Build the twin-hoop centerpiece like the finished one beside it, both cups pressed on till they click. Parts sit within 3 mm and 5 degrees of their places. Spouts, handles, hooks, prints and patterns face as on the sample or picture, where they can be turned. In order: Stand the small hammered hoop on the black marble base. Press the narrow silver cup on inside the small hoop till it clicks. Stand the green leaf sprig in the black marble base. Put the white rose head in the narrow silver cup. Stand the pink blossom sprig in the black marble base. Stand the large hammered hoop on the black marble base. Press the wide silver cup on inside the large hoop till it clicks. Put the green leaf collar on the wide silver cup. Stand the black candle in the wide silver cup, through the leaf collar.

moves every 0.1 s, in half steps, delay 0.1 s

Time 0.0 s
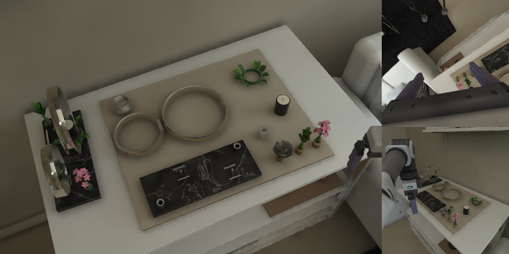C556 R592692350500600500400500503110e676652322

hold
B504502503
B513506509
B525512518
B537519527
B546524534
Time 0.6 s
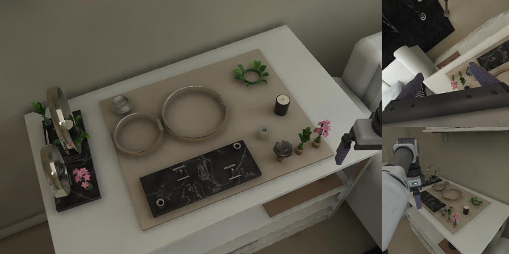C556 R584692356499600501400499499110e671652329

B551527538
B554528540
B553528540
B550526537
B543522532
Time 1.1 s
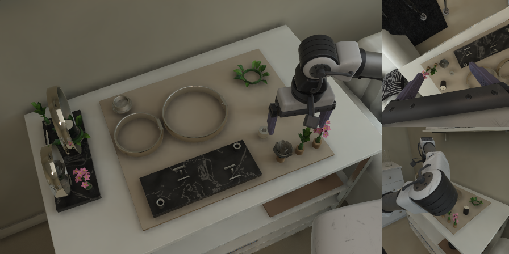C556 R547692379500600500401500484110e639652364

B534517525
B522511517
B510505508
hold
hold
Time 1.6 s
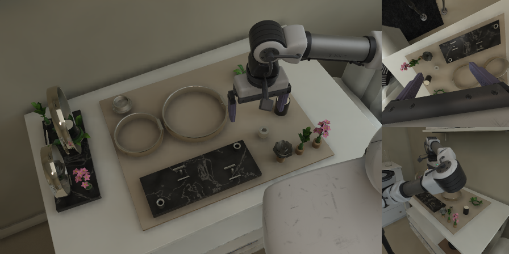C556 R529692388500600500403500477110e618652382

hold
hold
hold
hold
R496504501500502500460
R484510504502504501460
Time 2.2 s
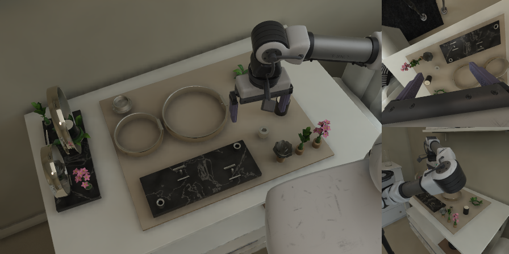C556 R530692388500600500403500478110e618652382

R466524508503510499460
R448538513505514497500
R429550520507520498500e431508548
R414560522509526499500e413520557
R405568523511528499460e401522555
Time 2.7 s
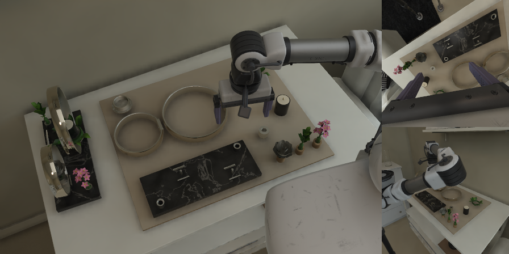C556 R519700391501600504401502489102e608651388

R401570524513530500460e394532553
R399568523513530500460e388528543
R399568523513530498474e386516530
R401568522515532498500
R401566522517532499500
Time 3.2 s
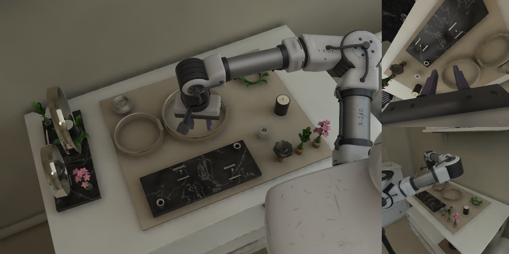C556 R492719397506599513401504516032e578658401

R402564520517532499500
R404564519518532497500
R413564519518530497500
R426562517516526496500
R449556516511518499500
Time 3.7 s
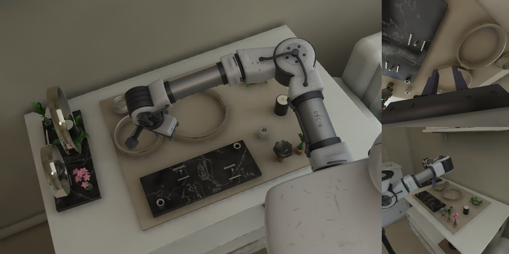C556 R467736403515596525411502545032e546664401

R472548515508512500500
R491534510
R498522506
R501510503
hold
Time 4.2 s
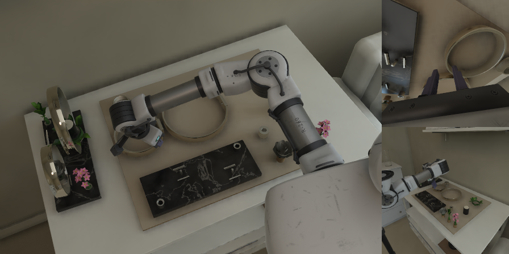C556 R459748406519594529416500554032e535670400

hold
R501510503
R502524507
R505540512
R507546513
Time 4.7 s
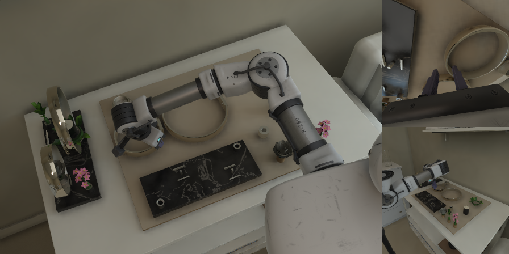C556 R460750407518594529416500554032e536672400

R507542511
R506530508
R503514505
hold
hold
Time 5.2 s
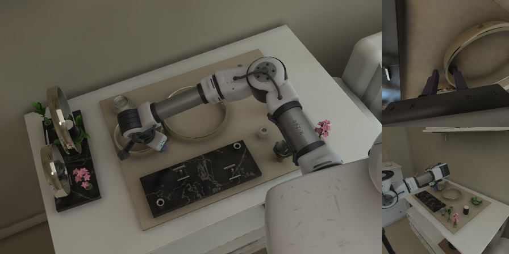C556 R461759409518594529416500554032e536676401

R501500498500498500468
hold
hold
hold
hold
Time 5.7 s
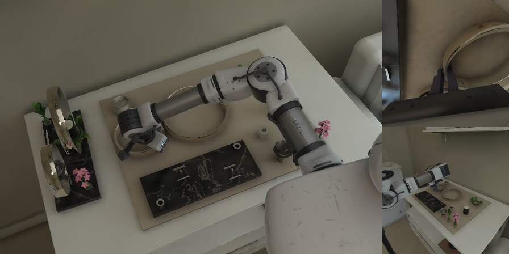C556 R461759409518594529415500553007e536676401

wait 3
R500494500
R501486498497498501500
R506476495492490504500
R512470489487482509500
R522466482479470514500
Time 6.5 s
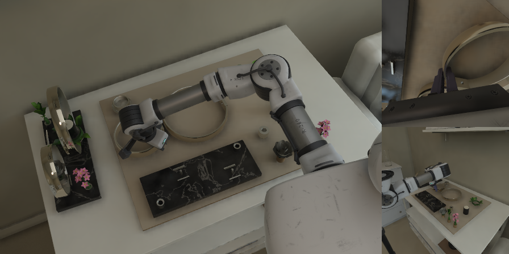C556 R462756408516595526413501549007e538675401

R530468476472462516500
R538472472466458517500
R546474472464456516500
R556474473460458515500
R566476476458460514500
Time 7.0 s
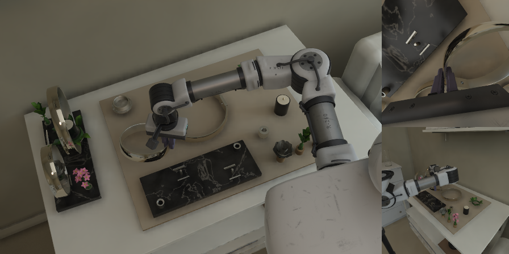C556 R471749402498600503401497517007e561675406

R575478479457462512500
R583478482457464512500
R587478483455464511500
R587480483453466511500
R587480483451466510500
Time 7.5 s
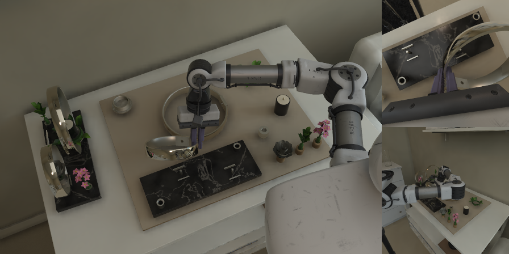C556 R494743396493590457403484482007e585687405

R584480484451468510500
R582482484448468511500e531540487
R579482482446470513500e528506490
R574484483446472513500e516500495
R572486484448472511500e512504495
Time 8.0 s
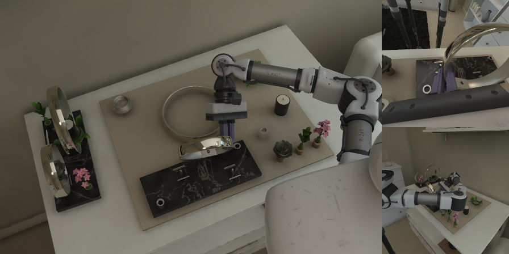C556 R516738391503561421414461467007e596696401

R564494484451476510500e505510497
R555500485457480510500e506518495
R541512483470484508500e503514497
R528522485482490503500e501508498
R514522490491496501500e501508498
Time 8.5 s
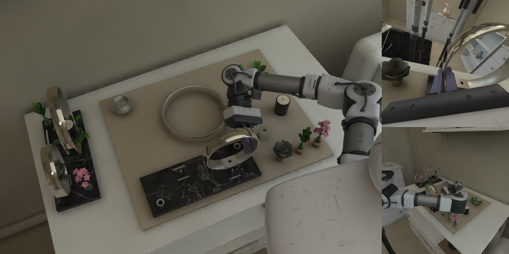C556 R530739386515530406424442470007e598699400

R506516494e503504499
R501510496e500504500
hold
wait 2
R502500501499500502500
R502504501501500504500
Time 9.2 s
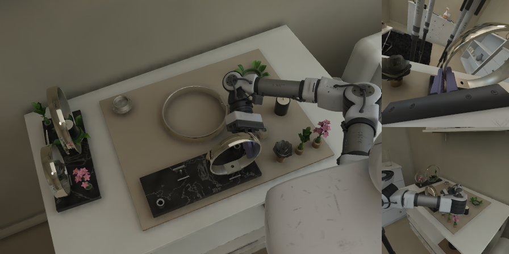C556 R531742385516528405425441470007e598700400

R502508501501500504500
R500508500499500504500
R500510500
R500510500
R500508500
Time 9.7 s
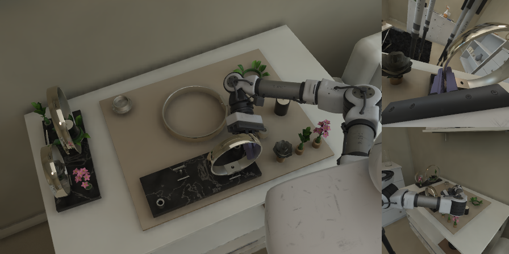C556 R532744385515528405426440470007e599702399

R500508500
R500510500
R500510500
R500508500
R500508500
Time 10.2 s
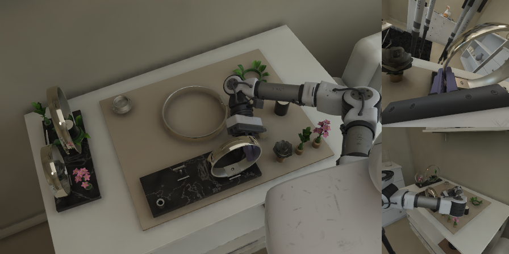C556 R532747385515528405426440470007e598704399

R500510500
R500510500
R500510500
R500510500
hold
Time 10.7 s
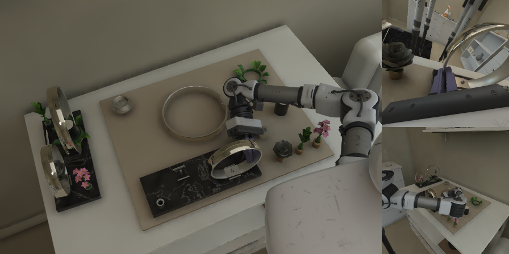C556 R532749385515528405426439470007e598706399

R500500500500500500500
R502498501
hold
hold
hold
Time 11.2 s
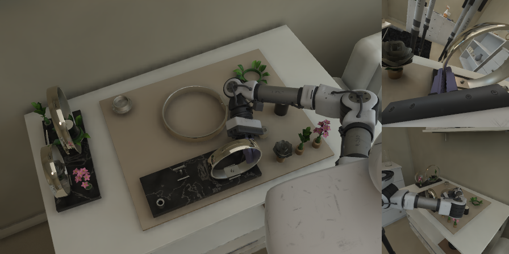C556 R532749385515527405427439471007e598706399

hold
R501502498503500499519
hold
R503502499503500499500
hold
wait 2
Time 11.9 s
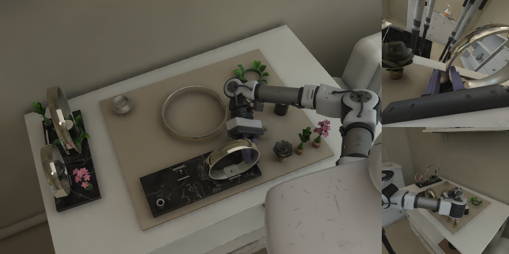C556 R532750385515528405426440470026e598706399

hold
R496498505
R493496515
R487490534501500498500e472476515
R480484550503502497524e460450521
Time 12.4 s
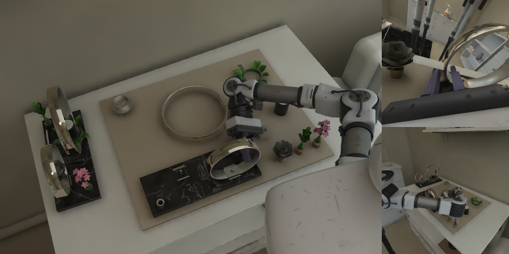C556 R531749387515529405426440470026e597706399

R480482557513510491500e467440519
R489484557526516483500e489442509
R502490553537520476500e508442502
R516496549543522469500
R530500559540516464500e503432499
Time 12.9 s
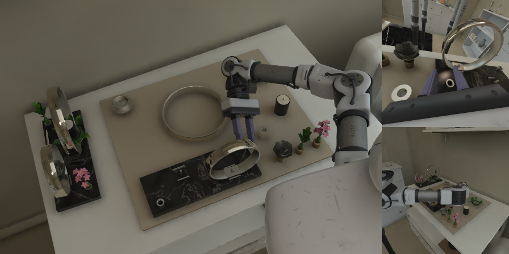C556 R528745401510543410416455469043e592691403

R541500578533506462500
R542504580522496463500
R539506571511492464500e438482512
R531510543504492472500e446490511
R522516515501494484500e474498504
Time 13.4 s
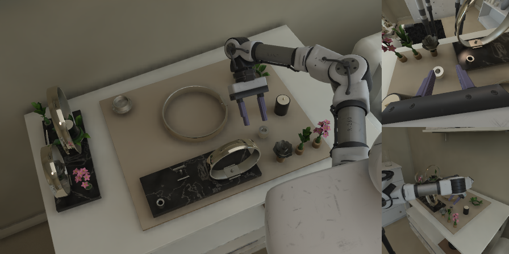C556 R538746420524560424406494465050e584680405

R516520496500496492500
R509516490
R505510491
hold
hold
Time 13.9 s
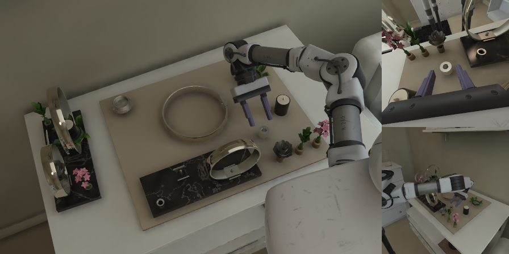C556 R542749421531558425407502463050e582680405

R502506492
R507512485497500501500
R511520476
R513526471497500501500
R510524474497500501500
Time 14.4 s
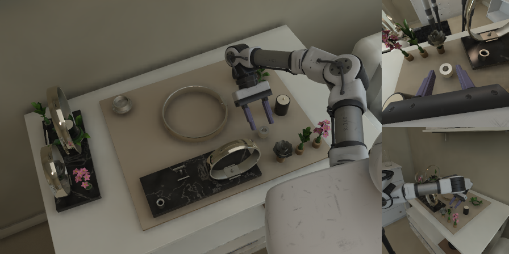C556 R544752418531558424407501463050e584681405

R507518483
R505508491
hold
hold
R499500502500500500460
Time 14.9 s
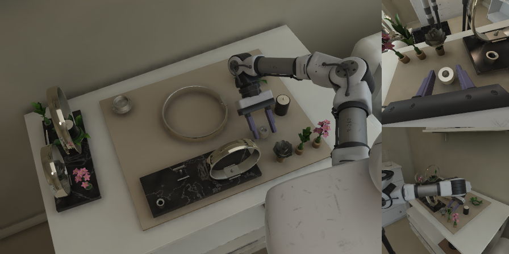C556 R546756413531557424407500463050e588682404

R499500502500500500460
R500500500500500500460
hold
hold
R500500500500500500463
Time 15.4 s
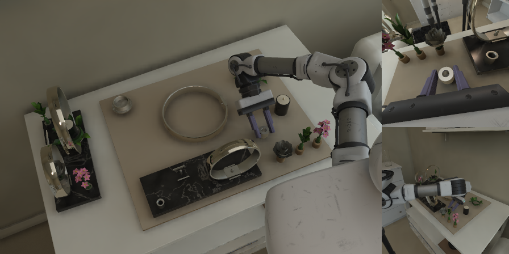C556 R545756413531557424407500463032e587682404

hold
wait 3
R498494499
R497486497
R488476490504500501500
R476466482505502504500
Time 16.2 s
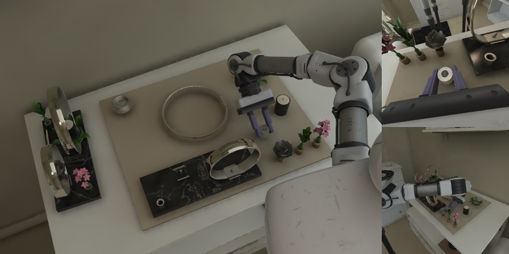C556 R545754413531557424407500463031e588681404

R454458467505502504500e497464497
R433456454506502502500e484462499
R416460447e465472504
R410464447498500499500e454486507
R416478447494498498500e447500509
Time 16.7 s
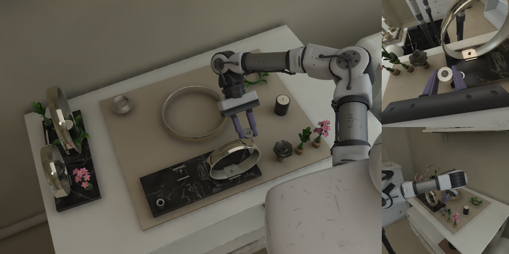C556 R528743402529561426407500464031e585673404

R430492447492498498500e456508507
R461502444e478504504
R488506438496500499500e504500499
R509510438e520500498
R516510446e522494496
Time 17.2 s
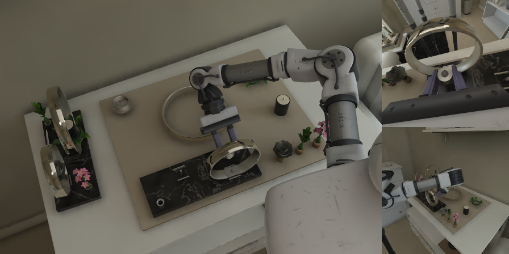C556 R516742386531557424407500462031e576673405

R516508463
R511506478
R505504491
hold
hold
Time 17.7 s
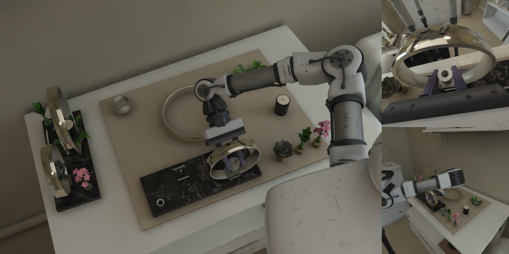C556 R519744379531557424407500463031e581672404

hold
R497502501501500498500
R497504501501500496500
R498504499502500494500
R498504499502500494500
R499506502
R500510500
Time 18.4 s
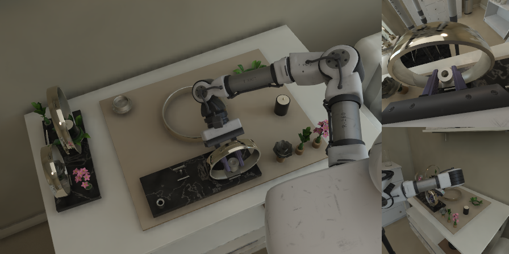C556 R519745379533557425407504463031e579672405

R500512500
R500512500
R499514502
R501514503
R502512501
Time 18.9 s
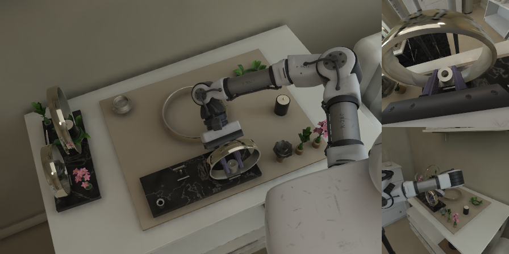C556 R518748379533557424407504463031e578675405

R503510499
R503514499
R503518499
R503522497
R505524497
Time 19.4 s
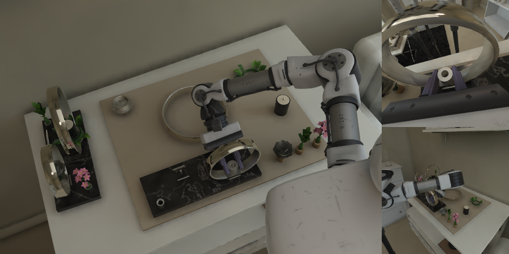C556 R518749379533556424407503463031e578676405

R505528497
R506532495
R499502502503500499500
hold
hold
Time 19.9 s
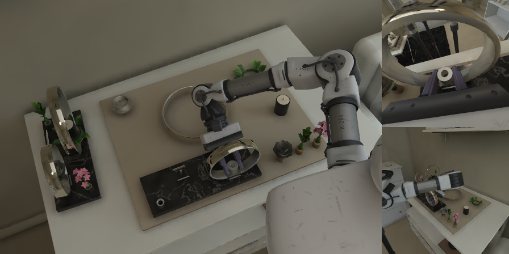C556 R518749379532556424407503463031e578677405

hold
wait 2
R502498501503500497500
hold
hold
R500500500500500500500
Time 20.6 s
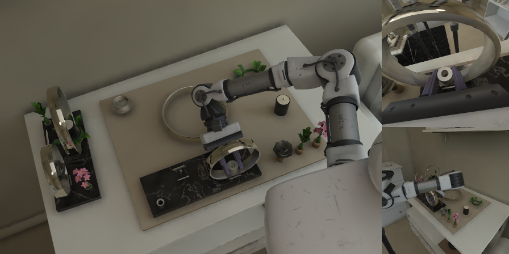C556 R518749379533556424407503462031e578676405

hold
hold
hold
R500500500501500498515
hold
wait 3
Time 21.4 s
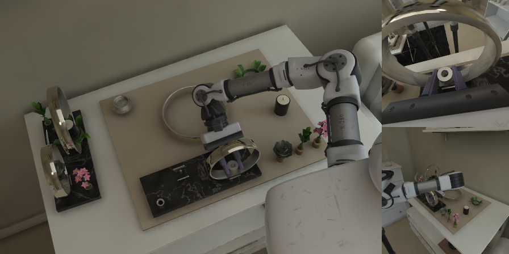C556 R518749379532556424407502462031e579677405

hold
R499498502501500498500
R497492510503500499500
R494484521503500499500
R489474536
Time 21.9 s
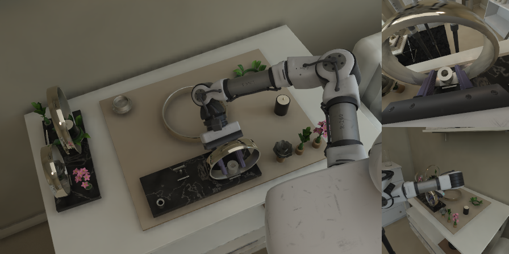C556 R518748380533557424407503462046e578676405

R491472550503500499500
R508478557504500501500
R533488556505502504480e518482495
R565506554509504505500
R591518551513504506500
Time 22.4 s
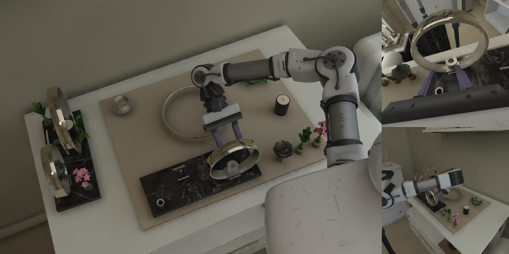C556 R520743393532559426407504463046e578673405

R609524554513502506500e580484479
R614520558509502505500
R615514563500500500500
R607508560492498498500
R590506547489496496500e518512495
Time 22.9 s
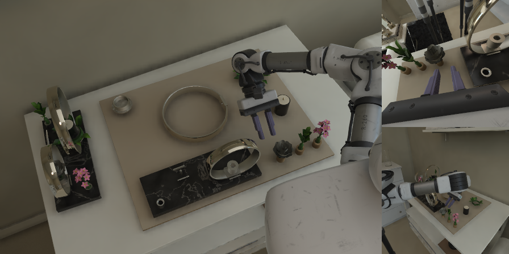C556 R548747408528566430406503466026e597671400

R572506524487496496500
R549508498490496497500
R531510480
R517508478498498499500
R507506483
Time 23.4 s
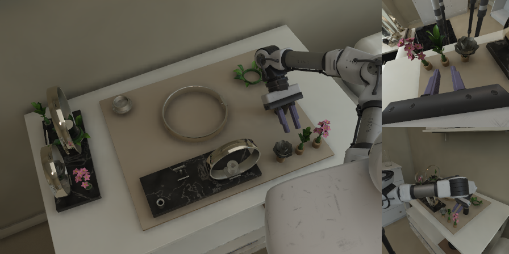C556 R566749412531559425407501463026e603674398

hold
R501500498
hold
hold
R503502490
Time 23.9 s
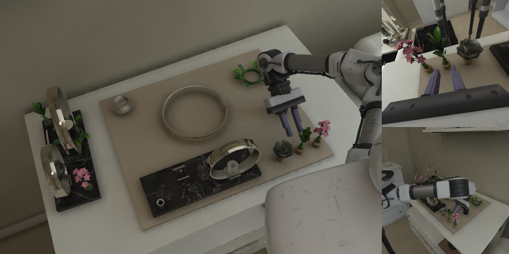C556 R567750410531558425407501463026e605674397

R508506481
R514510469497500501500
R518512462
R515510465
R510506476
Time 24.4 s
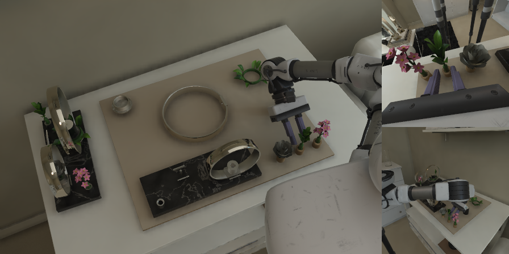C556 R570752403531558424407500463026e609674395

R504504487
hold
hold
R499500502499500502482
Re496492501
R500500500
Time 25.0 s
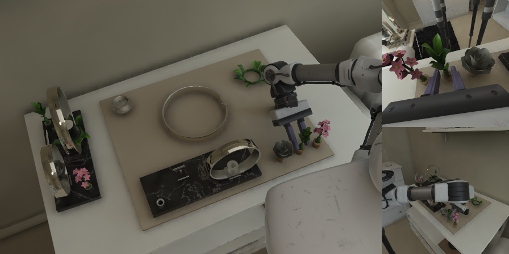C556 R571753401531558424407500463026e611673393

hold
hold
hold
hold
hold
R500492500
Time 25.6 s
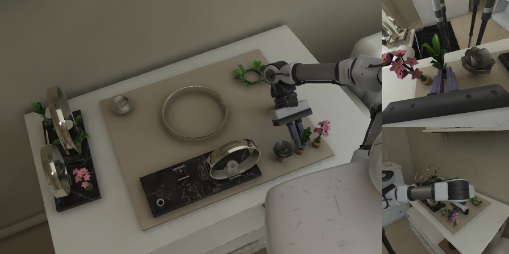C556 R571753401530558424407500463009e611672394

R500480500
R497462501
R492448504
R473444513506500500500
R450450520510502501500
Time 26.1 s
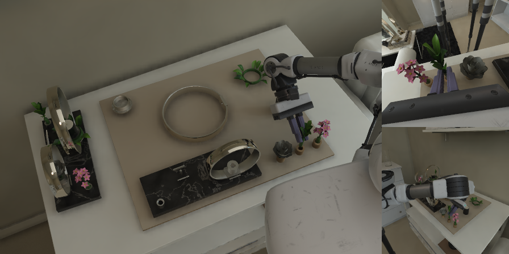C556 R570744401530558425407500463009e611668392

R418462523512502502500e452476519
R395474522512502502500e435486528
R378482508510502501500e425498531
R373488492e419506532
R371492477500500500500e415512530
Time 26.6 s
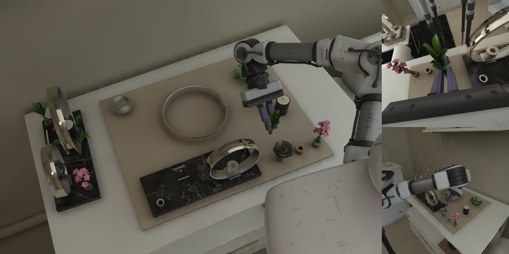C556 R543736406528566431407503464009e598663398

R375496466496500499500e412518527
R378496456494500498500e412518521
R378496448494500500500e411522517
R380498440494498500500e413522511
R387498434494498500500e412522506
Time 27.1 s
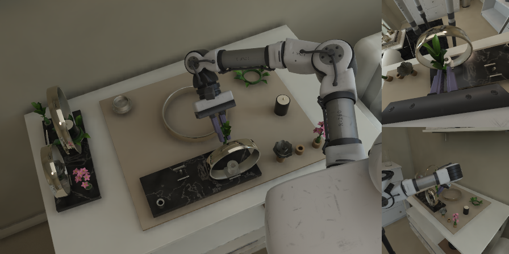C556 R509734394530563428407502464009e573667404

R391500427494500500500e414518501
R394500421494500500500e416518495
R401502415e419518492
R406504412496500501500e424518487
R417508416e425518485
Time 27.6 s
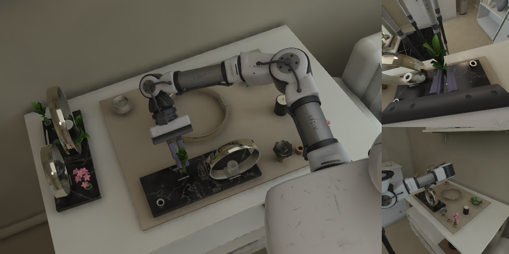C556 R480734373531559426407501462009e549673404

R431514424498500499500e436522484
R455522442498500499500e454520488
R476528461e477516493
R491524481
R499518491
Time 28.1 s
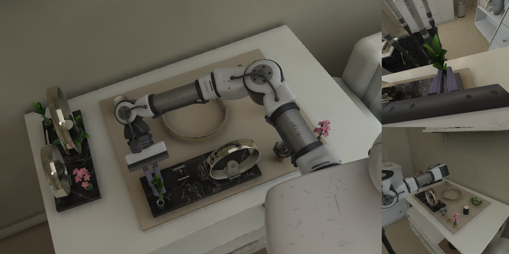C556 R467740357531557424408500462009e534678400

R501510496
hold
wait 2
R499502502
R499504504501500503500
R497508503
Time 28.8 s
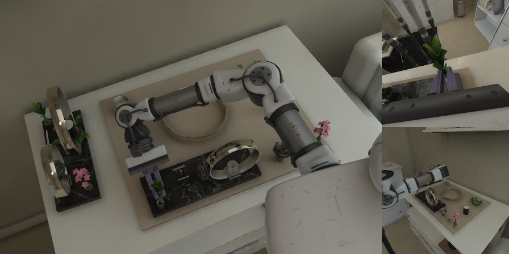C556 R467742357531558424407500462009e534679400

R497510501
R500510500
R500510500
R500510500
R500510500
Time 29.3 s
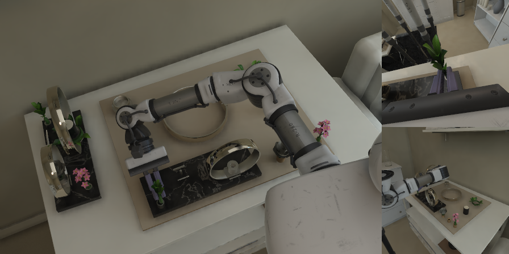C556 R466744357531558425407499462009e534681400

R502512501
R502512501
R502510501
R500510500
R500512500
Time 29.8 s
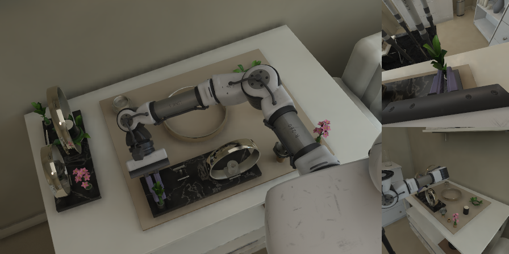C556 R466747357530558425407499462009e534682400

R502512501
R502508501
R500500500
hold
hold
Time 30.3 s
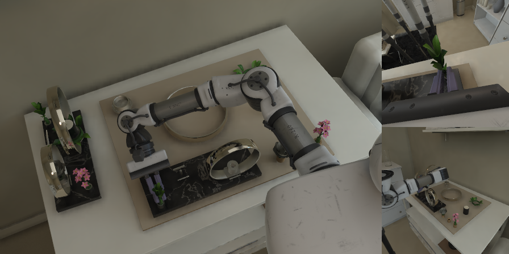C556 R466748357530558424407499462009e533684400

hold
hold
hold
R502500501500500500504
hold
R502500501500500500513
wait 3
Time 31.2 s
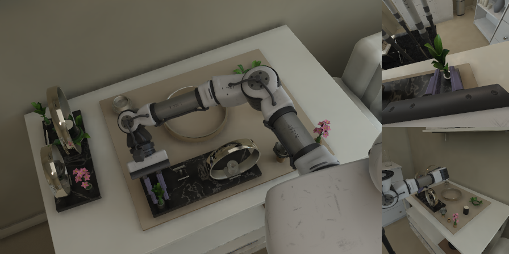C556 R466748357530558425407499462022e534683401

R497500501
R496498507
R493498515
R491496531
R490496545
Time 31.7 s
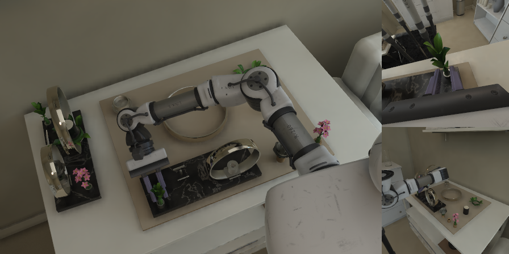C556 R466748358530558425407499462022e533684400

R504494554504500499500
R527492556509500499540
R558492558513498500540e552468516
R585492556513498500540e571456520
R603494553513498500540e590454519
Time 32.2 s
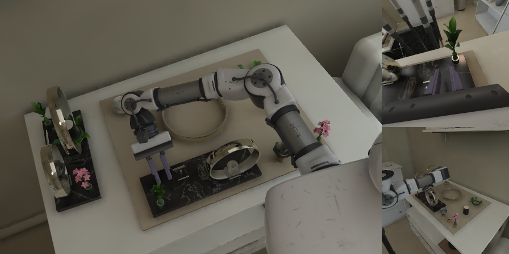C556 R471746372531562428408502462023e537681402

R610494551513498500529e596456515
R612496551510498501500e596460509
R614500552506498500500e593470504
R613502554e586480499
R611500555e585486495
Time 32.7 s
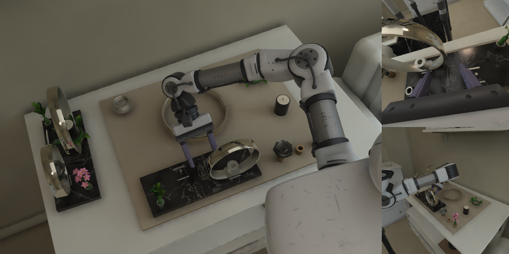C556 R500745387532569435408505461066e563670405

R609496554496500499500e580488491
R611494555492500498500e572496491
R609490554486502498500e566502489
R605486553484502499500e557510490
R594488542484502499500e547510491
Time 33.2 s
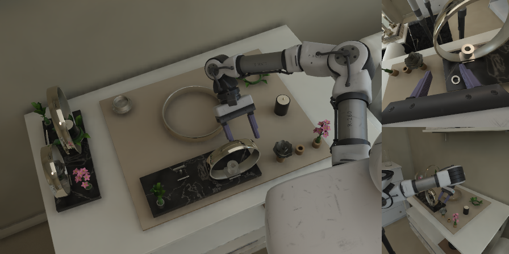C556 R531744401532565431408504461066e584668403

R582492527484502497500e536508492
R558500508488502498500
R536506492
R519508485498500499500
R509506486
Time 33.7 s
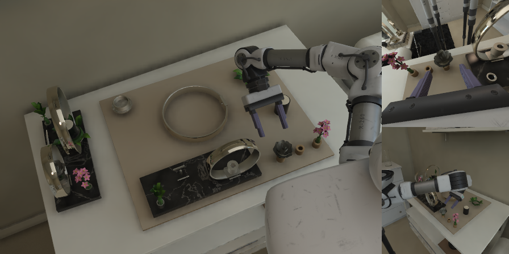C556 R550743407530556423407500463066e595670400

R505504491
R501502496
hold
hold
R502504494
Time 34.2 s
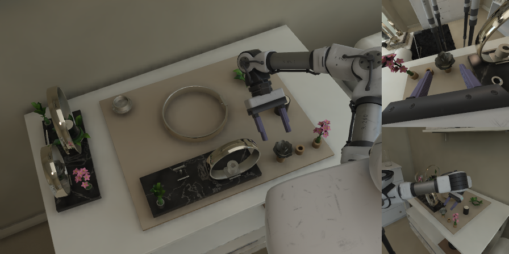C556 R551744405531556423407500463066e597670400

R507506485
R512512474
R515516465
R518520462e519496491
R516518463
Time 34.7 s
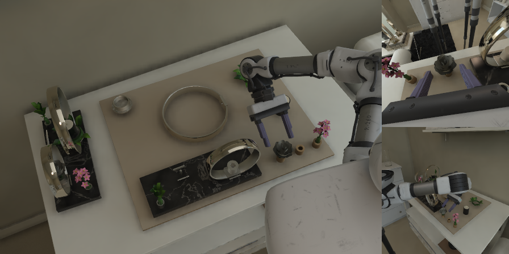C556 R554746399531556423407500463066e600670398

R513514473
R508510481
R503504490
hold
R500500500
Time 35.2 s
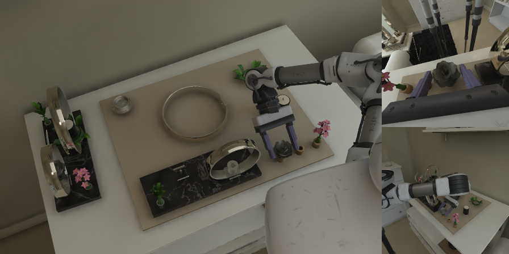C556 R556750393531556423407500463066e604670397

R500500500500498500480
hold
hold
hold
hold
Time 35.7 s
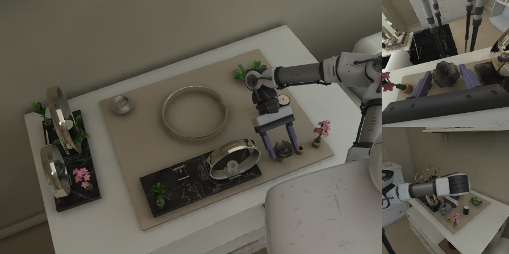C556 R556750393531556423407500462061e604670397

hold
hold
hold
hold
R500492500
R500482500
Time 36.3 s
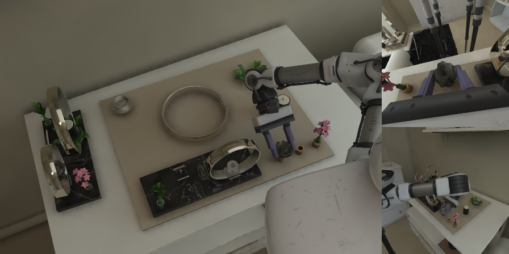C556 R556750393531556423407500462048e604670397

R497464501
R494450505
R479446514502502501500e487464496
R457452522505504504500
R429466533507504504500
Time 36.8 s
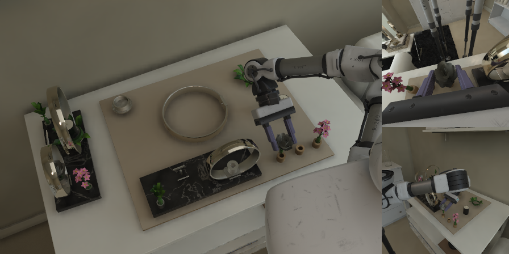C556 R554739394531557424407500463048e603664395

R406478534507506504500
R387482520505504504500e424510529
R383482500e415506526
R394482478497498497500e416504520
R413482463491496495500e428508516
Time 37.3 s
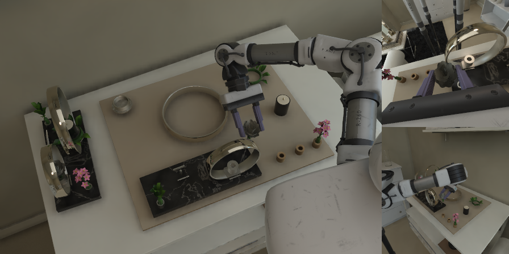C556 R529732400526562426406499466048e586663401

R447488448491494495500
R480496437493496496500
R505504437
R515508444e523486493
R514508460e516490495
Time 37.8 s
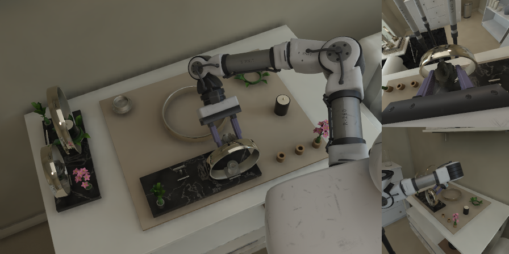C556 R517730386531556423407500462048e578664403

R510506476
R505504489
hold
hold
hold
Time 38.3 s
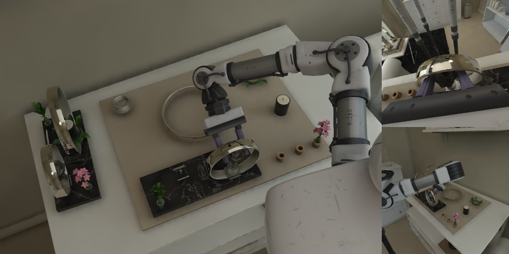C556 R519732379531556423407500463048e581663402

R499502502
R497506501
R497510501
R498510499
R500510500
R500512500
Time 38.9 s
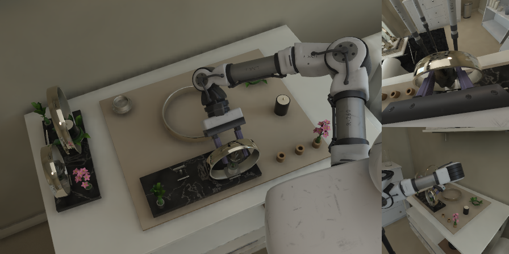C556 R518734380531556423407500463048e580664403

R500512500
R500510500
R500510500
R500512500
R500512500
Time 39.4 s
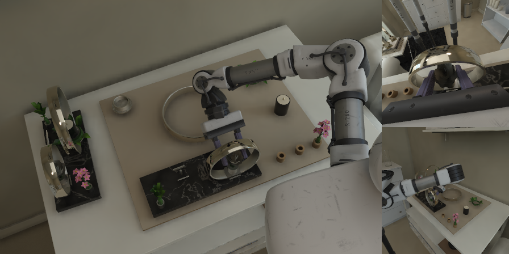C556 R518737380531556423407500463048e580666403

R500510500502500501500
R500508500
R500500500500500500500
hold
hold
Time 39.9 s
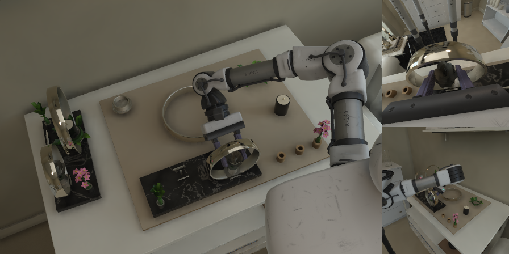C556 R518738380531556423407500463048e579668404

hold
hold
hold
R500500500500500500520
hold
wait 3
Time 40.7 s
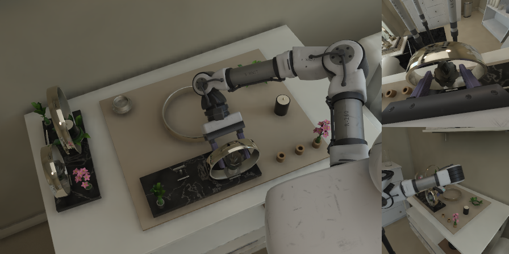C556 R518738380531556423407500463068e580668404

R499498504
R496496511
R489494528
R484490545
R489492557502502501500
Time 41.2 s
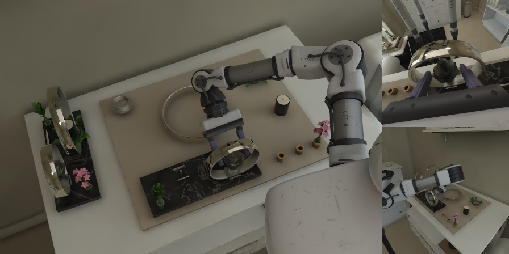C556 R517737383531556423407500463068e578668404

R500496561506504500460e489496501
R527504556511508497460e514488496
R558514549516514496460e545480489
R585522545518516497500e570478482
R600524543518516497466e580478477
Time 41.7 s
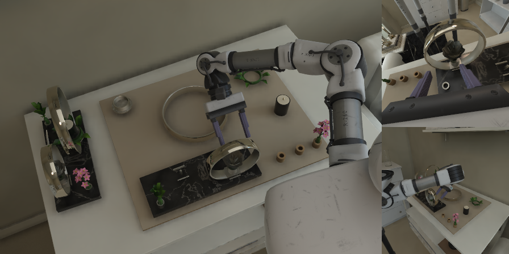C556 R522737398527561426405504469060e580667403

R608524542515514500500e584482472
R612522543512510502500e578486470
R612518545508508502500e570496471
R609516546501508503500e558506476
R607516548492508504500e544524486
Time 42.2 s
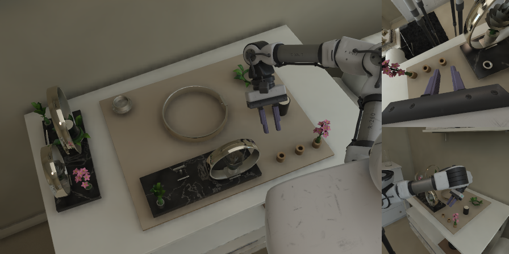C556 R551743410518570431402507481026e602663396

R605516545484506504500e530542497
R594516535478506504500e518548501
R580516525478506504500e509546505
R556514507482502503500e506530502
R533514487489500501500e512516495
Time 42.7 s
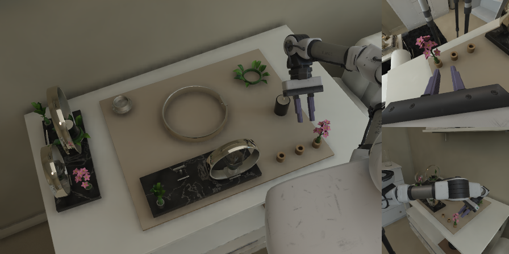C556 R578747420510560421401501488026e610673394

R517510480
R508506481
R502504488
hold
hold
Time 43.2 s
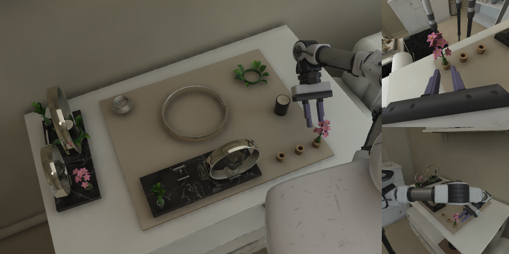C556 R583750416510556418401500488026e613675393

R500502492
R502504480
R506508466
R509512459
R507510464
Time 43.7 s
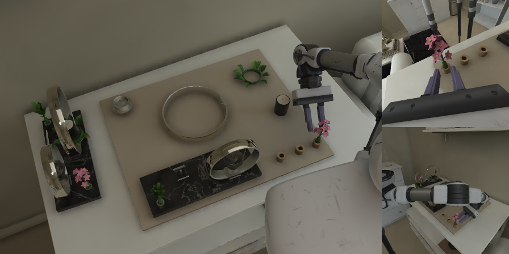C556 R584751412510556418401500488026e616674391

R503506476
R502504488
hold
hold
R500500500500500500483
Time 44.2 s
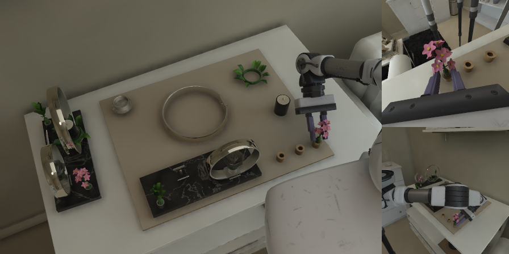C556 R585753406510556418401500488026e619673388

hold
hold
hold
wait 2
R500500500
R500500500500500500497
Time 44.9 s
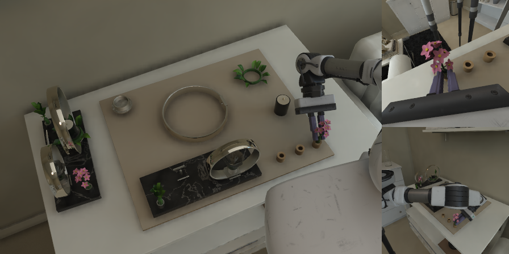C556 R585753406510556418401500488010e619673388

hold
hold
R500492500
R500480500e496482499
R498462499
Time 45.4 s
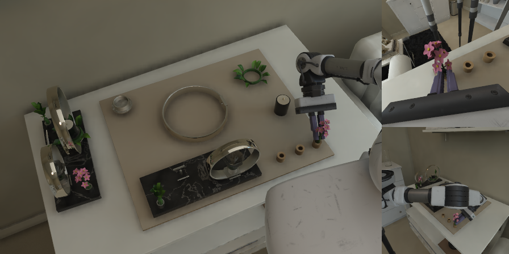C556 R585752406510556418401500488008e619673388

R490450499
R471452497
R447460494502502501500
R414476492504502501500e470480516
R390490491e454490528
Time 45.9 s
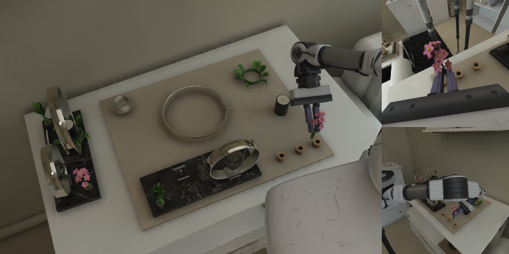C556 R576740405509557419401500489008e618665387

R375494493e440504538
R370492495e431512541
R368486499498500499500e421510540
R373484498e419516538
R385488498498500499500e424516531
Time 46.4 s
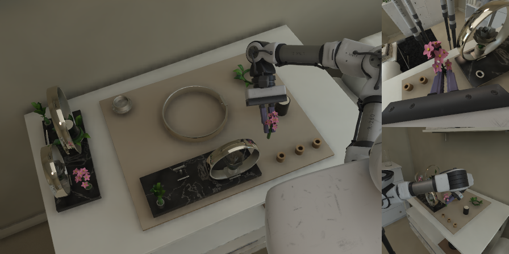C556 R542737404510557419401500488008e600666397

R405496496498500499500e432518525
R435510493497500501500e455518516
R466522489
R486524490
R498518493
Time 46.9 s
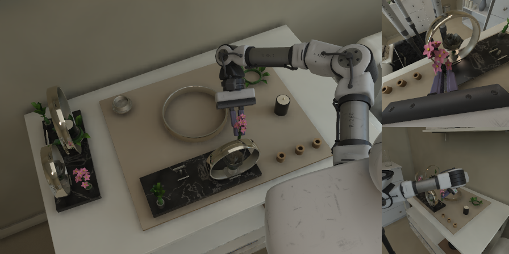C556 R523739402510556418401500488008e585671403

R501510496
hold
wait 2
R499502502
R499506502501500498500
R500508500
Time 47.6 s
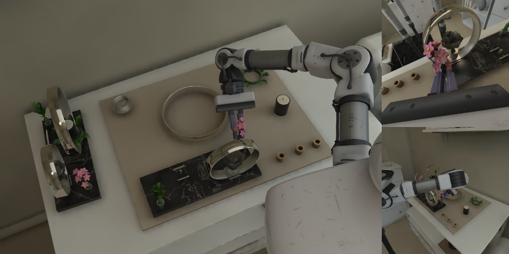C556 R523741402510556418401499488008e585672403

R500508500
R500510500
R500512500
R500510500
R500510500
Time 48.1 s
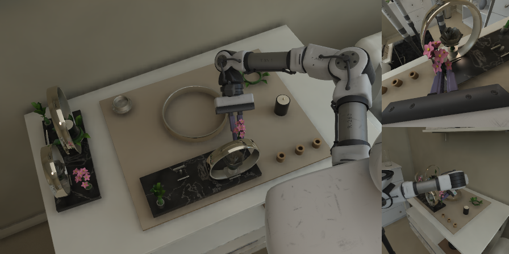C556 R523744402510556418401500488008e585674404

R500512500
R502512501
R502510501
R502510501
R502512501
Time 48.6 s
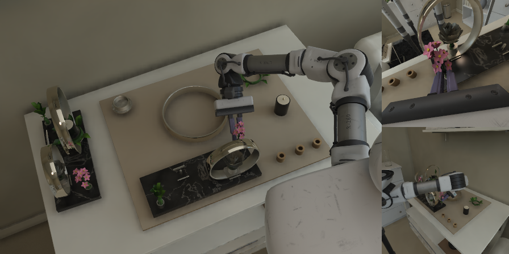C556 R523747402510556418401500488008e585676404

R502512501
R502508501
R500500500500500500500
hold
hold
hold
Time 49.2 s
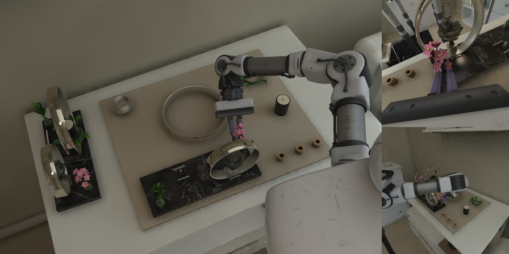C556 R523748402510556418401500488008e585677404

hold
hold
R502500501500500500505
R502500501501500498504
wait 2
R502500501500500500513
hold
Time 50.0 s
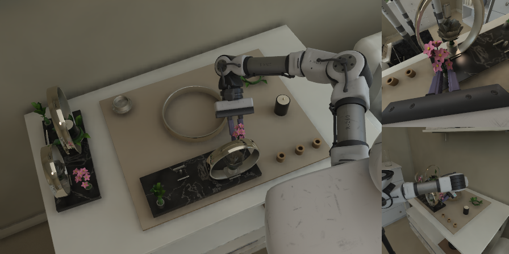C556 R523748402510556418401500488012e584677404

hold
hold
hold
hold
hold
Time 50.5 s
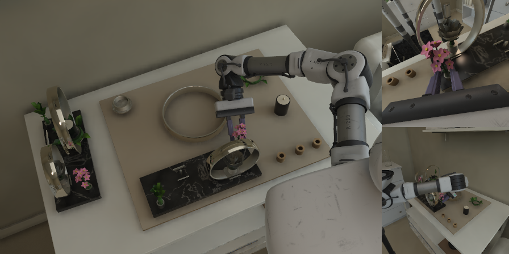C556 R523748402510556418401500488022e585677404

R498500506
R498498512
R496498528502500501500
R490496547504498499500
R480496559516498496500
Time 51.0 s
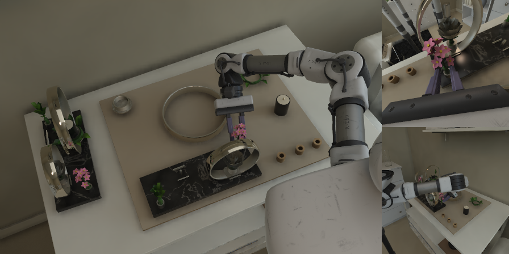C556 R523748404510556418401500488022e583678405

R472496563531496493510e455472503
R465496558545496489500e454450499
R457498552554496487500e456438493
R449498545560498487500e457434489
R445496544562502488500e458440487
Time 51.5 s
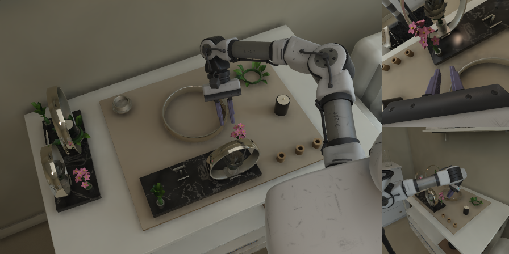C556 R514747421517578440402512487022e571669405

R438496544560506489500e461462490
R433496546559510491500e462484495
R429496547559514493500e454488494
R426494544558518495500e447494494
R422492541556522496500e440498492
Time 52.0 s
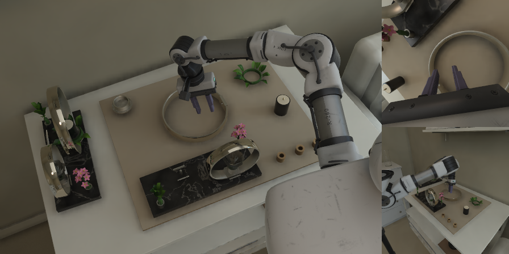C556 R497746433524596488403525505032e560660402

R421492538555524498500e432502490
R422490535554526500500e432512490
R424490531551530503500e427514486
R431492527547530504500
R440496525542528505500
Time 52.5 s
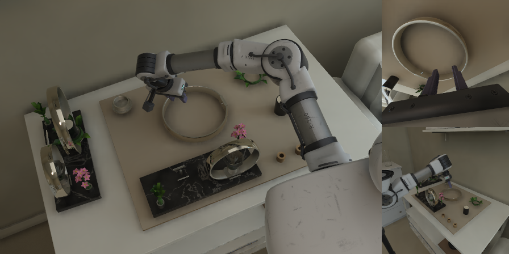C556 R476743443528591530409515539032e541662400

R457508522532522504500
R479520521520514502500
R495524517510508501500
R501520511
R503512505
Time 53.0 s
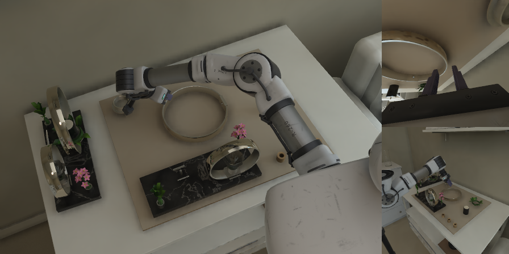C556 R466745449533582547417501556032e528667396

hold
R502500501
hold
hold
R501508503
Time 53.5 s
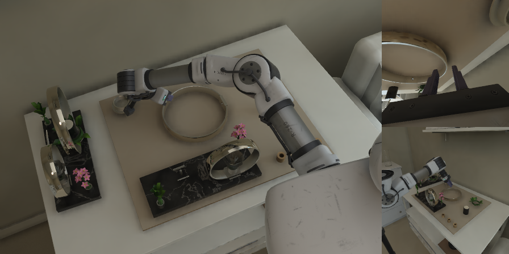C556 R466747450533582547417500556032e528668396

R503518505500498500500
R507532513
R511546518500498500500
R512548516499498502500
R509536513501498503500
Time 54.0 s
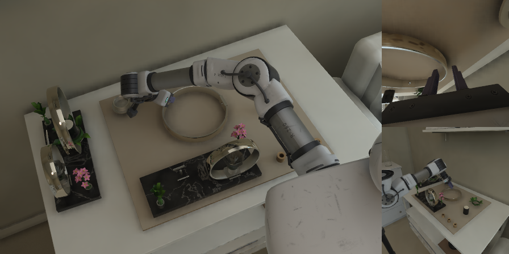C556 R468753452532582548417500555032e528671397

R506520508
hold
hold
R498500499500500500468
hold
R500500500
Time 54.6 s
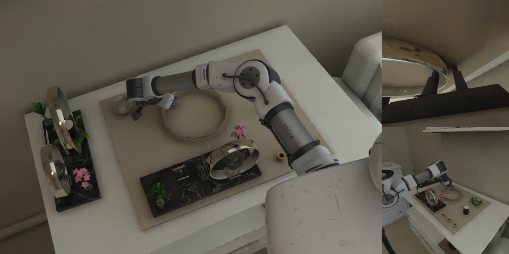C556 R469759454531582548416499555032e529674398

hold
hold
hold
hold
hold
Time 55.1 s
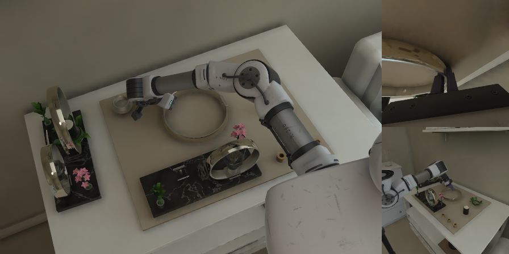C556 R469759454531582549416499554007e529674398

hold
hold
hold
hold
hold
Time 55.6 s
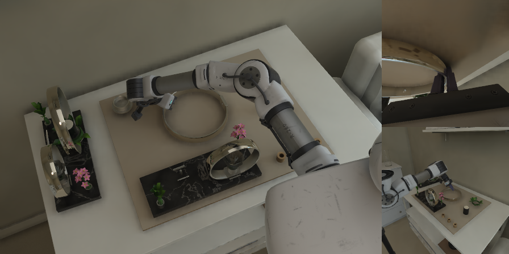C556 R469759454530582549416499554007e529674398

hold
hold
R500494500
R499486496498498499500
R496472486491494501500
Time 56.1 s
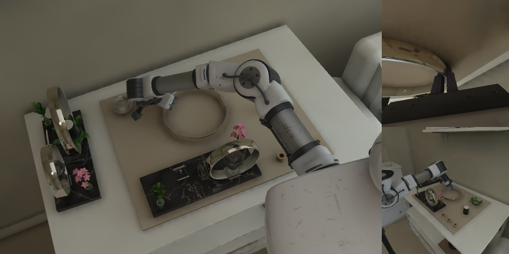C556 R469758454530582549416499554007e529674398

R493462475482488503500
R490456457470480508500
R485454441463474512500
R481454431456470514500
R481454425454468515500
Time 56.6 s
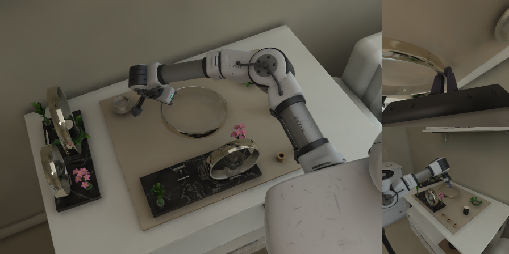C556 R467749445518592535409502541007e538666400

R482454421454466515500
R485452420454466515500
R485450418452466514500
R485448418451466516500
R486448416453466517500
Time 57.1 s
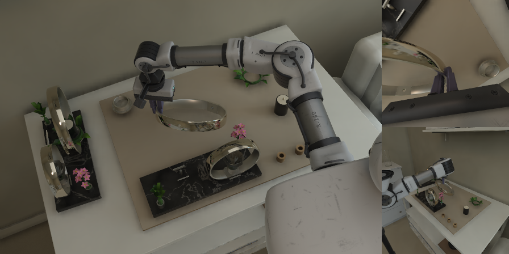C556 R462737424497600496401498511007e550666403

R489446415454466515500
R490444415454466515500
R492442418453468517500
R494440419453468517500
R496440419454466515500
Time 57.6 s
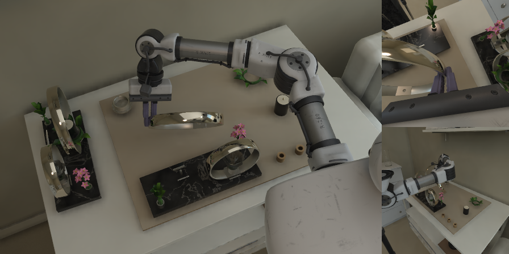C556 R458722402488587452404479484007e552675405

R499440420454466515500e473532498
R503442423455468516500e478534497
R505452430460472515500e480540498
R504464439465476512500e482536497
R506488452475482507500
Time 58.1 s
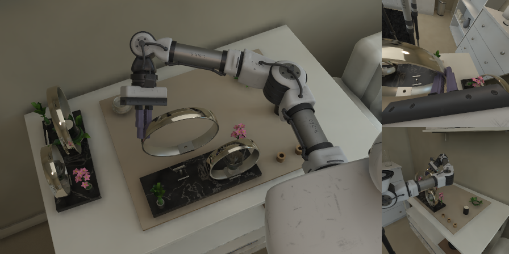C556 R458707381496559419416454471007e547685405

R506508466487490502500
R503514482494496500500
R502514492
R501510496
hold
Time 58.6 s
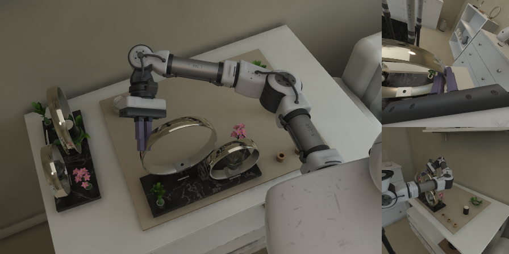C556 R459708373501547412422446470007e546692404

hold
hold
hold
R500502500500500500500
R501504498499500502500
R501504498499500502500
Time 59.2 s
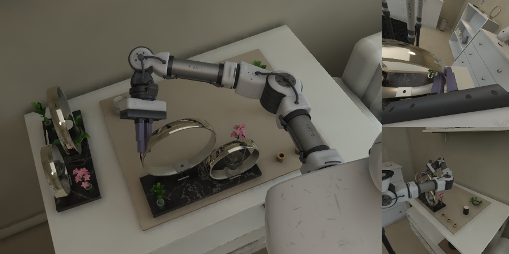C556 R459709372501547412422445470007e546692404

R502504501
R502506501500500500500
R500510500
R500510500
R500508500
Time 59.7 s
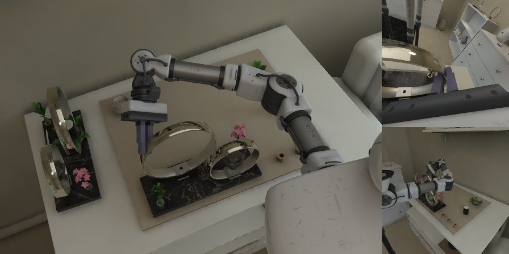C556 R459711372500547412423443470007e547694404

R500512500
R500498500
R502498501
hold
hold
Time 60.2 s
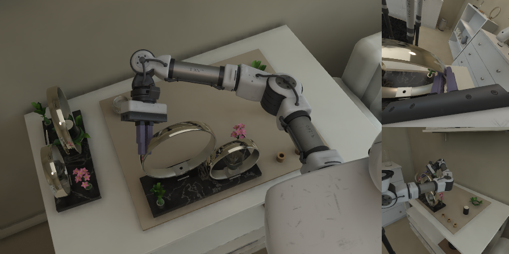C556 R459711372500547412423443471007e547694404

hold
hold
hold
hold
R500500500
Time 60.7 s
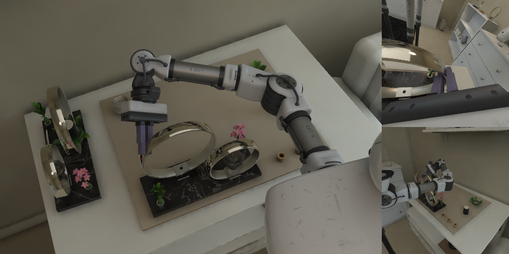C556 R459711372500547412423444470007e547694404

R498502499500502500500
R498508499
R500512500
R500516500
R500498500
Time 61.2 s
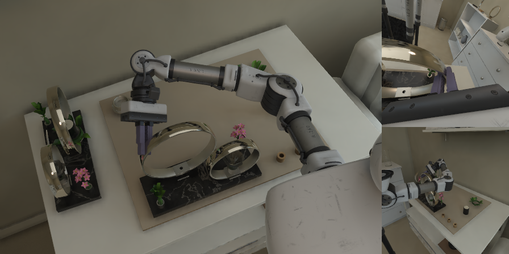C556 R459711372499547412423444471007e547695404

R502498501
R502498501500500500500
hold
hold
hold
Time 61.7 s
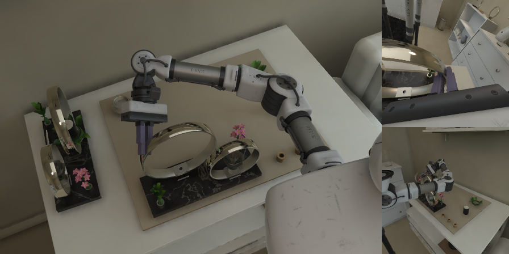C556 R459711372499547412423443471007e547695404

hold
hold
hold
hold
R499500497
R499504497
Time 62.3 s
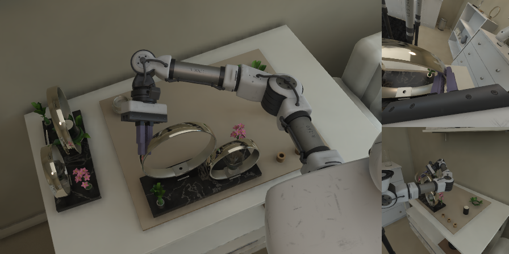C556 R459711372499547412423443471007e547695404

R501508498
R502510501
R500510500
R500510500
R500510500
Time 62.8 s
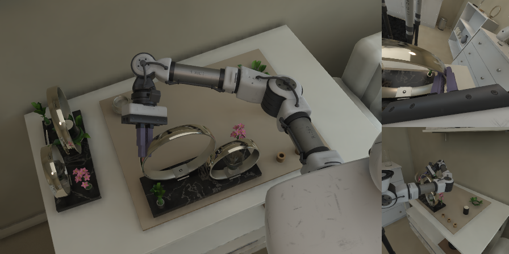C556 R459714372499547412423443471007e547696404

R502510501
R500510500
R500510500
R500510500
R502508501
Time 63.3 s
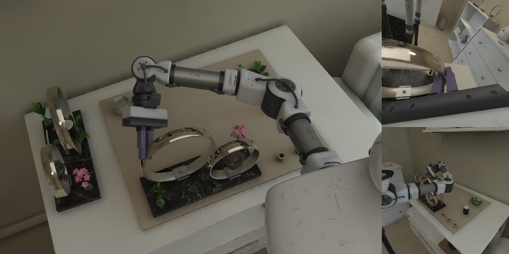C556 R459717372499547412423443471007e547698404

hold
R500500500
hold
hold
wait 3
R502500501499500502519
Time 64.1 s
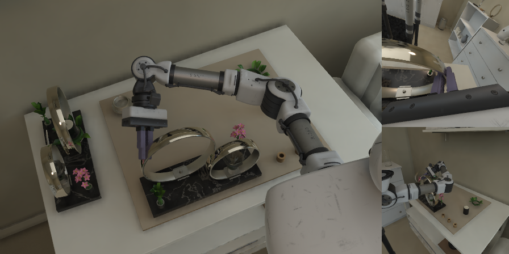C556 R459717372499547412423443471007e547698404

hold
hold
hold
hold
hold
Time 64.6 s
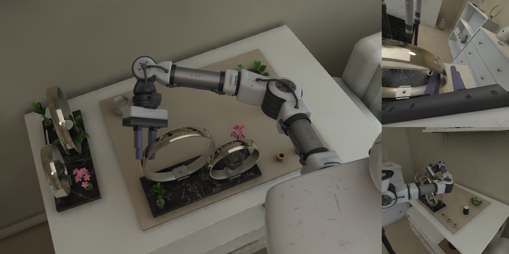C556 R459717372499546411423443471026e547698404

R499498502
R497496510
R490494524
R483490543502500501500
R474492559510502501500
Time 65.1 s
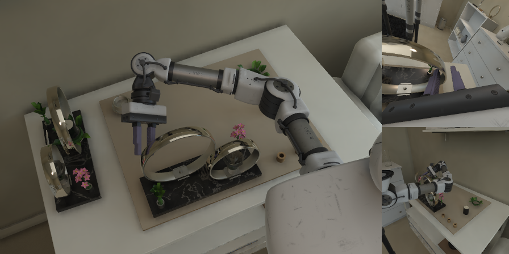C556 R457716375499547412423443471026e546697404

R469502574522506505500
R468514578533508508540
R468530576547510510540e490454499
R468542576557512511540e508450502
R468544576561514513538e515460505
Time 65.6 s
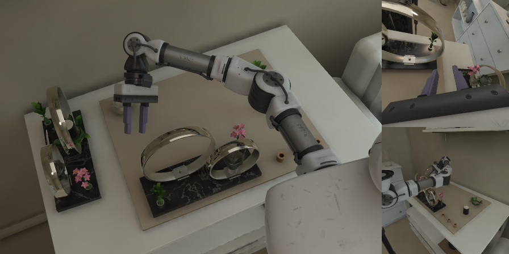C556 R449719395490570429425448460042e538688402

R470544579561512513500e518466503
R468544582561512513500
R468540584562510511500
R470538585562508511500
R469534587560508510500
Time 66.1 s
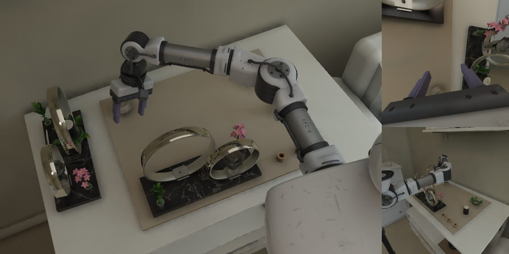C556 R442730415477594474424466444072e541679403

R469532587560510510500
R470530583560510510500
R472530577555508511500
R474530565548506508500
R478536550534504506500
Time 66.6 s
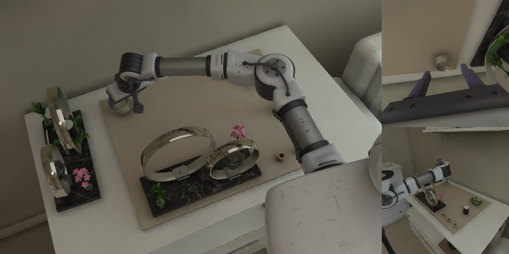C556 R433738440469590531421494439072e540675402

R483534535520502504500
R490528520510502503500
R495518509
hold
hold
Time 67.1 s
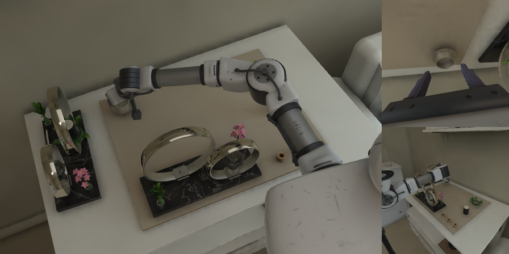C556 R430745447467584543420500440072e536678401

hold
R497508503
R494520506
R490534512
R488540517
R489536515
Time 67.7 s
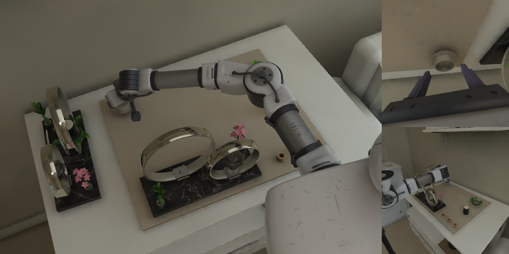C556 R429749448467584543420500440072e534681400

R491526510
R496512505
hold
hold
R500500500500500500460
R500500500500500500460
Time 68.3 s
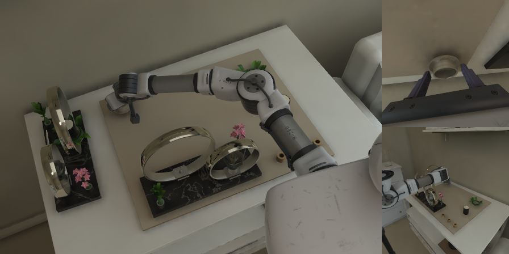C556 R427755450467584543420500440072e531685399

R500500500500500500460
R500500500500500500460
R500500500500500500490
R500500500500500500490
R500500500500500500490
R500500500500500500490
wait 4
R501494498
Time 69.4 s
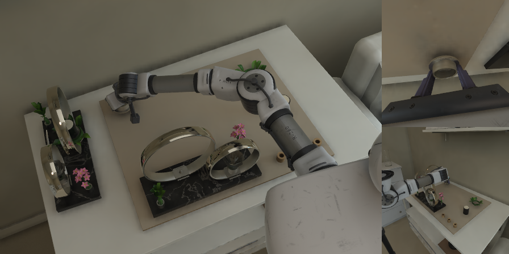C556 R427755450467584543420500440052e531685399

R503486499498504499500
R508478494498512499500
R514476488496524501500
R525480479492538500500
R534484473489550501500
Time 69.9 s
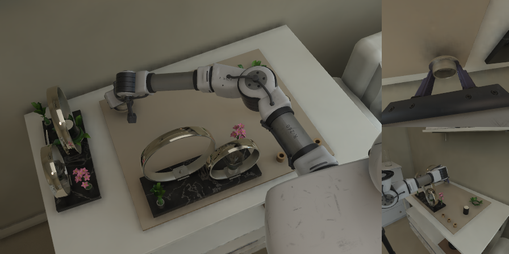C556 R430750449473585545413498451052e531682399

R540490466487558500500
R540492464488562498500
R541492462488564498500
R539494462487564500500
R541494462489564501500
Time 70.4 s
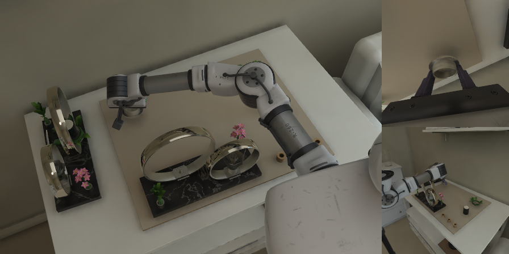C556 R440748439498590544400495505052e529677398

R539494462490564499500
R539494462492564500500
R537496461494564498500
R537496461494564498500
R535496461494564498500
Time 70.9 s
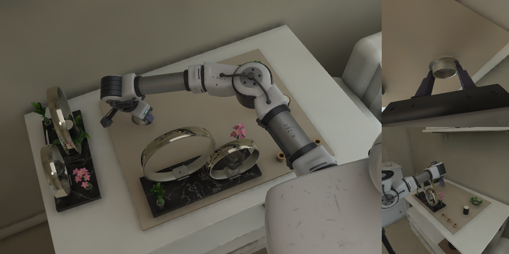C556 R451747429520593531421497561052e527676397

R535496461494564498500
R535496461494566498500
R535496461494566498500
R533496462497564497500
R529494461497564495500
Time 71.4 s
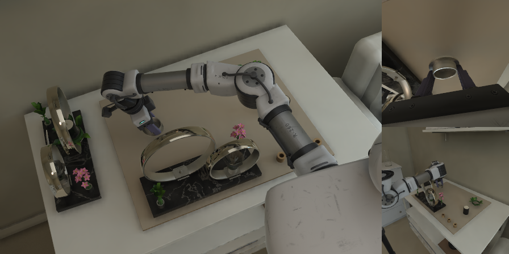C556 R460746418534594509471502596052e528677398

R528494463496564492500e513492504
R528494465496564492500e513490506
R526492464496564492500
R523492465495564490500
R523490467495562488500
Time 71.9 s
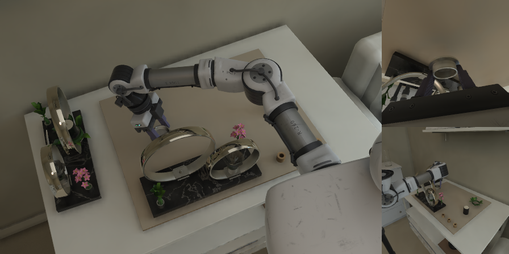C556 R468744408537591484530505595052e533676400

R521490467495562488500
R521490467495564488500
R519490464493564487500
R521492458493560487500
R525494445495552490500
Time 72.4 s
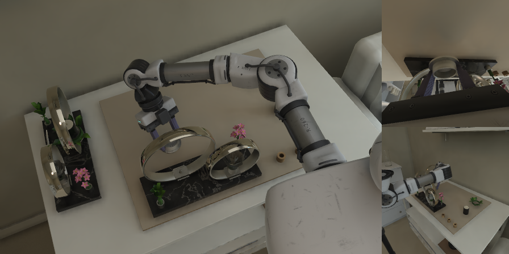C556 R473742398530586459579503561052e542677403

R528498435498542493500
R529504434499526496500
R525508439499512497500
R517508457498504499500
R510506476
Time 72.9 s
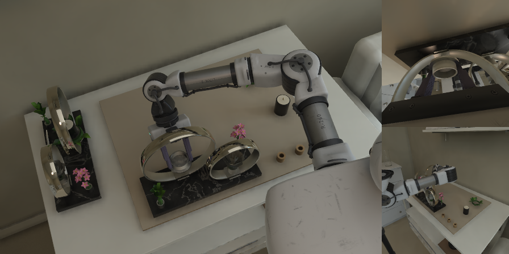C556 R480742382521584450593500538052e556676406

R505504491
hold
R500500500
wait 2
R497502501
R495502503498500499500
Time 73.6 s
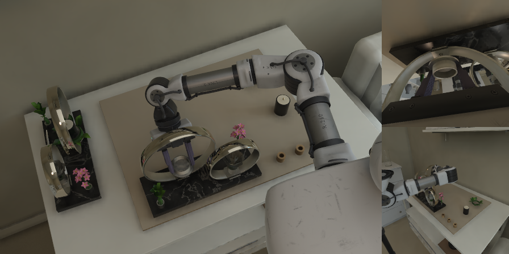C556 R481743380521584450593500538052e557676406

R495504503496500499500
R495504503
R497508501498500499500
R497510501
R500510500
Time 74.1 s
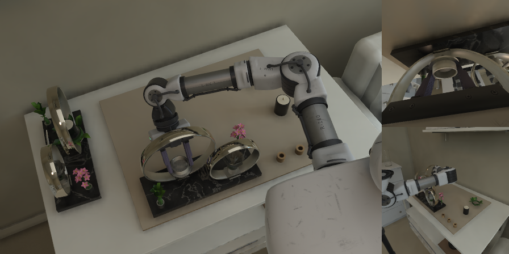C556 R480745380521583448593500538052e556678406

R500510500
R500510500
R500512500
R500512500
R501510498
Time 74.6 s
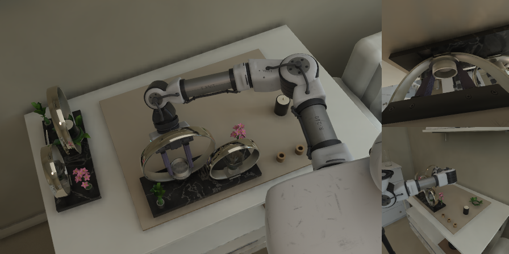C556 R480748380521583448593500538052e555680406

R501512498
R501516498
R501520496
R501524496
R501526496
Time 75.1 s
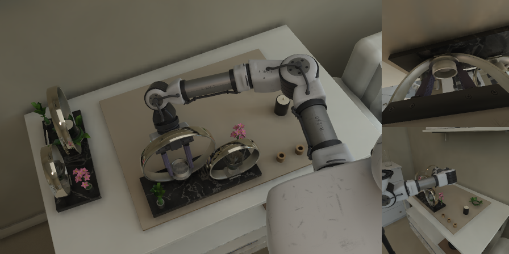C556 R480748380521583448593500538052e555680406

R502530494
R502534494
R502538494
R497502501
hold
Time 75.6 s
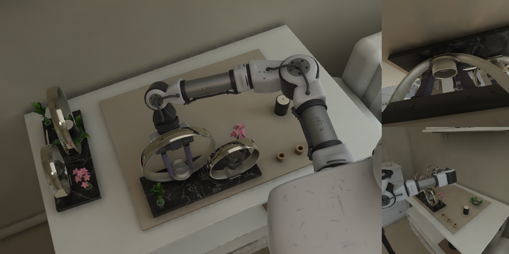C556 R480748380521583448593500538052e555680406

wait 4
R497500501
R497498501
hold
hold
R500500500
hold
hold
hold
R500500500500500500516
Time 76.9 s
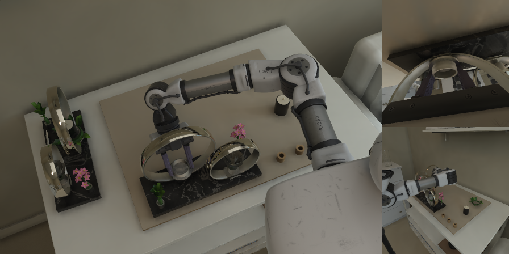C556 R480748380521582448593500538052e556680406

hold
hold
hold
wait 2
R499498504
R495492509
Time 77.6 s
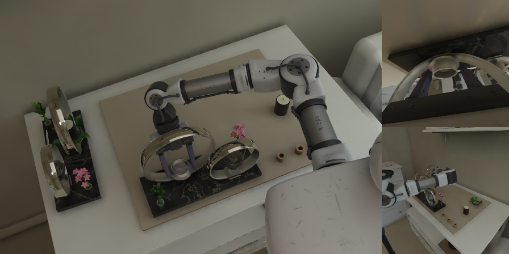C556 R480748380521583448593500538068e556680406

R492484520
R487474536500502500500
R490468553500506500500
R500468567502512501500
R520474579503522499508
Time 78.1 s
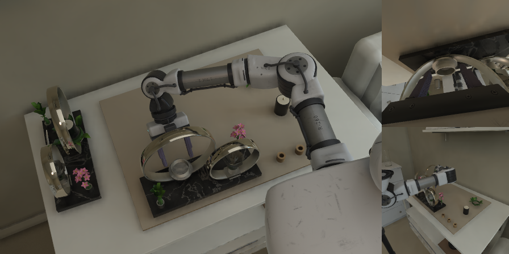C556 R478743388520582447593500536068e554678405

R542486588501534498500
R559496594501544498500
R567502596501548496500
R571504595501548496500
R572504593503548499500
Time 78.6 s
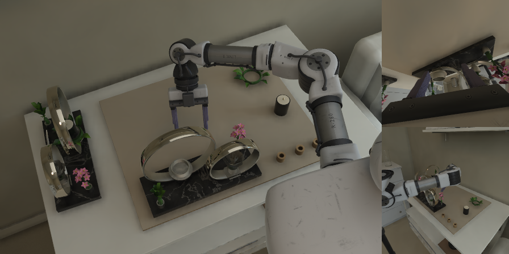C556 R490740412503583444600498503076e568676406

R573504596503548499500
R575504596503550497500
R573506596503550497500
R572504598503548499500
R572504598503548499500
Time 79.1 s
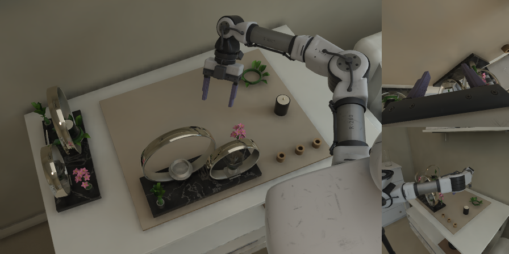C556 R510741438480584450591497458076e585677404

R575504596503550499500
R575502596504550499500
R575502596505550497500
R572504591505548497500
R565510583504544499500
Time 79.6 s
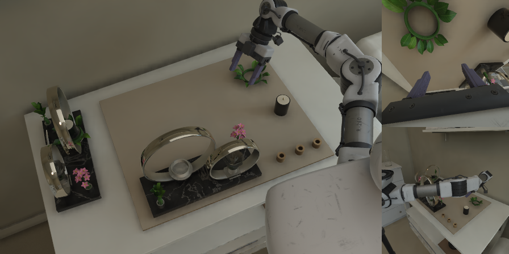C556 R531741464461586466562498421076e592680403

R550516568504536499500
R529524542504524499500
R510528522503512499500
R500526508
R496516501
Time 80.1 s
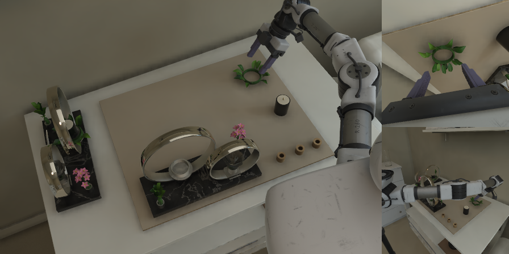C556 R542746479454587481537500407076e591684403

R497506497
hold
R500500500
hold
R500504500
R498514499
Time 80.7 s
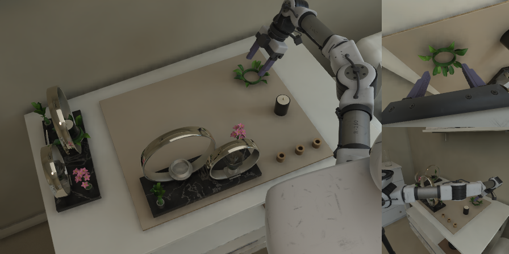C556 R542748479454587482537500407076e591685403

R496528501
R494542500
R494546498
R495538496
R494524498
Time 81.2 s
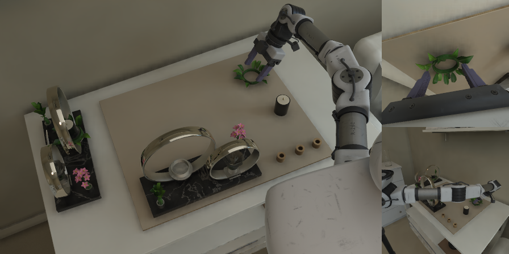C556 R541756479454587481537500407076e589690404

R496510499
hold
hold
R500500500499500502489
hold
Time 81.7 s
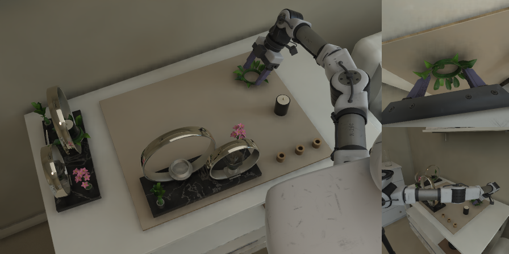C556 R540759479454587482537500407076e589691404

hold
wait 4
R500500500500500500497
hold
hold
R500494500
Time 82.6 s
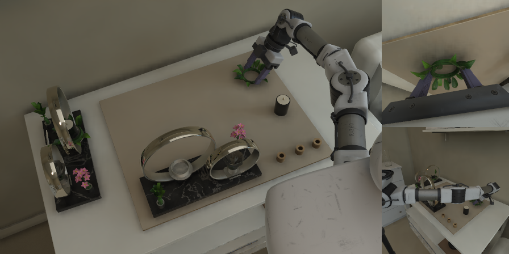C556 R540759479453586481537500407067e589692404

R499486497
R491478487500494500500
R479474475500484500500
R462474455500472500500
R447478435498462499500
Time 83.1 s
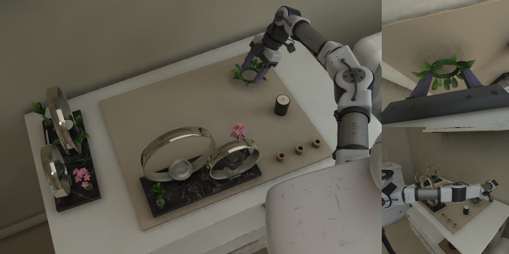C556 R537755475455586478544500410067e591689403

R437480420498456499500
R430480414497452501500
R429480411497450501500
R429482411497450501500
R430482409500452500500
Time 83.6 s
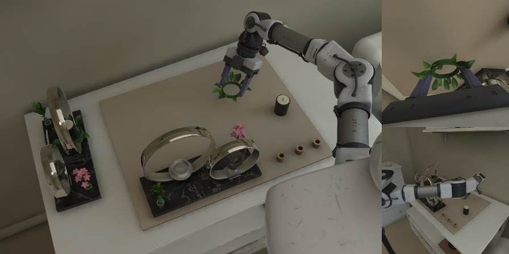C556 R520750455467586461575499434067e589683404

R432482410500452500500
R431482412499452502500
R431484412499452502500
R431482412500452500500
R430482414500452500500
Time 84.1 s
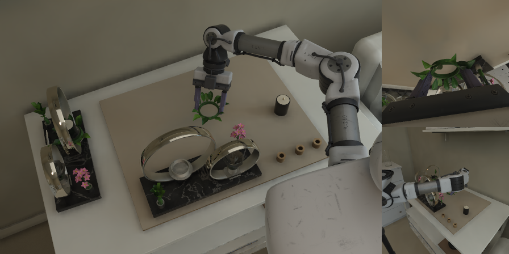C556 R499745428489586450598499478067e579679405

R430484414500452500500
R432486414499452502500
R437486412499454502500e432484496
R446488410501458503500
R467492410502468501500
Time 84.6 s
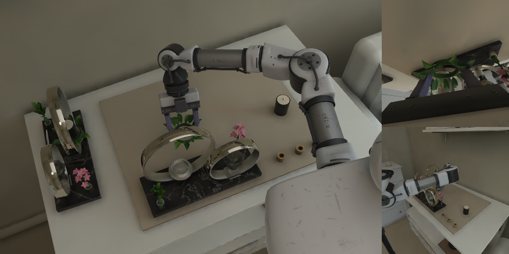C556 R481741404512586451597500523067e561676406

R489498415500478500500
R507504425
R514508440499496502500
R514508460
R509508478
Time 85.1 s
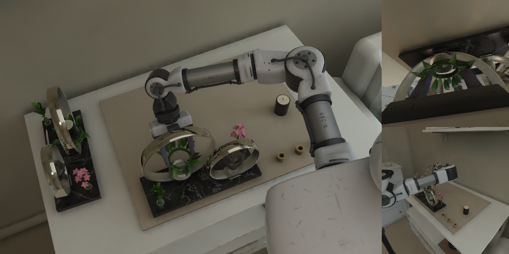C556 R480741384518587454593501537067e558673405

R505506491
hold
hold
R500498500
hold
R500500500
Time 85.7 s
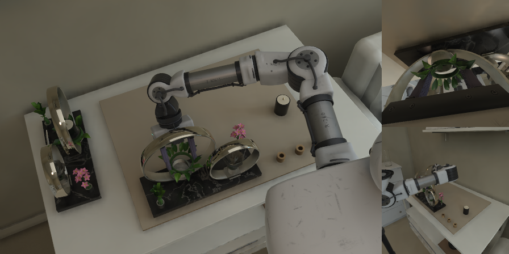C556 R481742382518587453593501537067e559673405

R498502499499500497500
R497502497
R493502496499500497500
R494504494
R493506496
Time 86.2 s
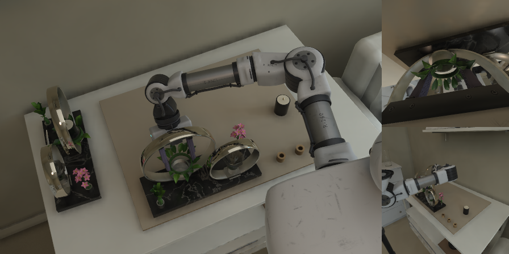C556 R480742382519586453593500537067e557674405

R496508499
R500510500
R500512500
R500512500
R500510500
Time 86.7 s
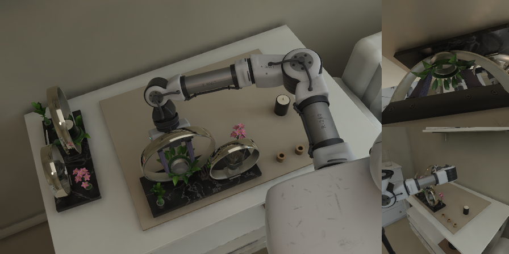C556 R479745381519586453593499537067e556675405

R500510500
R500510500
R500512500
R500512500
R500508500
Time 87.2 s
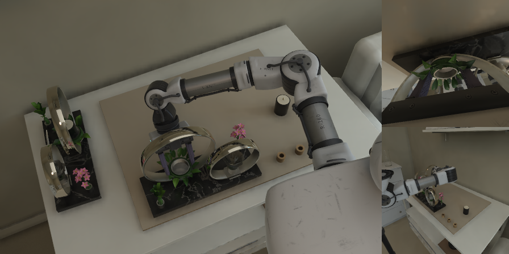C556 R479748381519586453593499537067e556677406

R500500500
hold
hold
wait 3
R500500500501500498507
hold
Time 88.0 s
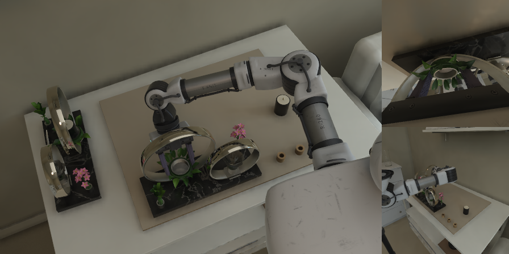C556 R479748381519586453593499537067e556677406

hold
hold
hold
hold
R499498502501504498500
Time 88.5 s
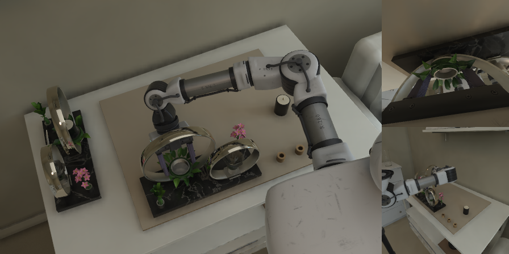C556 R479748381520586453593498537074e555676406

R496496505502516492500
R494492506507532485500
R494490506510546474500
R497488503511558466500
R497488501512564462500
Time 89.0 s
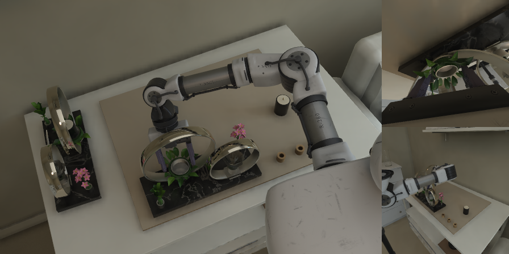C556 R478746382520585452598483510074e554673405

R497488501512566460500
R496488501512564460500
R497488503512562462500
R498490506510560461500
R498494506509556463500
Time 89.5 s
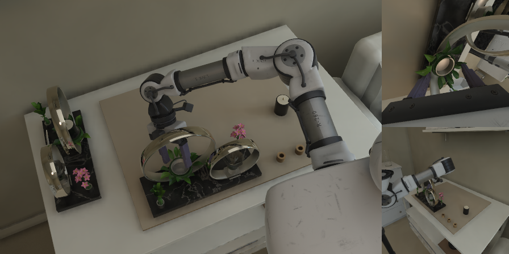C556 R478743383520584449574453452074e551664403

R499496504511552466500
R501498503512550468500
R503498503513546471500
R504500501510540476500
R502500501508530481500
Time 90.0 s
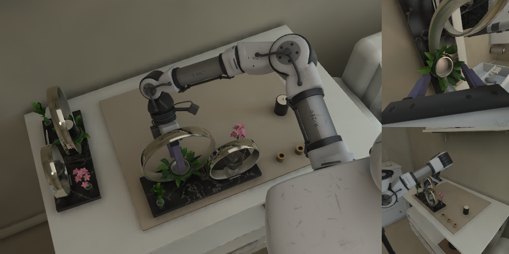C556 R478742384520583448527444422074e547658400

R502502501506520487500
hold
R501500498501502498500
hold
hold
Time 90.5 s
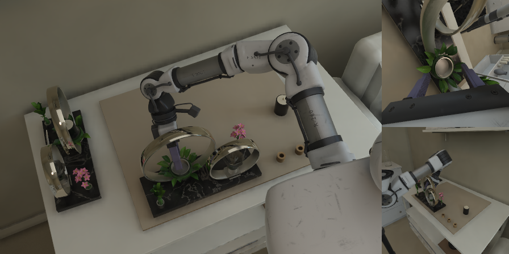C556 R478742384520583448512445417074e547655399

R502500501501502498500
R502502501501506496500
R502502501502508494500
R502500501502508494500
hold
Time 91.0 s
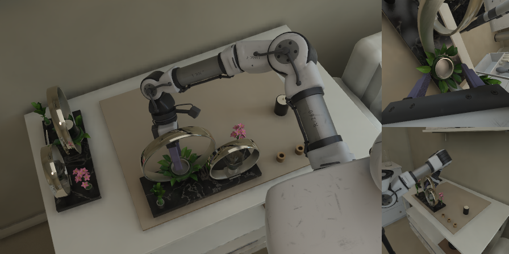C556 R479742384521583448506446416074e546655399

R500500500
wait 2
R498496506
R493488515
R489476530
R488468545499500502500
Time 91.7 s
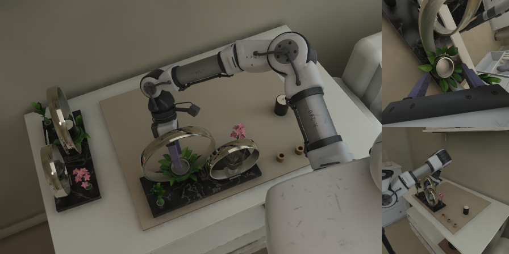C556 R478741385521583448505446416074e546654398

R501468557500498506500
R520472565500494513490
R550484570500490519500e569516519
R574496571501488525500e598520522
R593504571499486529500
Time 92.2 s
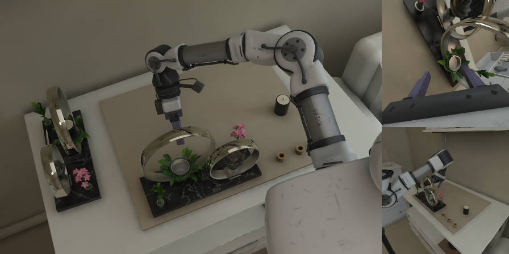C556 R482734401515584449513447416074e553655400

R600506569499484531500
R603508565498484533500
R603510565500484534500
R603508565500484534500
R604506563498484535500
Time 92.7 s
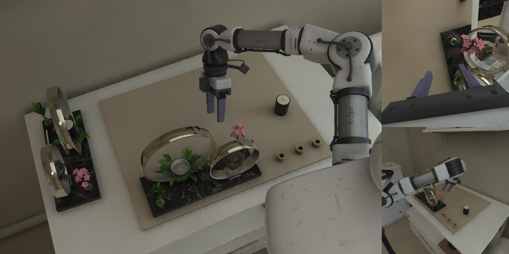C556 R509735420497586449540454421064e583660401

R605506562500486535500
R606506562500486534500
R607504560500484534500e558534482
R606502558501484536500e546532485
R606502556503486537500
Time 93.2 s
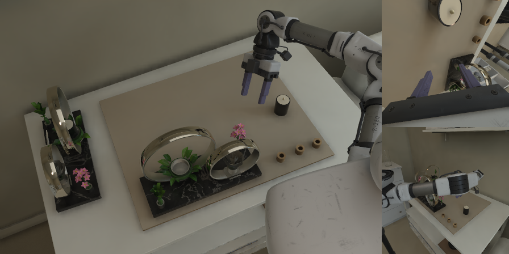C556 R538737436477582447563471428064e604669397

R605502553503486537500
R593504543503488532500
R576508532502490528500
R548514515502492520500
R521518498502494513500
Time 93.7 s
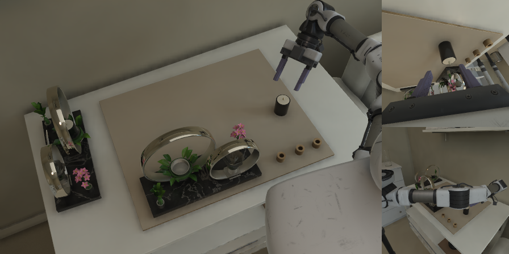C556 R564738449459573445577495436064e611681395

R503516490
R495514490
R494508494
hold
hold
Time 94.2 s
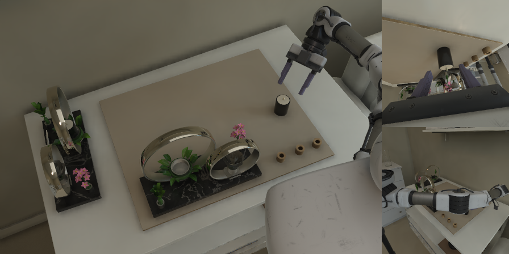C556 R566742448456571445579500438064e613684394

R497504497
R490512491
R484522483
R480528477
R477530472
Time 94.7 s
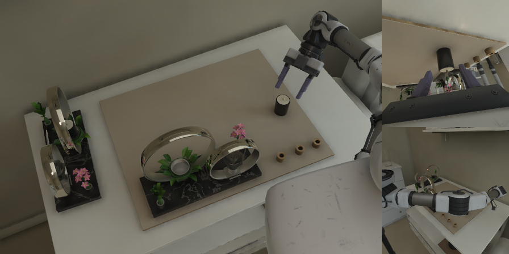C556 R564745445456571445579500438064e614685393

R479528473
R483522480
R489516488
R495508494
R499502497
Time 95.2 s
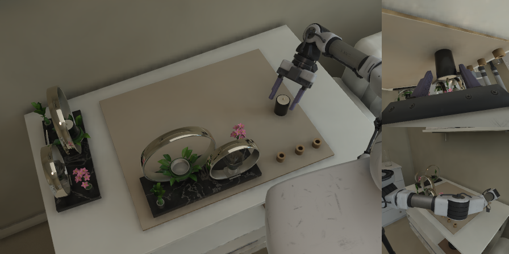C556 R559751440456571444579500438064e618687391

hold
R500500500500500500476
hold
hold
hold
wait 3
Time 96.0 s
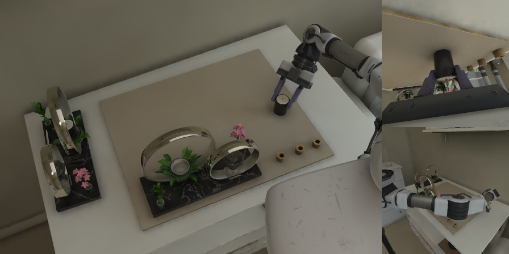C556 R559751439456571444579500438044e618687391

hold
R500500500500500500495
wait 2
R500492500
R498484499
R487474494500496500500
R471466485500490500500
R443462474502480501500
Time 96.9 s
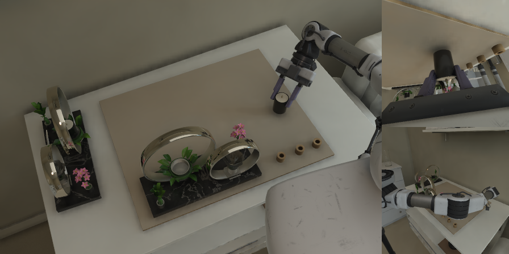C556 R557747438457571444580500440044e618686391

R419462463504470501500
R403466453504464501500
R396466449503464503500
R393466446503464503500
R394466444503464503500
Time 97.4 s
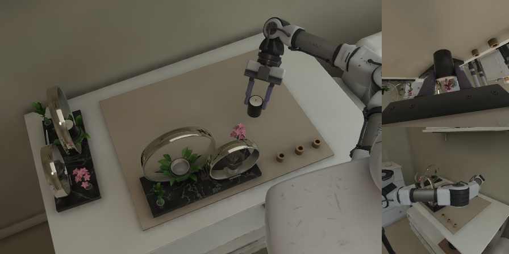C556 R533737427474572436594503466044e608680396

R394466444503464503500
R396468443502464501500
R396470443500464500500
R396474443500464500500
R397478441499462497500
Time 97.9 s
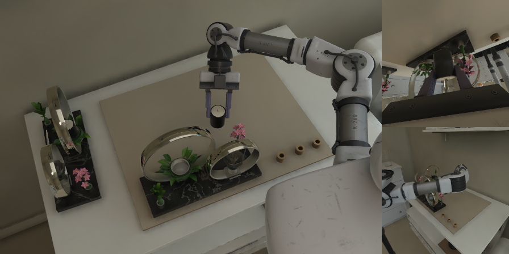C556 R507730413494573432600504496044e586676404

R400482438497462495500
R409488434497466495500
R423494432497470495500
R450502430497476497500
R478512428499484497500
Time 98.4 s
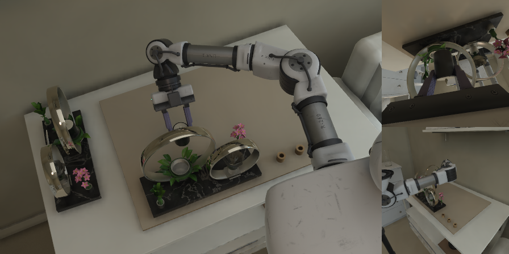C556 R482726396520572433596501529044e555675405

R500524439498492499500
R510530453
R511528472
R507520485
R503510497
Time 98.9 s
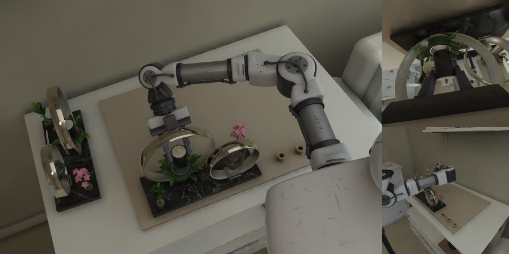C556 R480732381526570434593500537044e553678405

R500504500
hold
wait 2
R498500499501500498500
R497502497
R495504494501500498500
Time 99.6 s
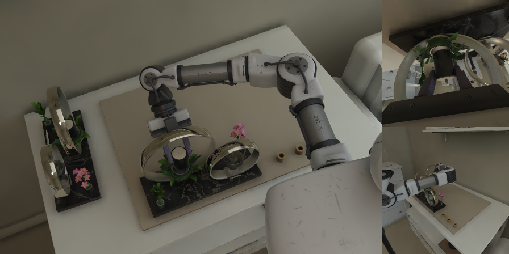C556 R480733381526570434593500537044e553679405

R497506495501500498500
R499508497
R498508499
R498508499
R500510500
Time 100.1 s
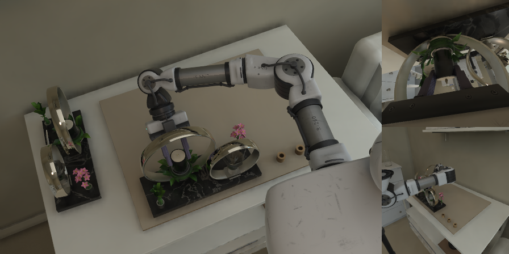C556 R480735380527570434593498537044e552679405

R500510500
R500510500
R500510500
R500510500
R500508500
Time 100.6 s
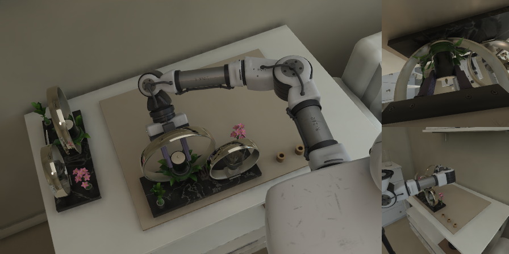C556 R480738380527570434593498537044e552681405

R500508500
R500510500
R500510500
R500500500
hold
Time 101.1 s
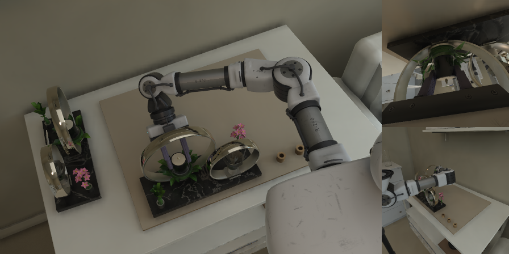C556 R480739380527570434593499537044e552682405

hold
hold
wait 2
R500500500500500500514
hold
hold
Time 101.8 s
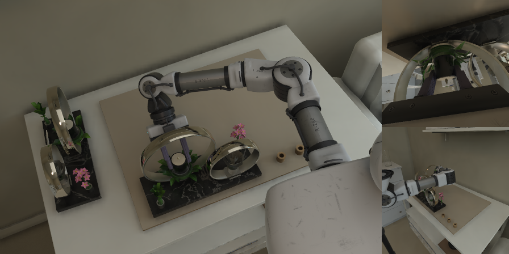C556 R480739380527570434593499537045e552682405

hold
R499500502
R495494509
R492486519
R487474536
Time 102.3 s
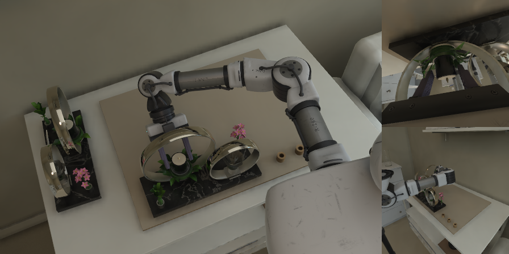C556 R479739381527570434593499537058e551682405

R481464547
R481450549
R483440543
R486434533e474456488
R490434524e477446487
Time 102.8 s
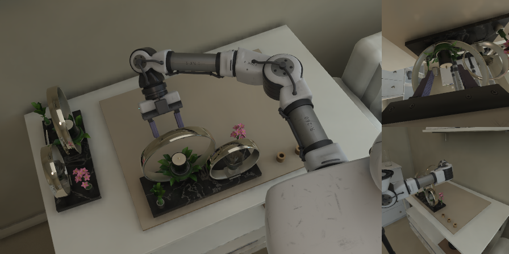C556 R474726393527570434593499537058e545677404

R495446515
R498464508
R499482504
hold
hold
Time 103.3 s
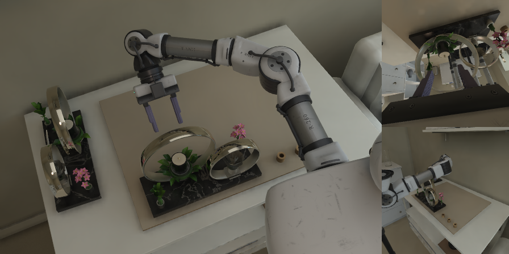C556 R473715396527571434593499537058e542669402

hold
hold
hold
hold
hold
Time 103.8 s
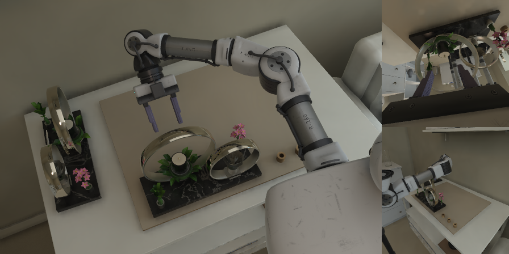C556 R473715396527570434593498537058e542669401

hold
hold
hold
hold
hold
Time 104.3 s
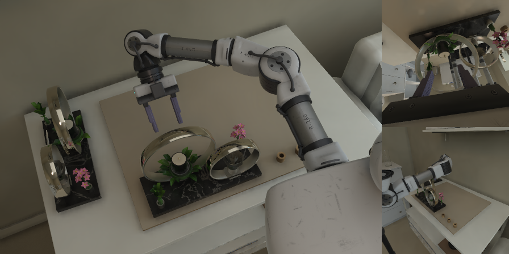C556 R473715396527570434593498537058e542669401

done
